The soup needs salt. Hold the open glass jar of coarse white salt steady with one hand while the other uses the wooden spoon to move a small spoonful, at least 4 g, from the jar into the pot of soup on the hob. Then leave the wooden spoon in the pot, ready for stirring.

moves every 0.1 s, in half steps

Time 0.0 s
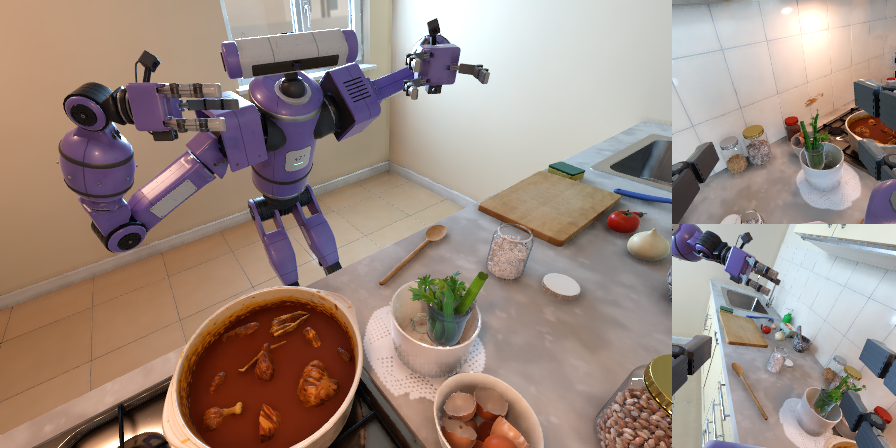C534 R450536408599508509510481402128e357608417 L558536428498507400400497502128e583553568

hold
R507506498499500502500
R516516495498498506500
R535530490497496510500
R555546485497496516500
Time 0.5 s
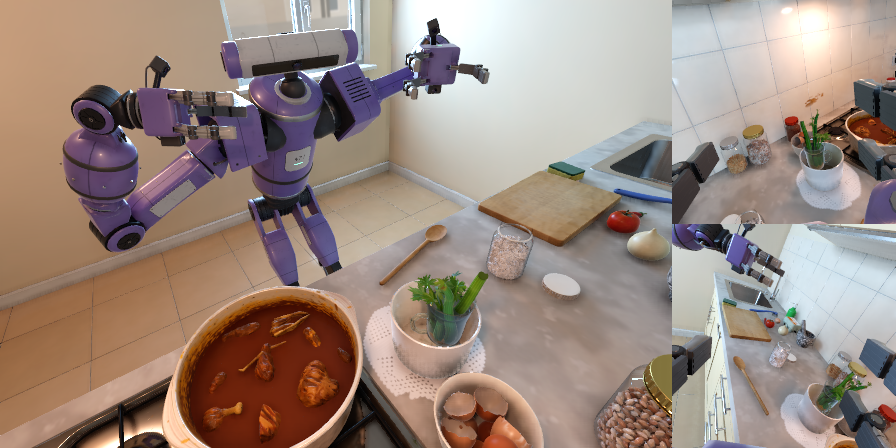C534 R454540406599513510513480403128e357607416 L558536428498507400400497502128e583553568

R572560484495494522500
R582572483492492525500
R590578486489492528500
R593580491489492530460
R591578496486492531460
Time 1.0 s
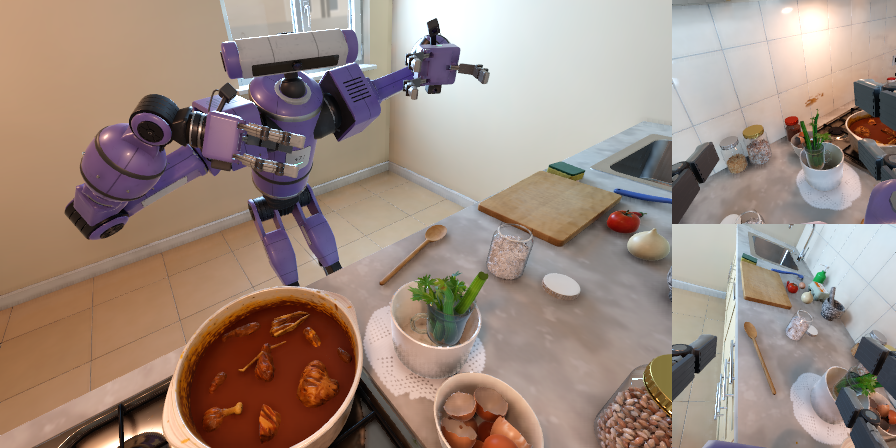C534 R477559403591537517526478406122e357590407 L558536428498507400400497501128e583553568

R589578502484492531460
R570564503486496525460
R539540502491498516460
R522524503495500511460e509422499
R518518501496500507460e510426503
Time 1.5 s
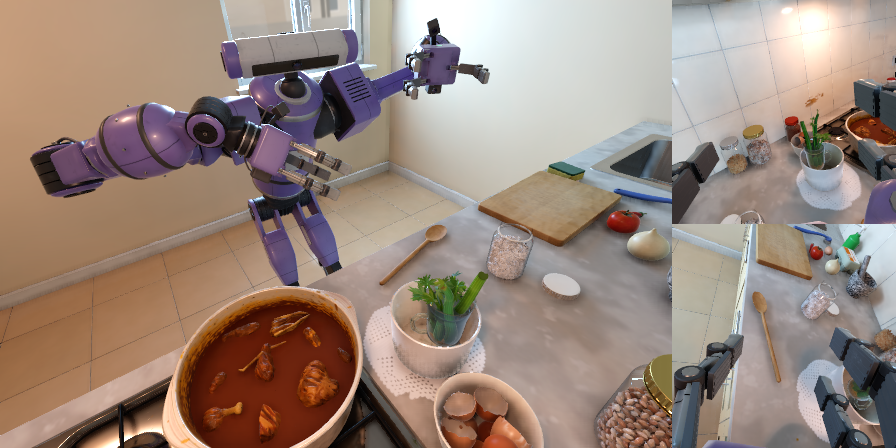C534 R493575403580557516536475410075e362560400 L558536428498507400400497502128e583553568

R520518502494498506461e515440498
R519518500494498506500e519462491
R517518499496500507500e523494480
R516518501496500507500e531526468
R518520501495498509500e537536461
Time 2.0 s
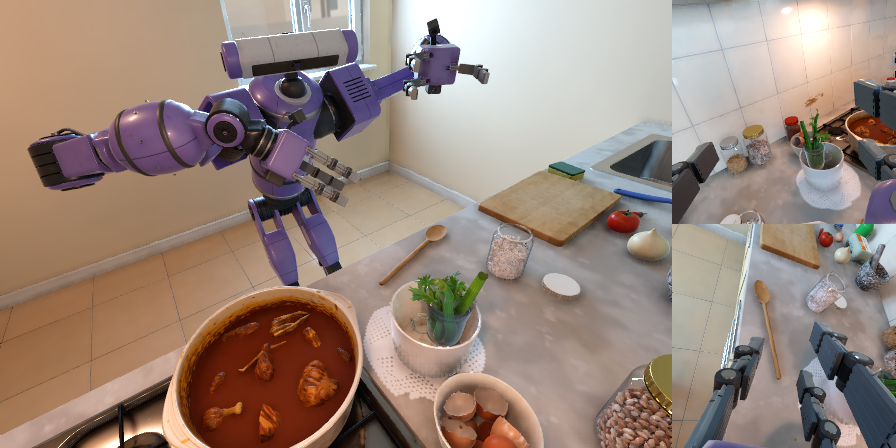C534 R499580404576564514539473412043e368554396 L558536428498507400400497502128e583553568

R532534504491496514500
R551556505483496522500
R563574505476494530500
R568582504473494534500
R565584501469494534500
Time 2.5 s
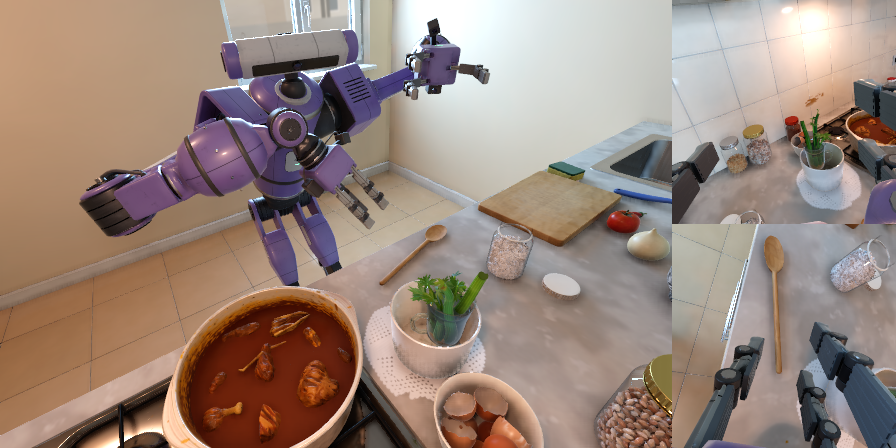C534 R512596404559580506550469419043e398569378 L558536428498507400400497501128e583553568

R556582494466494536500
R550580488466496536500
R543576484469496534500
R535572481474496532500
R524568482487496529500
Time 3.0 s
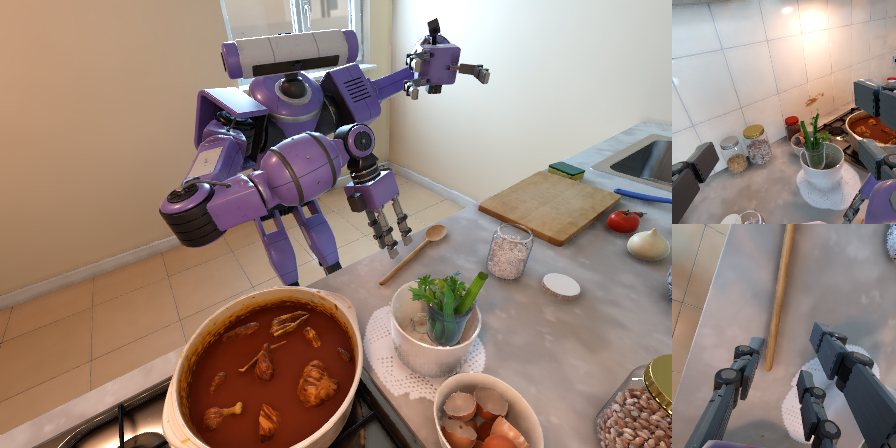C534 R526619401528594481566467432043e433574373 L559536428498507400400497501128e583553568

R515562486498496527500
R507554492508498521500
R503542497514500517500
R501528498513500512500
R501518498508500509500
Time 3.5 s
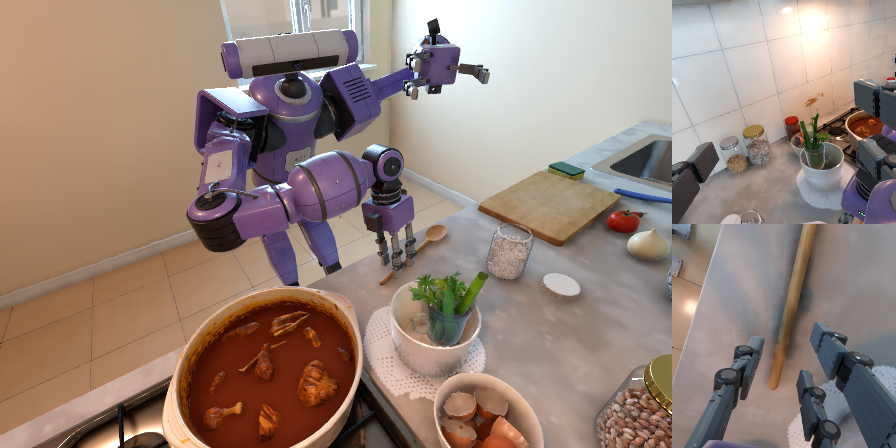C534 R528630399512599489571484431043e443579375 L558536428498507400400497502128e583553568

R500508500
hold
hold
hold
R501502498
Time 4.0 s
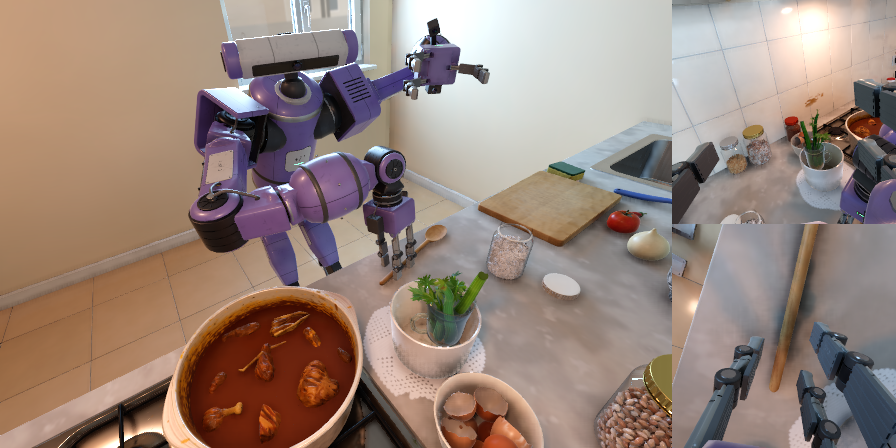C534 R528631399510599490571486431043e443579375 L558536428498507400400497502128e583553568

R499506496
R496506493
R496506493500500500485
R498506493500498500500
R497506495
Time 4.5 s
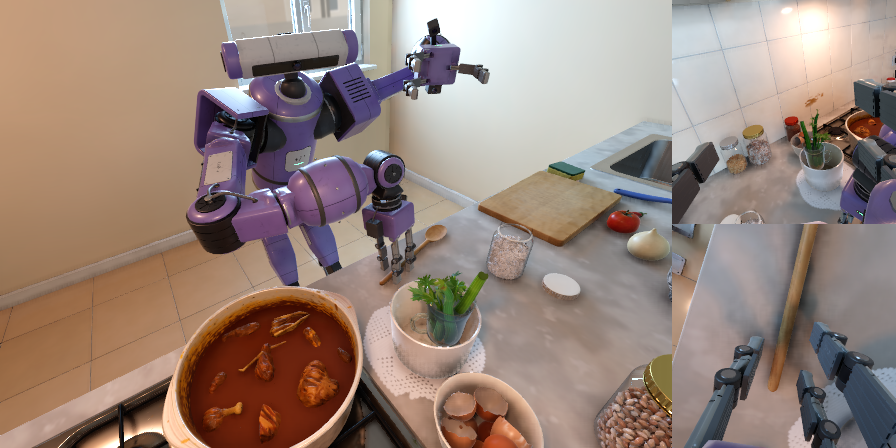C534 R527633397510599491572486432043e442580375 L558536428498507400400497502128e583553568

R497506495
R499508498
R500510500
R500510500
R500500500
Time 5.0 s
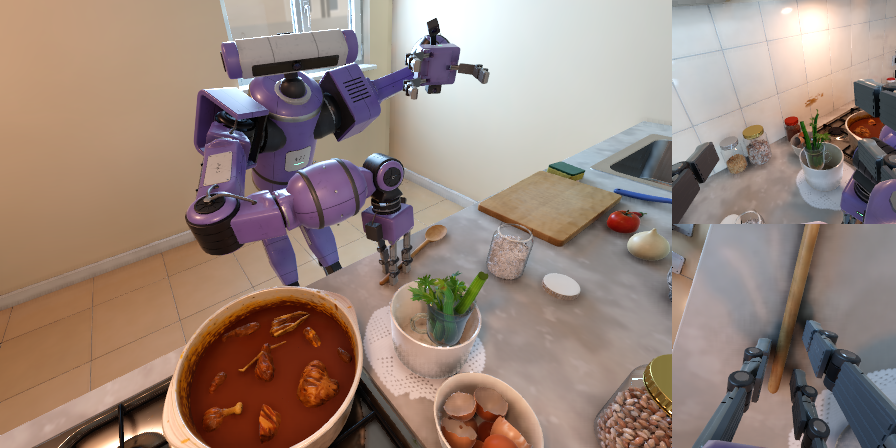C534 R527634397510599490572486432028e442581375 L558536428498507400400497502128e583553568

hold
hold
hold
hold
hold
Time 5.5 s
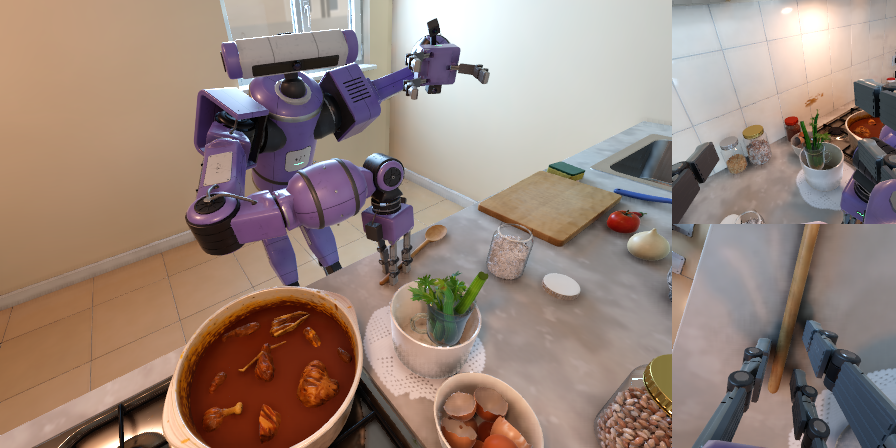C534 R527634397510599490572486432028e442581375 L558536428498507400400497502128e583553568

R500502500
R500506500500500500472
hold
hold
hold
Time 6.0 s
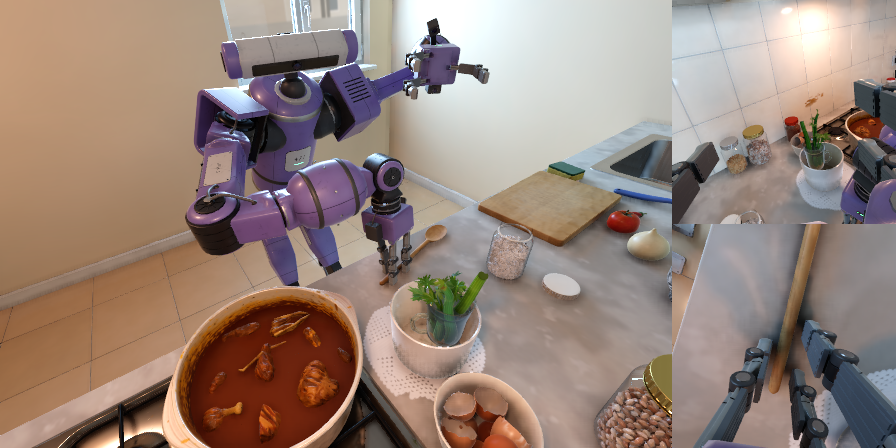C534 R527635397510599491572486432021e442581375 L558536428498507400400497502128e583553568

hold
hold
R500500500
R500492500
R500480500
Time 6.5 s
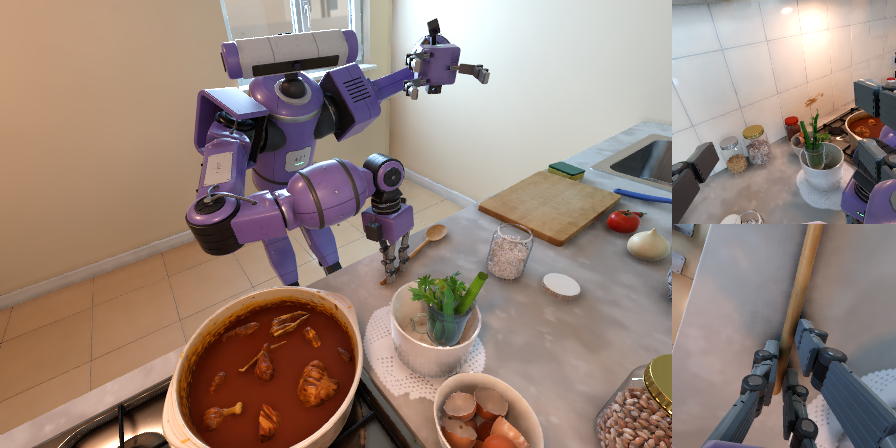C534 R527634397510599490572486432012e442581375 L558536428498507400400497502128e583553568

R500462500
R500456500
R500470500
hold
hold
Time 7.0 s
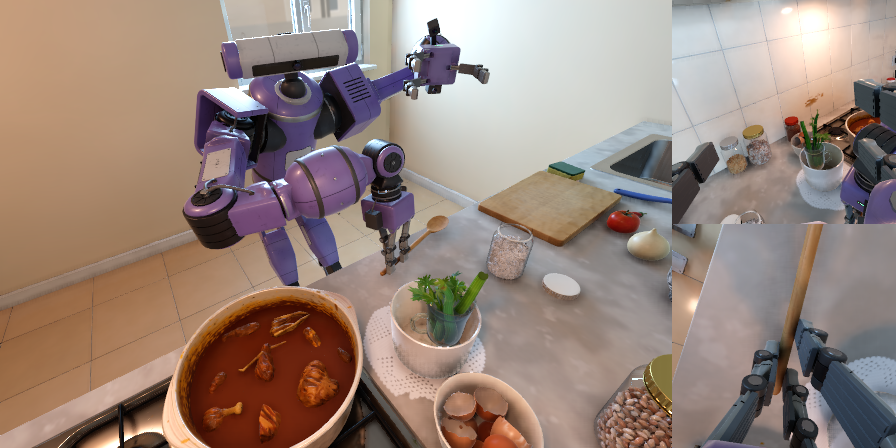C534 R527627397510599490572486432012e442577374 L558536428498507400400497502128e583553568

hold
R506490495498498501500 L514506502501498498500
R512476487493496502500 L530512503502496499500
R522456477488494505500 L555524506505496497500
R531440468483490507500 L575536508507494496500
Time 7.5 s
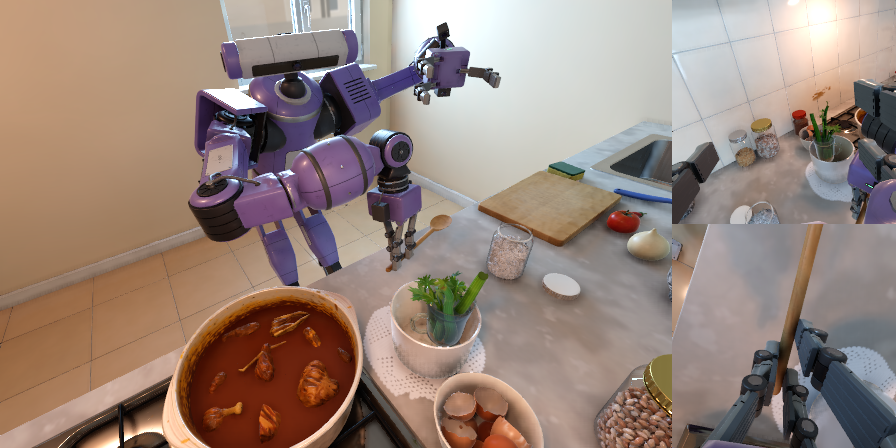C534 R529622394508599486574484435012e446573375 L565539428500509400400498499128e582554570

R541424462479488508500e549428511 L593550512509494497500
R546412460476486509500e552406516 L600562514511494497500
R548406460474486509500e551392524 L600572514513496498500e488498517
R549408463472486510500e551404532 L592580513516500496500e494494506
R554404466472484508500e552404541 L583586511515504498500e505520497
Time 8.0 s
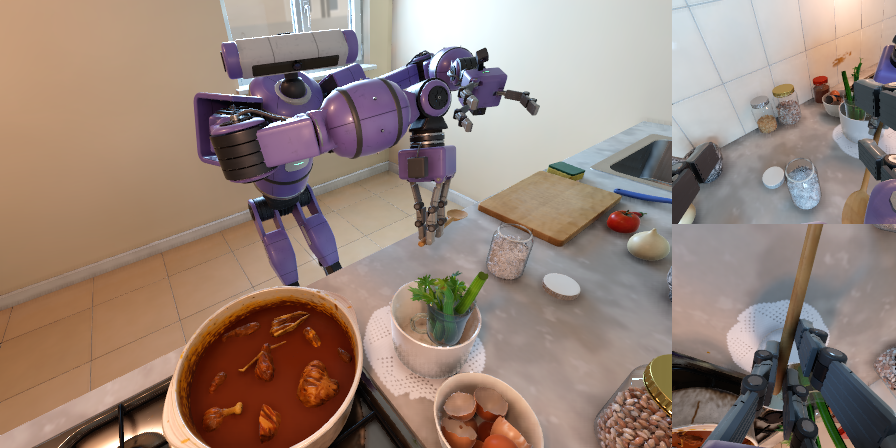C534 R543595382501592462585479451012e460548381 L593559432504522402400501496128e578554575

R553412470474484511500e551422545 L573598508516510501500e517544486
R558406476472484510500e551424551 L563602500516516501500
R559408478472484510500e551428558 L550610492515520500500
R556412482472484508500e548440556 L534608483513524500500
R552420487474484509500e545460551 L521604479511526499500
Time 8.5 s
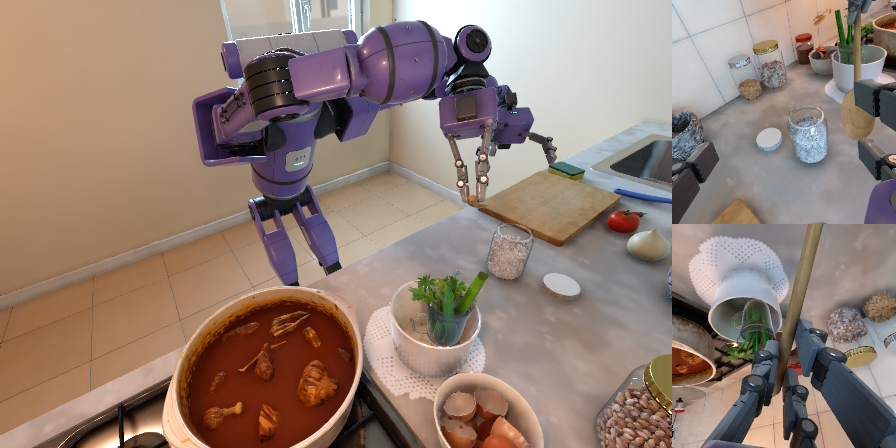C534 R557572376500581442592478468012e475528395 L607585431488533406401500513128e585566567

R547432491476486509500 L511592476509526499500
R540446493479488508500 L504580474506524500500
R537452495479488506500 L500570473504524499500
R540454500477486508500 L492568466502524499500
R545450503472482510500 L482568455501524498500
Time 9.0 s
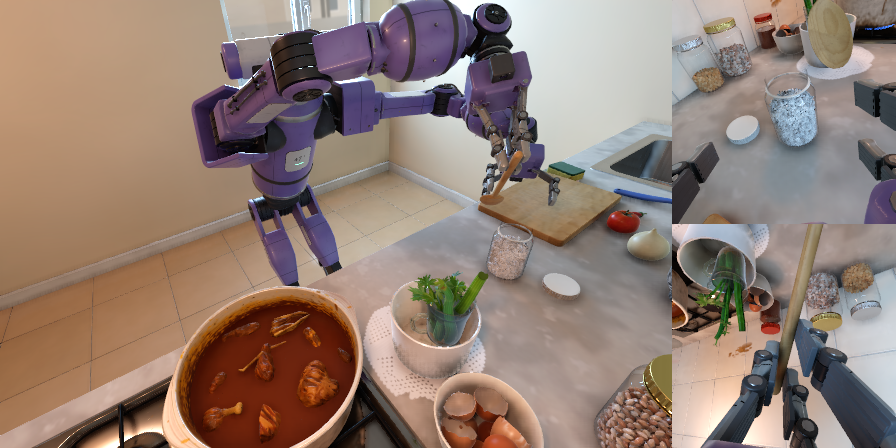C534 R569557375502567426597481485012e485522407 L608607423465537414407499537128e592578552

R548452506467482513500 L476560449501518498500
R547458510467482513500 L473544446500510500500
R543464515469482512500 L473530450500504500500
R535472515474484511500 L476520457
R528480513479486508500e513504512 L483514468
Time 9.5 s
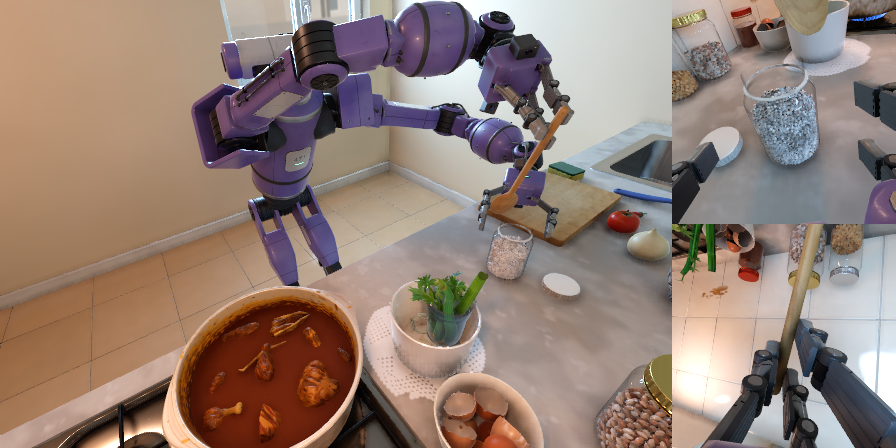C534 R582545378509541409599493507012e493520418 L600619408457537418411500547128e594591537

R519490508486492504500 L488510478
R510496503493496502500 L495506488
hold
R499498502
hold
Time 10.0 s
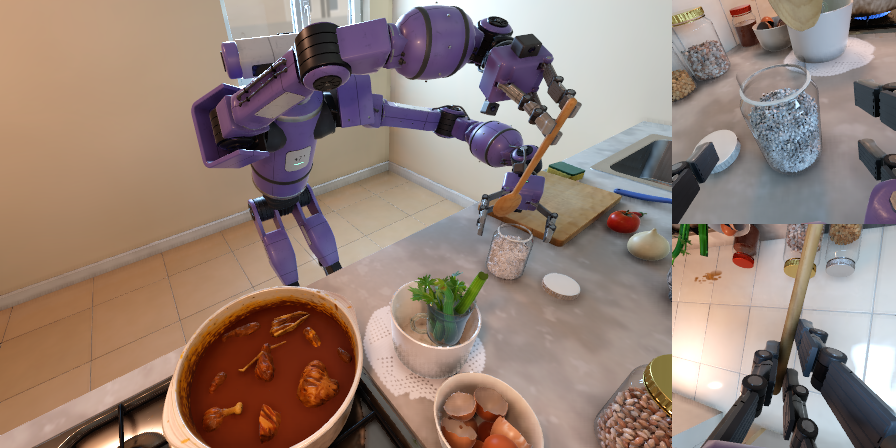C534 R584544379511537408599495510012e494521419 L599620406457537418411500546128e594592535

hold
L495502494
L491506487500500500477
L486512477
L481516467500500500460
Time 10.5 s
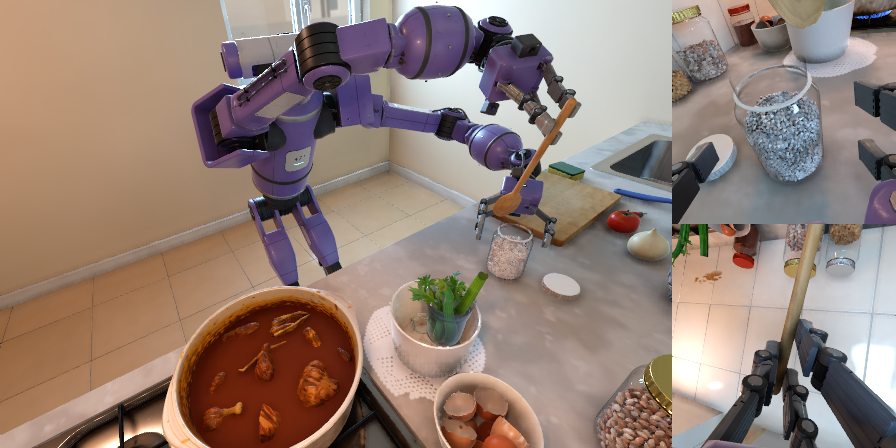C534 R584544379511537408599494510012e494521419 L597622403457537418411500546128e594594533

L481516467500500500460
L485512474501500498460
L492506485501500498460
L495502494500500500460
L500502500500500500479
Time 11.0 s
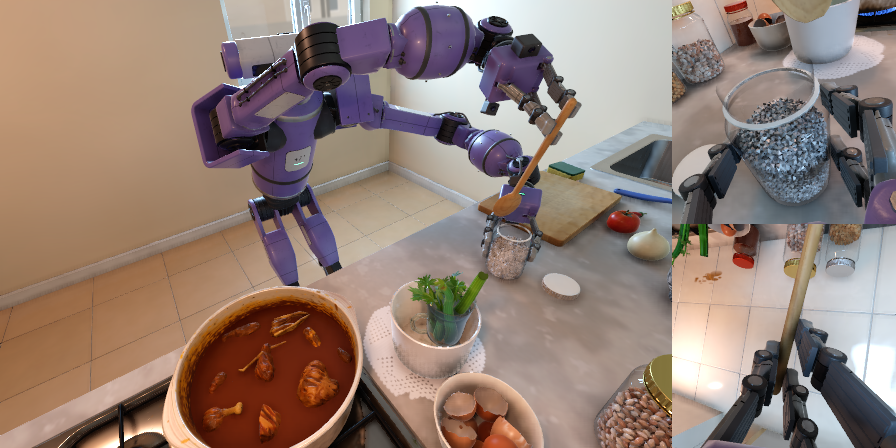C534 R584544379511537408599495510012e494521419 L594624397457537418411500546080e594596528

hold
hold
hold
L497502503
L492500506
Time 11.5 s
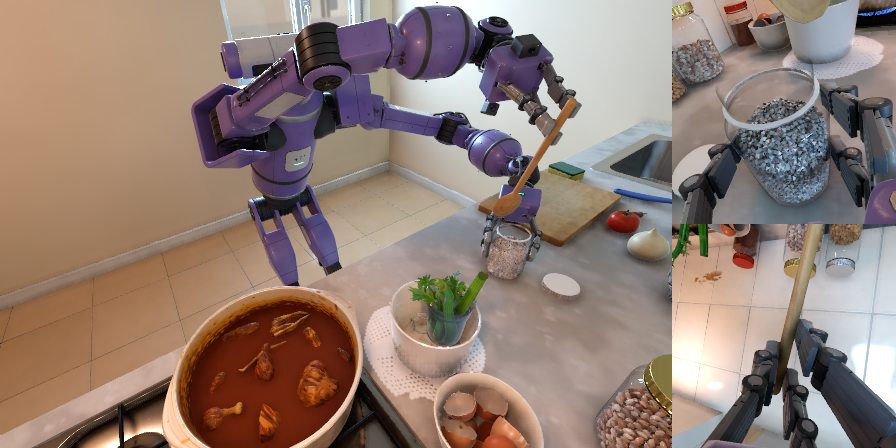C534 R584544379511537408599495510012e494521419 L594624397457537418411500546080e594596528

L483500509
L474498511
L469498512
L469500513
R499502502 L474500511
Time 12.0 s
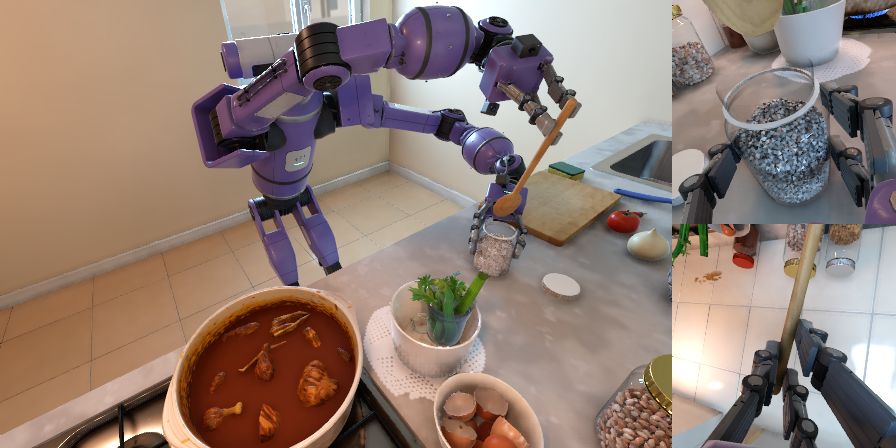C534 R584544379511537408599494510012e494521419 L587624400457537418411500546080e594594533

R499508504 L481502507
R500514508498500499500 L491502503
R499518510496500501500
R500522513 L498502501
R500522515498500499500
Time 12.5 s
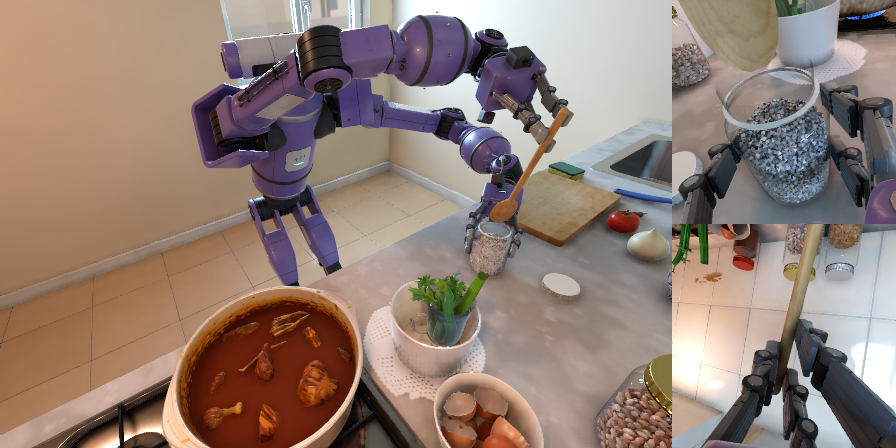C534 R584549381511535407599495510012e495522419 L585624401457537418411500546080e594594534

R498518512498500499500
R500514508
R501510504
hold
hold
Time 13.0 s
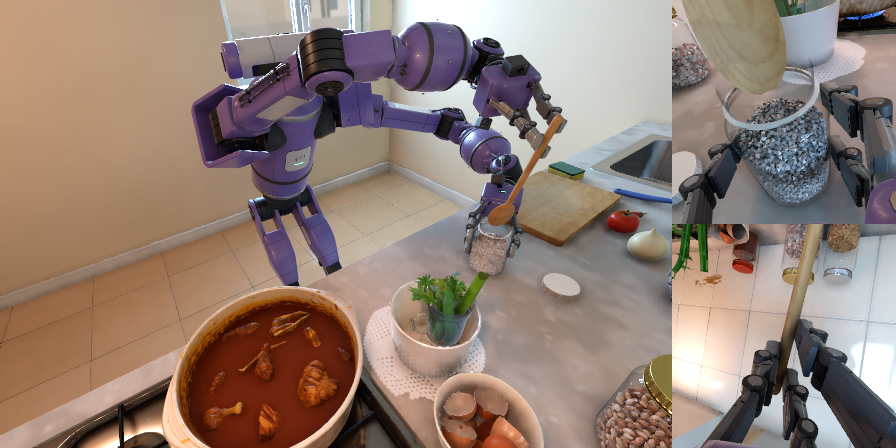C534 R584551383512534407599495510012e495523419 L585624401457537418411500546080e594594534

hold
R499506502498494499500
R499512504497488497500
R496520505498484493500
R496528507498482493500
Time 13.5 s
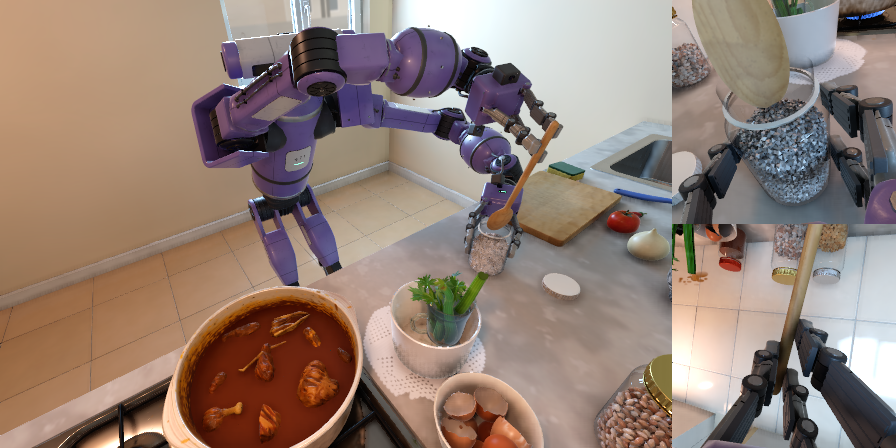C534 R583555384522532408598492520012e492522415 L585624401457537418411500546080e594594534

R497538510497486495500
R499542510
R500540508500502500500
R498536508499504502500
R496532505500506500500
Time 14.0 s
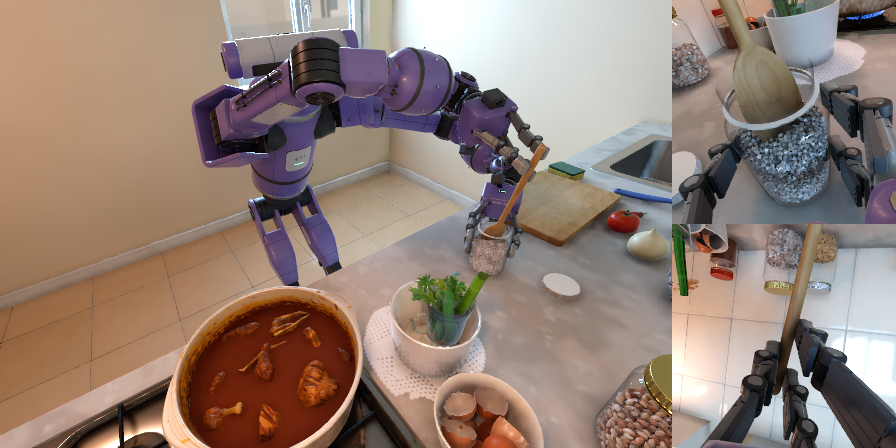C534 R583565386524530408597491523012e492526412 L585624401457537418411500546080e594594534

R496528505500508500500
R494522500502514499500
R490516497506518500500
R489512496506520500500
R489508496507522498500
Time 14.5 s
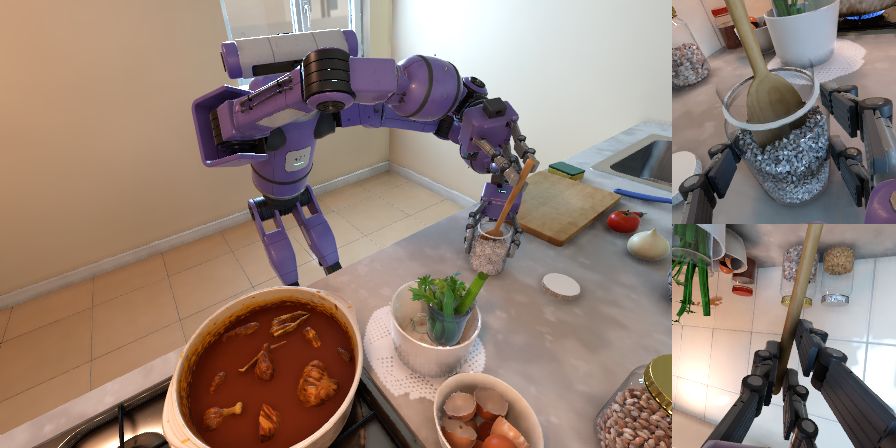C534 R580570386510535407599489507012e496530415 L585624401457537418411500546080e594594534

R489508496507522498500
R487508496507522498500
R483506495509524497500e513504519
R480502492510526495500e510494522
R478498491511526493500e509492519
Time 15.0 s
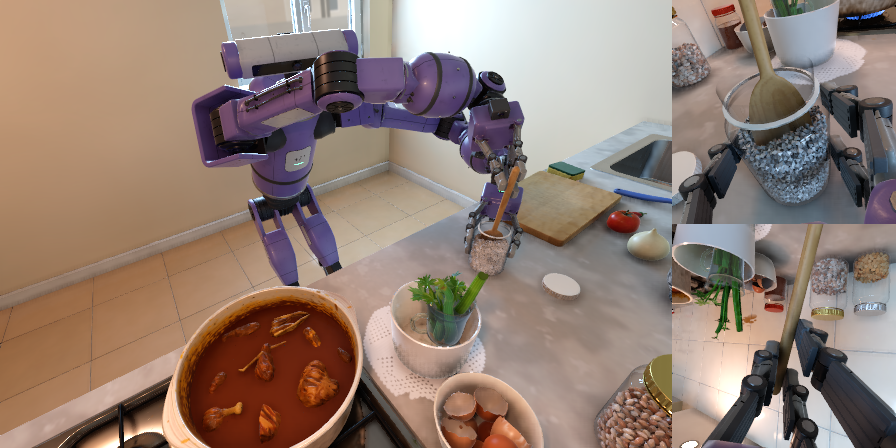C534 R576572384490542410598487483012e501532420 L585624401457538418411500546080e594594534

R474494490512528493500e505490518
R470496489513528491500e502488513
R469496491514526490500e498484508
R467498492514526490500e494490498
R464500493514528490500e493494496
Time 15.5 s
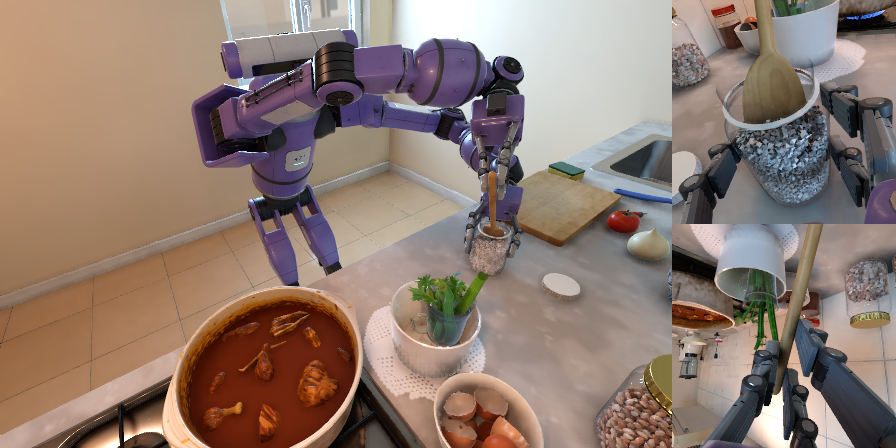C534 R567571382472554421589483457012e501529423 L585624401457538418411500546080e594594534

R464504495514526488500e490486493
R463504497512524487500e484478491
R462504501512524487500e481478488
R461508503513526485500e479484481
R462510501513524485500e470480476
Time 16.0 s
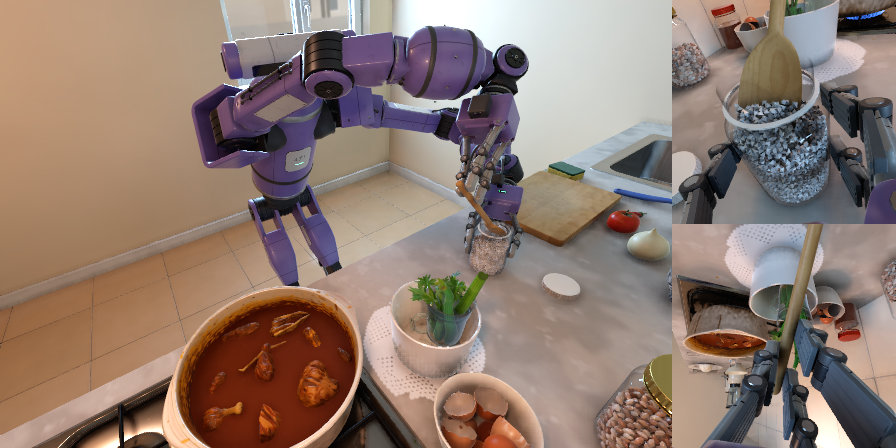C534 R557573381463566434575479437012e496524419 L585624401457537418411500546080e594594534

R460510502513520483500e464468474
R458508502512520483500
R458508502512518483500
R459512498512514483500
R461512492512508481500
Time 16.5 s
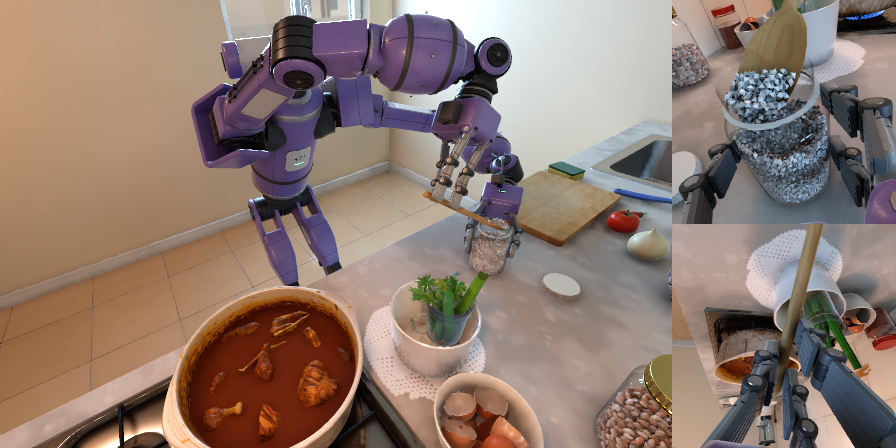C534 R545576381466579449558476423012e484517410 L585624401457538418411500546080e594594534

R462516486513504479500
R465520485513502477500
R469528486513502477500
R474532488513502477500
R479536487511500476500e433520452
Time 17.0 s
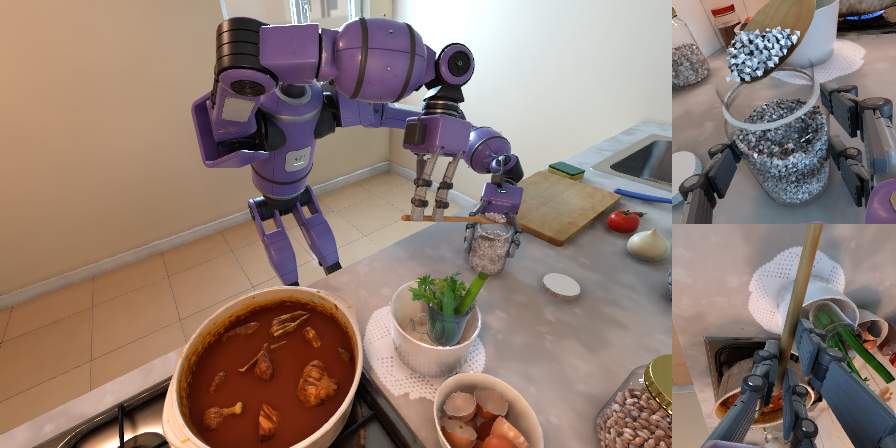C534 R536583378484590459551473419012e465516396 L585624401457537418411500546080e594594534

R480538490511500476500
R482538490514500475500
R488540492514500475500
R489542495514500475500
R490542497511500476500
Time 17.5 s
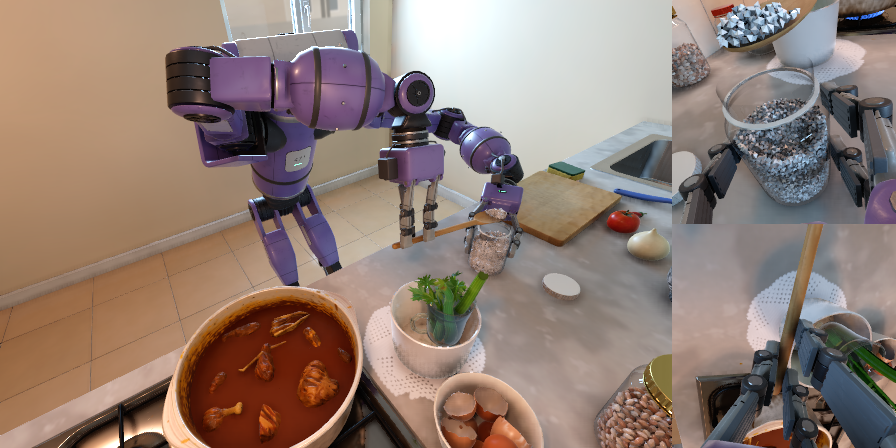C534 R532594376506595470545471415012e447523385 L585624401457538418411500546080e594594534

R494534498510500480500
R498524499509500486500
R501512498504500493500
hold
hold
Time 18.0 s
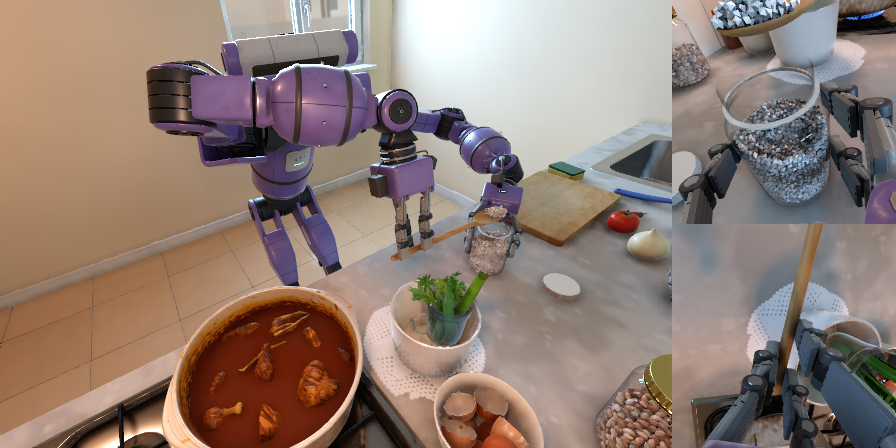C534 R532599375514596475542471414012e440527382 L585624401457537418411500546080e594594534

hold
R500500500501500498500
hold
hold
hold
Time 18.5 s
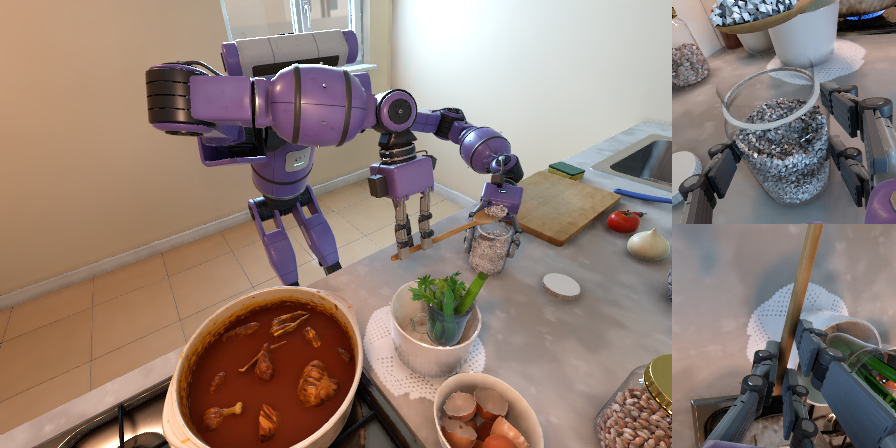C534 R532599375515596475542471414012e440528382 L585624401457537418411500546080e594594534

hold
R491498495
R483494488
R469492478500500500500
R456490472499500502500e456492499
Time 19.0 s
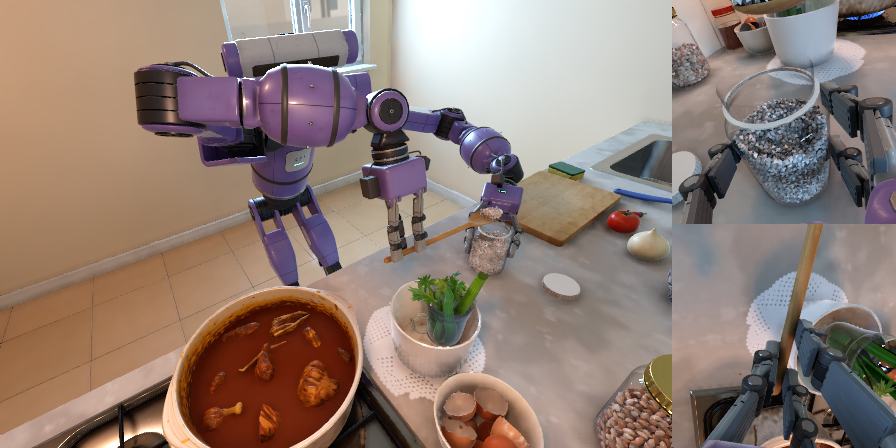C534 R527598372515596475542471414012e436528381 L585624401457537418411500546080e594594534

R442488463
R431486458499502502500
R420488455499504502500
R413488455499506504500
R408490457499508504500e426500511
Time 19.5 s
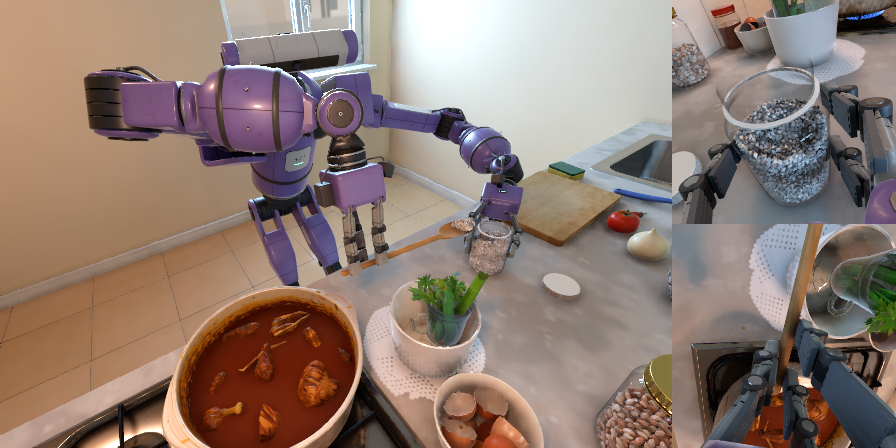C534 R508595361512596473541471413012e417528381 L585624401457537418411500546080e594594534

R404492458499510504500
R402492459499510504500
R400494459499510504500
R402492459499512504500
R401494461499512504500e432510525
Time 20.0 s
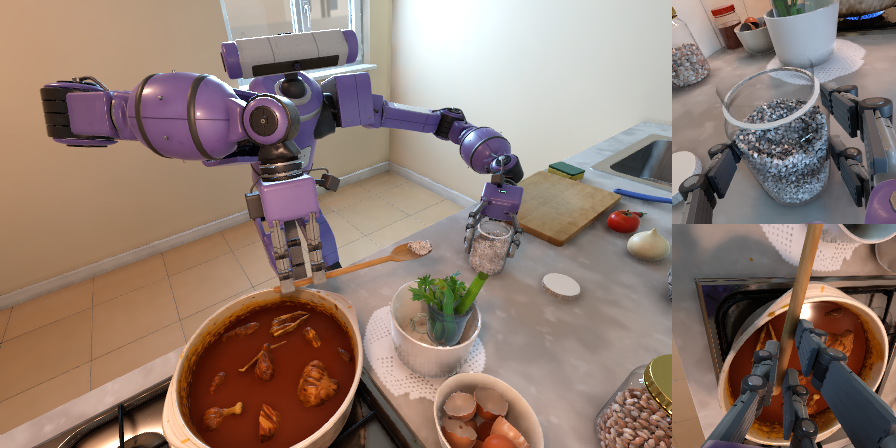C534 R478592349506596471532471410012e394531386 L585624401457537418411500546080e594594534

R403496462499512504500e435510528
R403494462499514502500e439516527
R402496464499514502500e441520528
R404498464501516502500e448516528
R406498467501516504500
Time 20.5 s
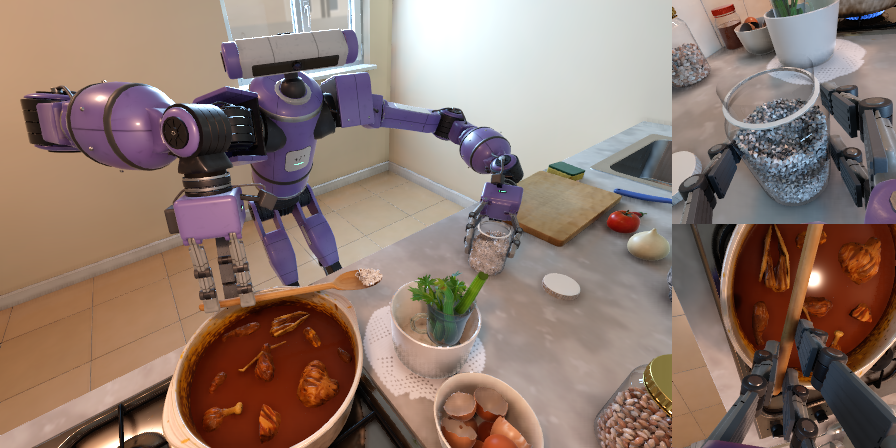C534 R451591339500596471520472406012e377535395 L585624401457537418411500546080e594594534

R407496468499516504500
R407498468499516502500
R412498467498516501500
R420494467494514506500
R432490469487512509500
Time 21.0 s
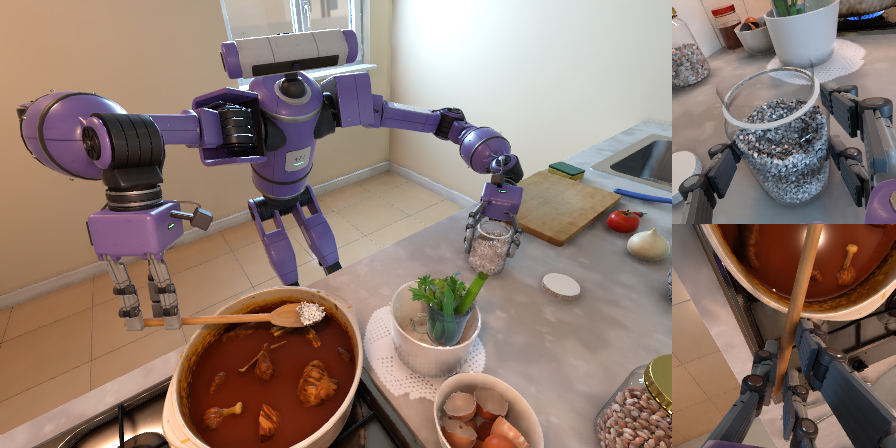C534 R427590330492594468508469405012e366540402 L585624401457537418411500546080e594594534

R452484473479508513500
R467478477472502517500
R482474482466498521500
R493474488461496524500
R500474492457496524500
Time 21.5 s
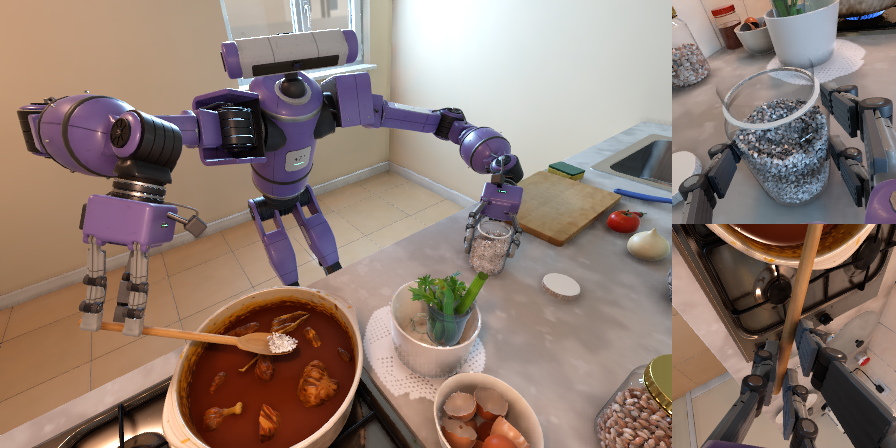C534 R420584325478580445514446417012e363541405 L585624401457537418411500546080e594594534

R504474495457496524500
R504478499459496525500
R508484502459496523500
R510494503465496519500
R511506504472496517500
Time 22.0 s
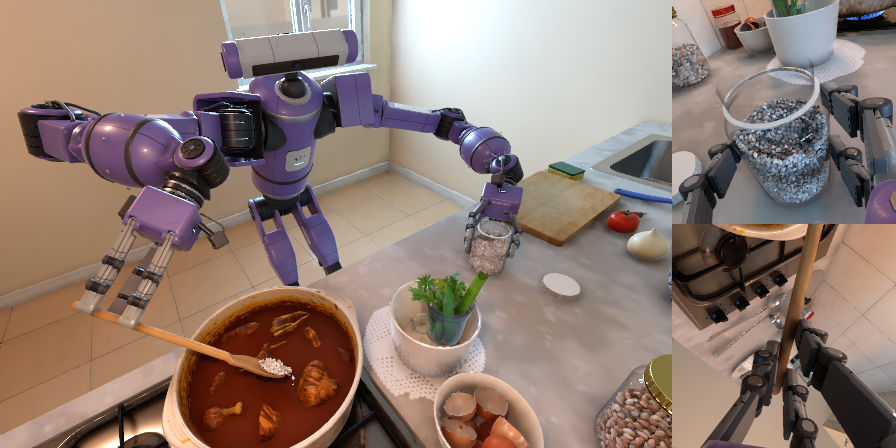C534 R422580325465544417533423446012e364542404 L585624401457537418411500546080e594594534

R511518504478498510500
R512528502486498504500
R511538499494498500500
R511542497497500497500
R511544499e517498484
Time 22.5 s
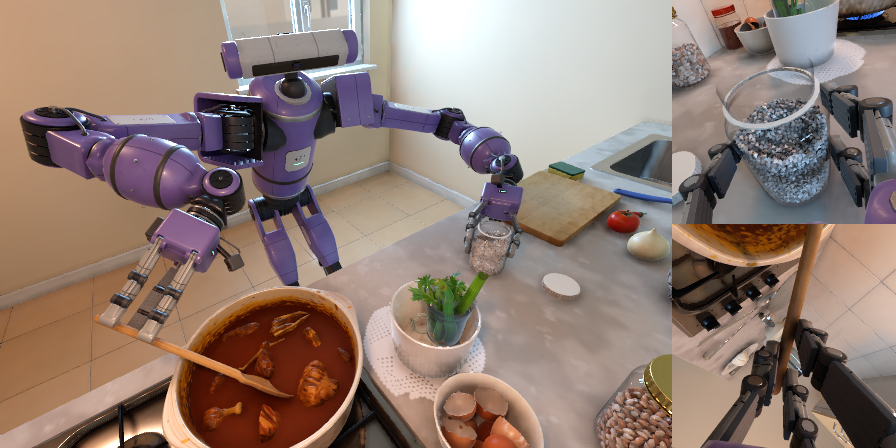C534 R425588325465534413535418454012e368543399 L585624401457537418411500546080e594594534

R511542499502500499500e519494485
R509532499e514498488
R504526499501500498500
R501518498
R501510498
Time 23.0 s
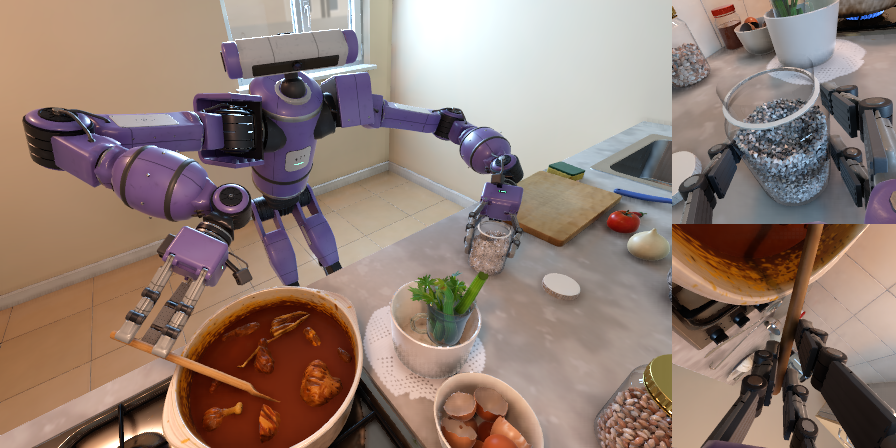C534 R426596325466535413534418454012e371543396 L585624401457537418411500546080e594594534

hold
hold
hold
hold
hold
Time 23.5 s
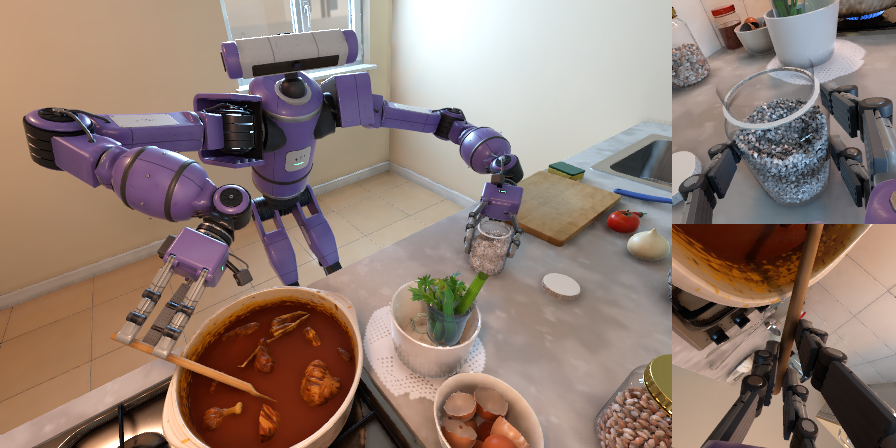C534 R427597325466535413534418454012e372543396 L585624401457537418411500546080e594594534

hold
hold
hold
hold
hold
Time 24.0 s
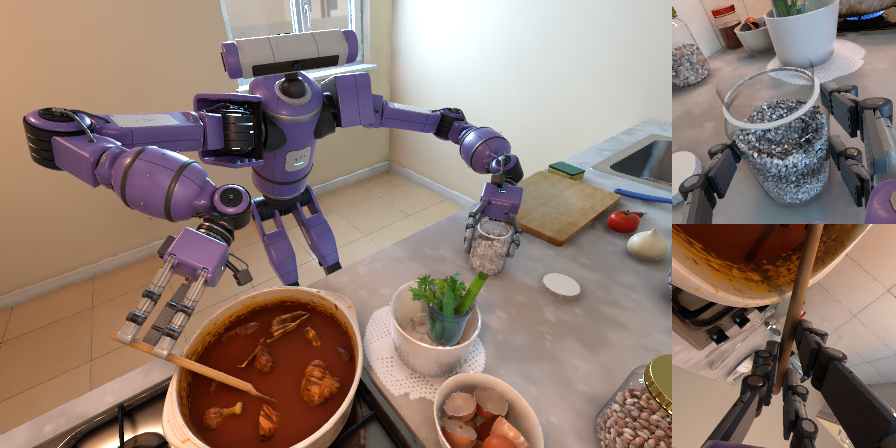C534 R427597325466535413534418454012e372543396 L585624401457537418411500546080e594594534

hold
hold
hold
hold
hold
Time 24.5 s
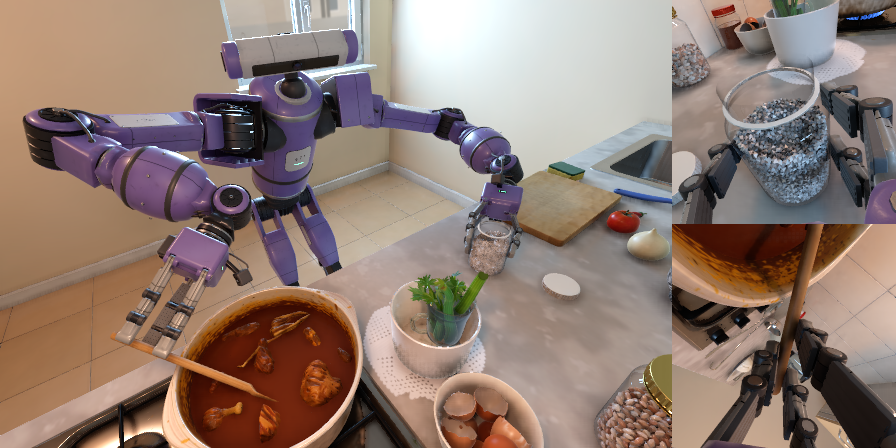C534 R427597325466535413534418454012e372543396 L585624401457537418411500546080e594594534

hold
hold
hold
hold
hold
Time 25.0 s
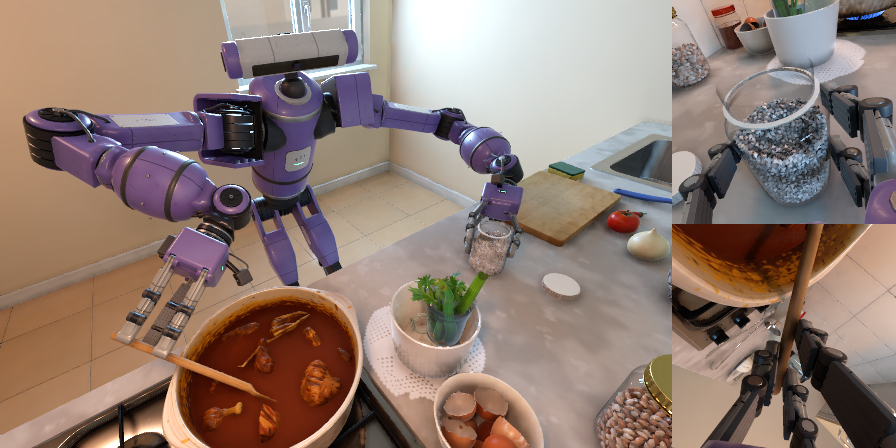C534 R427597325466535413534418454012e372543396 L585624401457537418411500546080e594594534

hold
hold
hold
hold
hold
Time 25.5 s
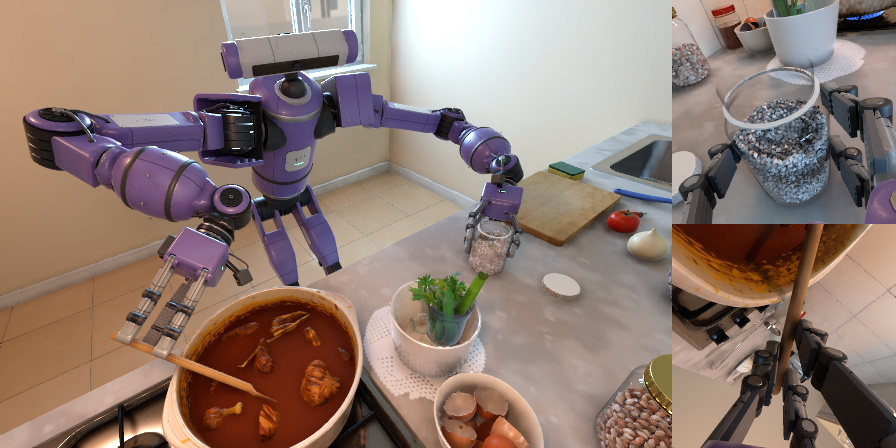C534 R427597325466535413534418454012e372543396 L585624401457537418411500546080e594594534

hold
hold
hold
hold
hold
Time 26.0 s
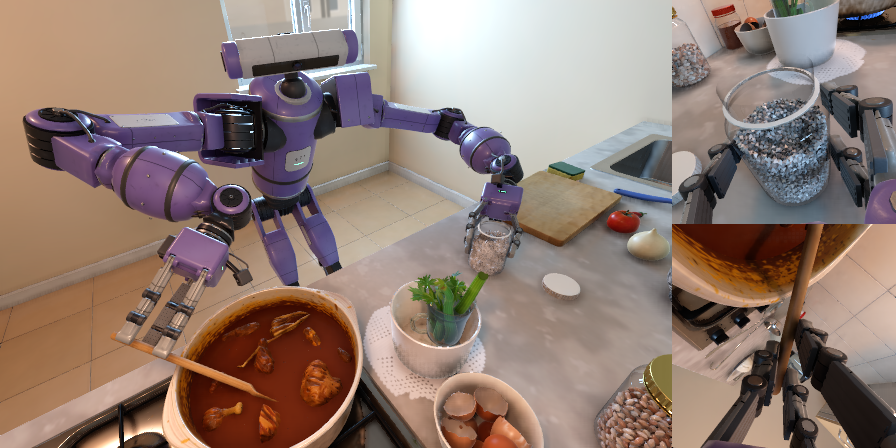C534 R427597325466535413534418454012e372543396 L585624401457537418411500546080e594594534

hold
hold
hold
hold
hold
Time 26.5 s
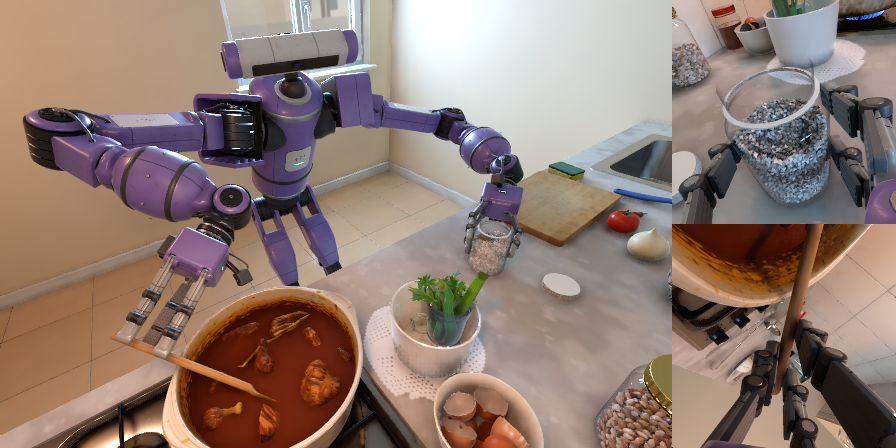C534 R427597325466535413534418454012e372543396 L585624401457537418411500546080e594594534

hold
hold
hold
hold
hold
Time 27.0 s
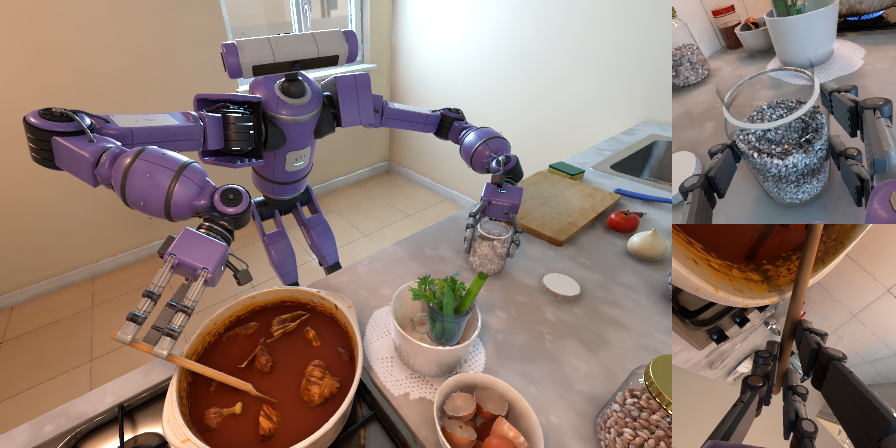C534 R427597325466535413534418454012e372543396 L585624401457537418411500546080e594594534

hold
hold
hold
hold
hold
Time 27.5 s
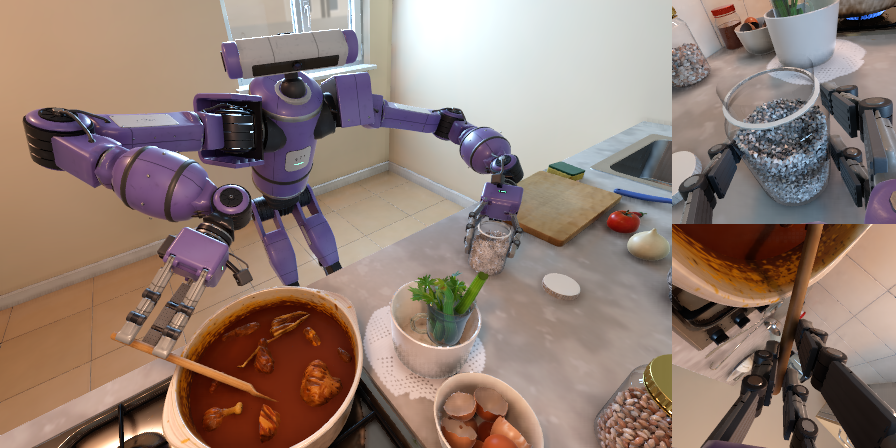C534 R427597325466535413534418454012e372543396 L585624401457537418411500546080e594594534

L500500500
hold
hold
hold
L500500500500500500500
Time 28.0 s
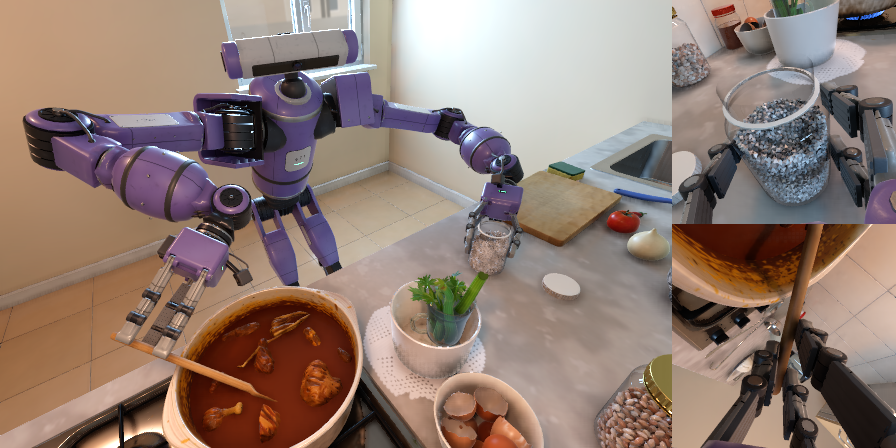C534 R427597325466535413534418454012e372543396 L585624401457537418411500546080e594594534

hold
hold
hold
R500500500500500500516 L500500500500500500540
L500500500500500500540
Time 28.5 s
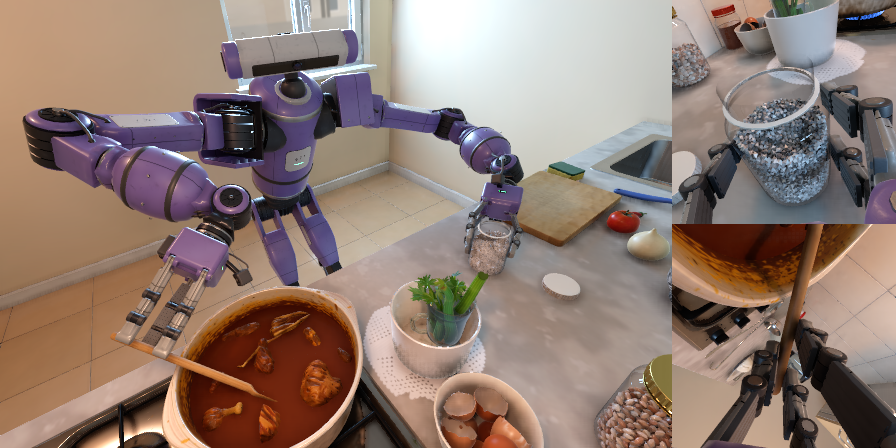C534 R427597325466535413534418454012e372543396 L585624401457537418411500546080e594594534

L500500500500500500540
L500500500500500500540
L500500500500500500529
hold
hold
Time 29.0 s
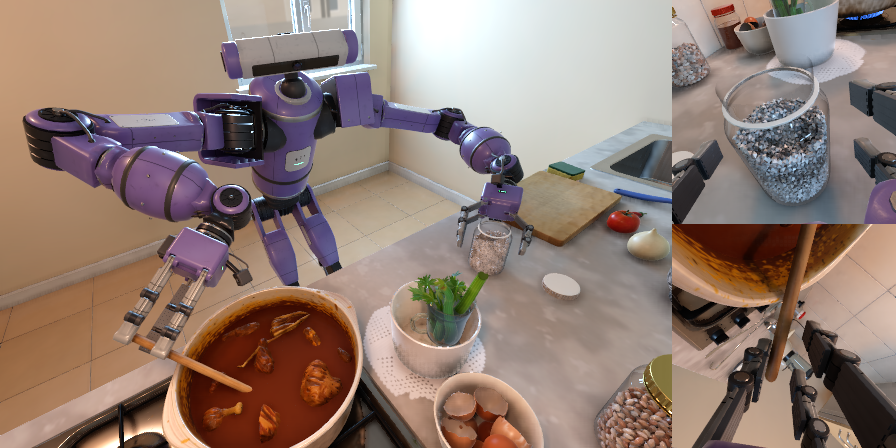C534 R427597325466535413534418454028e372543396 L585624401457537418411500546123e594594534

hold
hold
hold
R501500502
R502498507 L504496507
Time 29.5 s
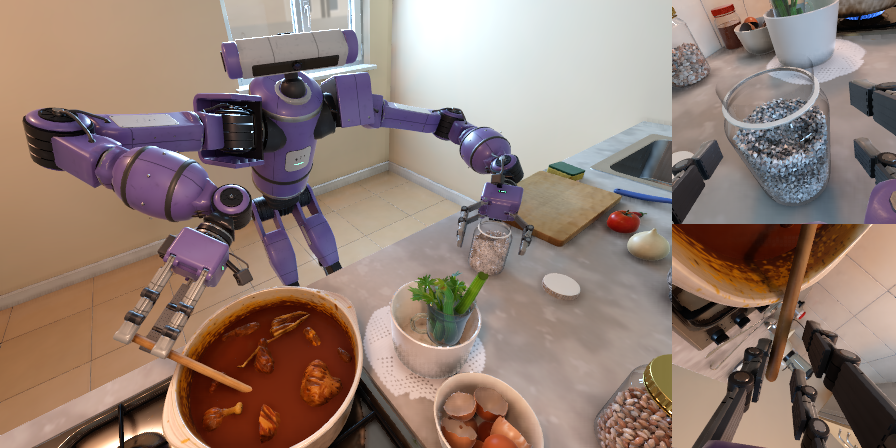C534 R427597325466535413534418454028e372543396 L585624401457537418411500546123e594594534

R505494512 L508494515
R510488522 L515488527
R513480531 L520482537
R514464538 L523476547
R513450540500500500540 L524470551
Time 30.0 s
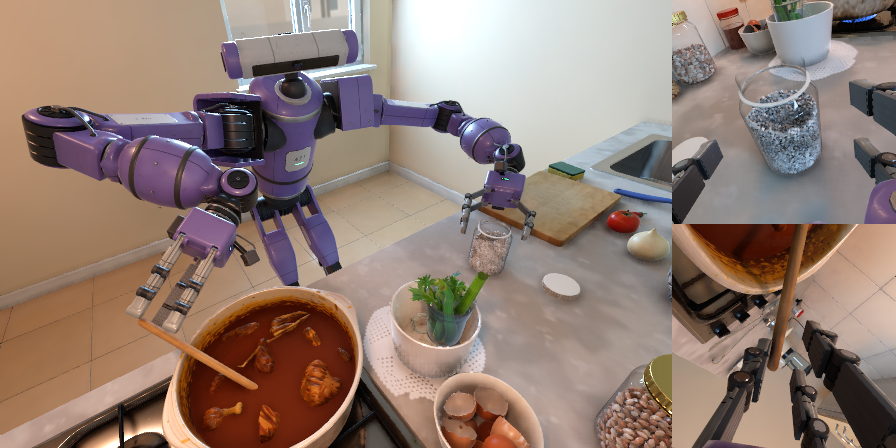C534 R430590333466535413534418454028e371542396 L590620411457537418411500546123e593589542

R514440538500500500540 L526464552
R513436533500500500540 L527462550
R511448524500502500540 L520470537
R508468515499502502540 L514480523
R505486506499500502533 L508492509
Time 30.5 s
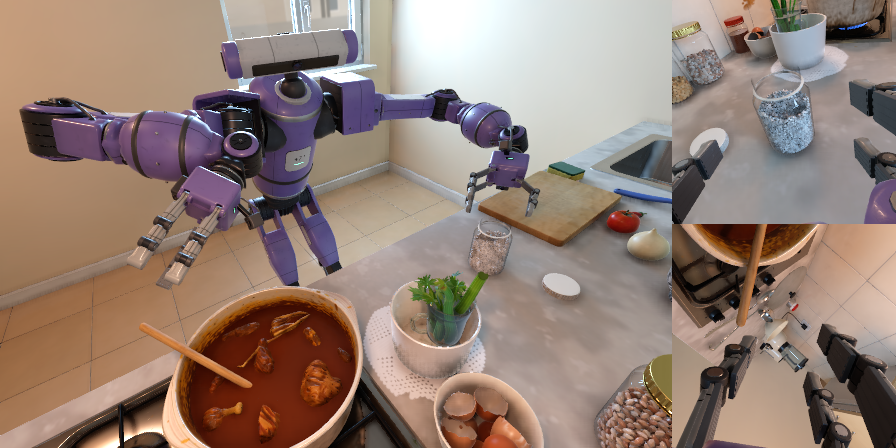C534 R433577340466535413534418454067e371540397 L595611422457537418411500546123e592582551

hold
R498500499 L500500500
hold
hold
hold
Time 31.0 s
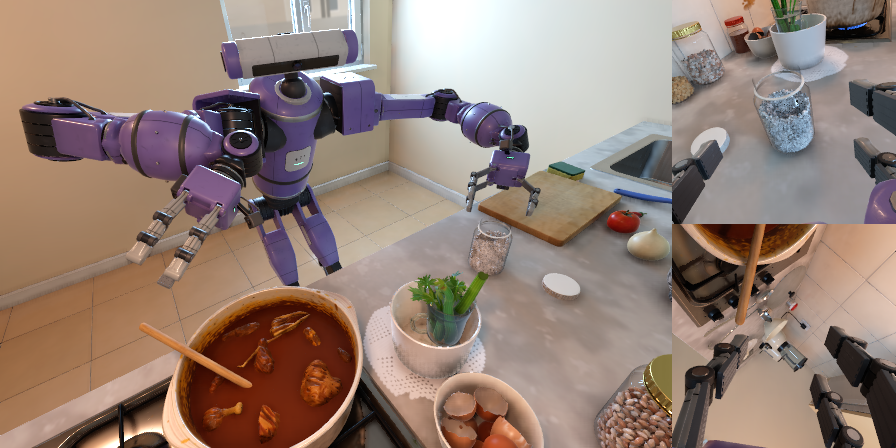C534 R433577340466535413535418454073e371540397 L596612422457537418411500546123e592582551

hold
hold
hold
hold
hold
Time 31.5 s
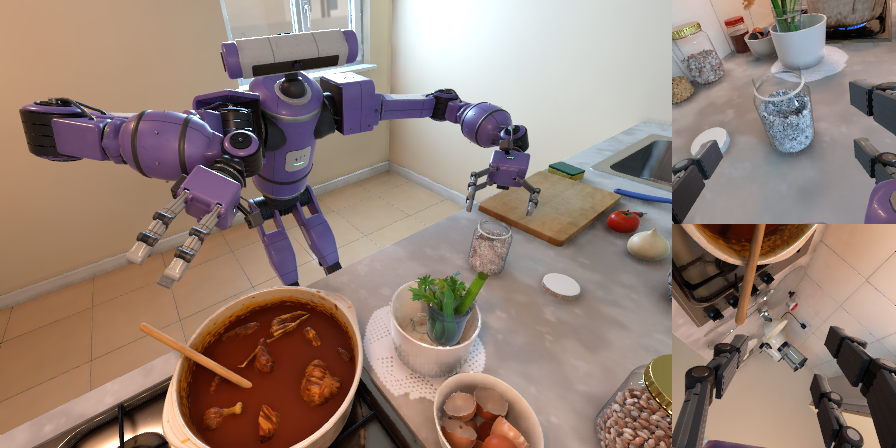C534 R433577340466535413535418454073e371540397 L596612422457537418411500546123e592582551

hold
hold
hold
hold
hold
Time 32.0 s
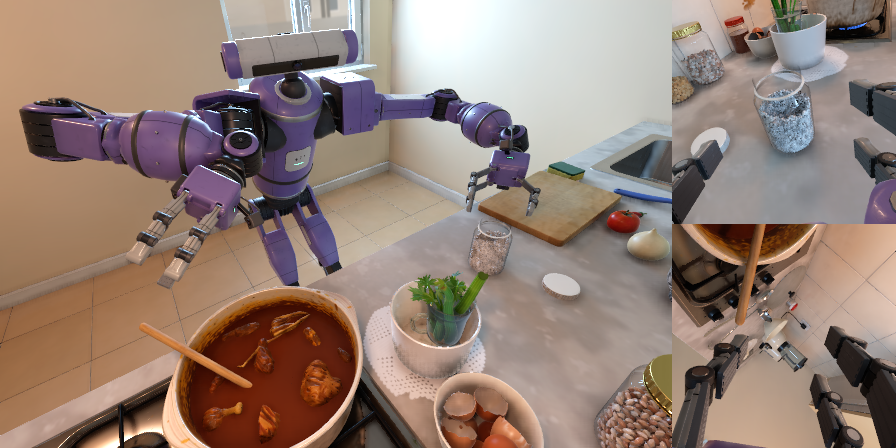C534 R433577340466535413535418454073e371540397 L596611422457537418411500546123e592582551

hold
hold
hold
hold
hold
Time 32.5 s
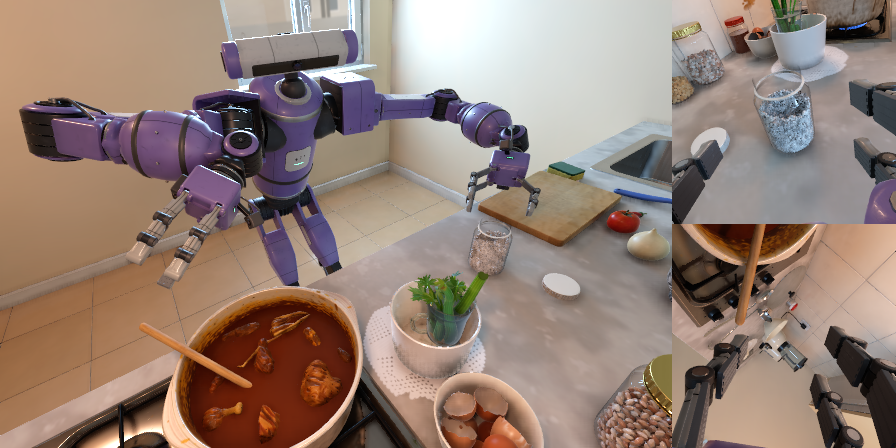C534 R433577340466535413535418454073e371540397 L596612422457537418411500546123e592582551

hold
hold
hold
hold
hold
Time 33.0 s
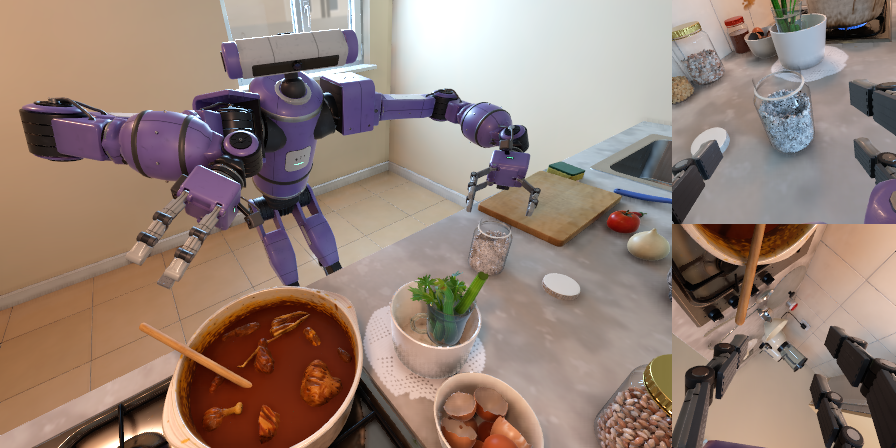C534 R433577340466535413535418454073e371540397 L596612422457537418411500546123e592582551

done
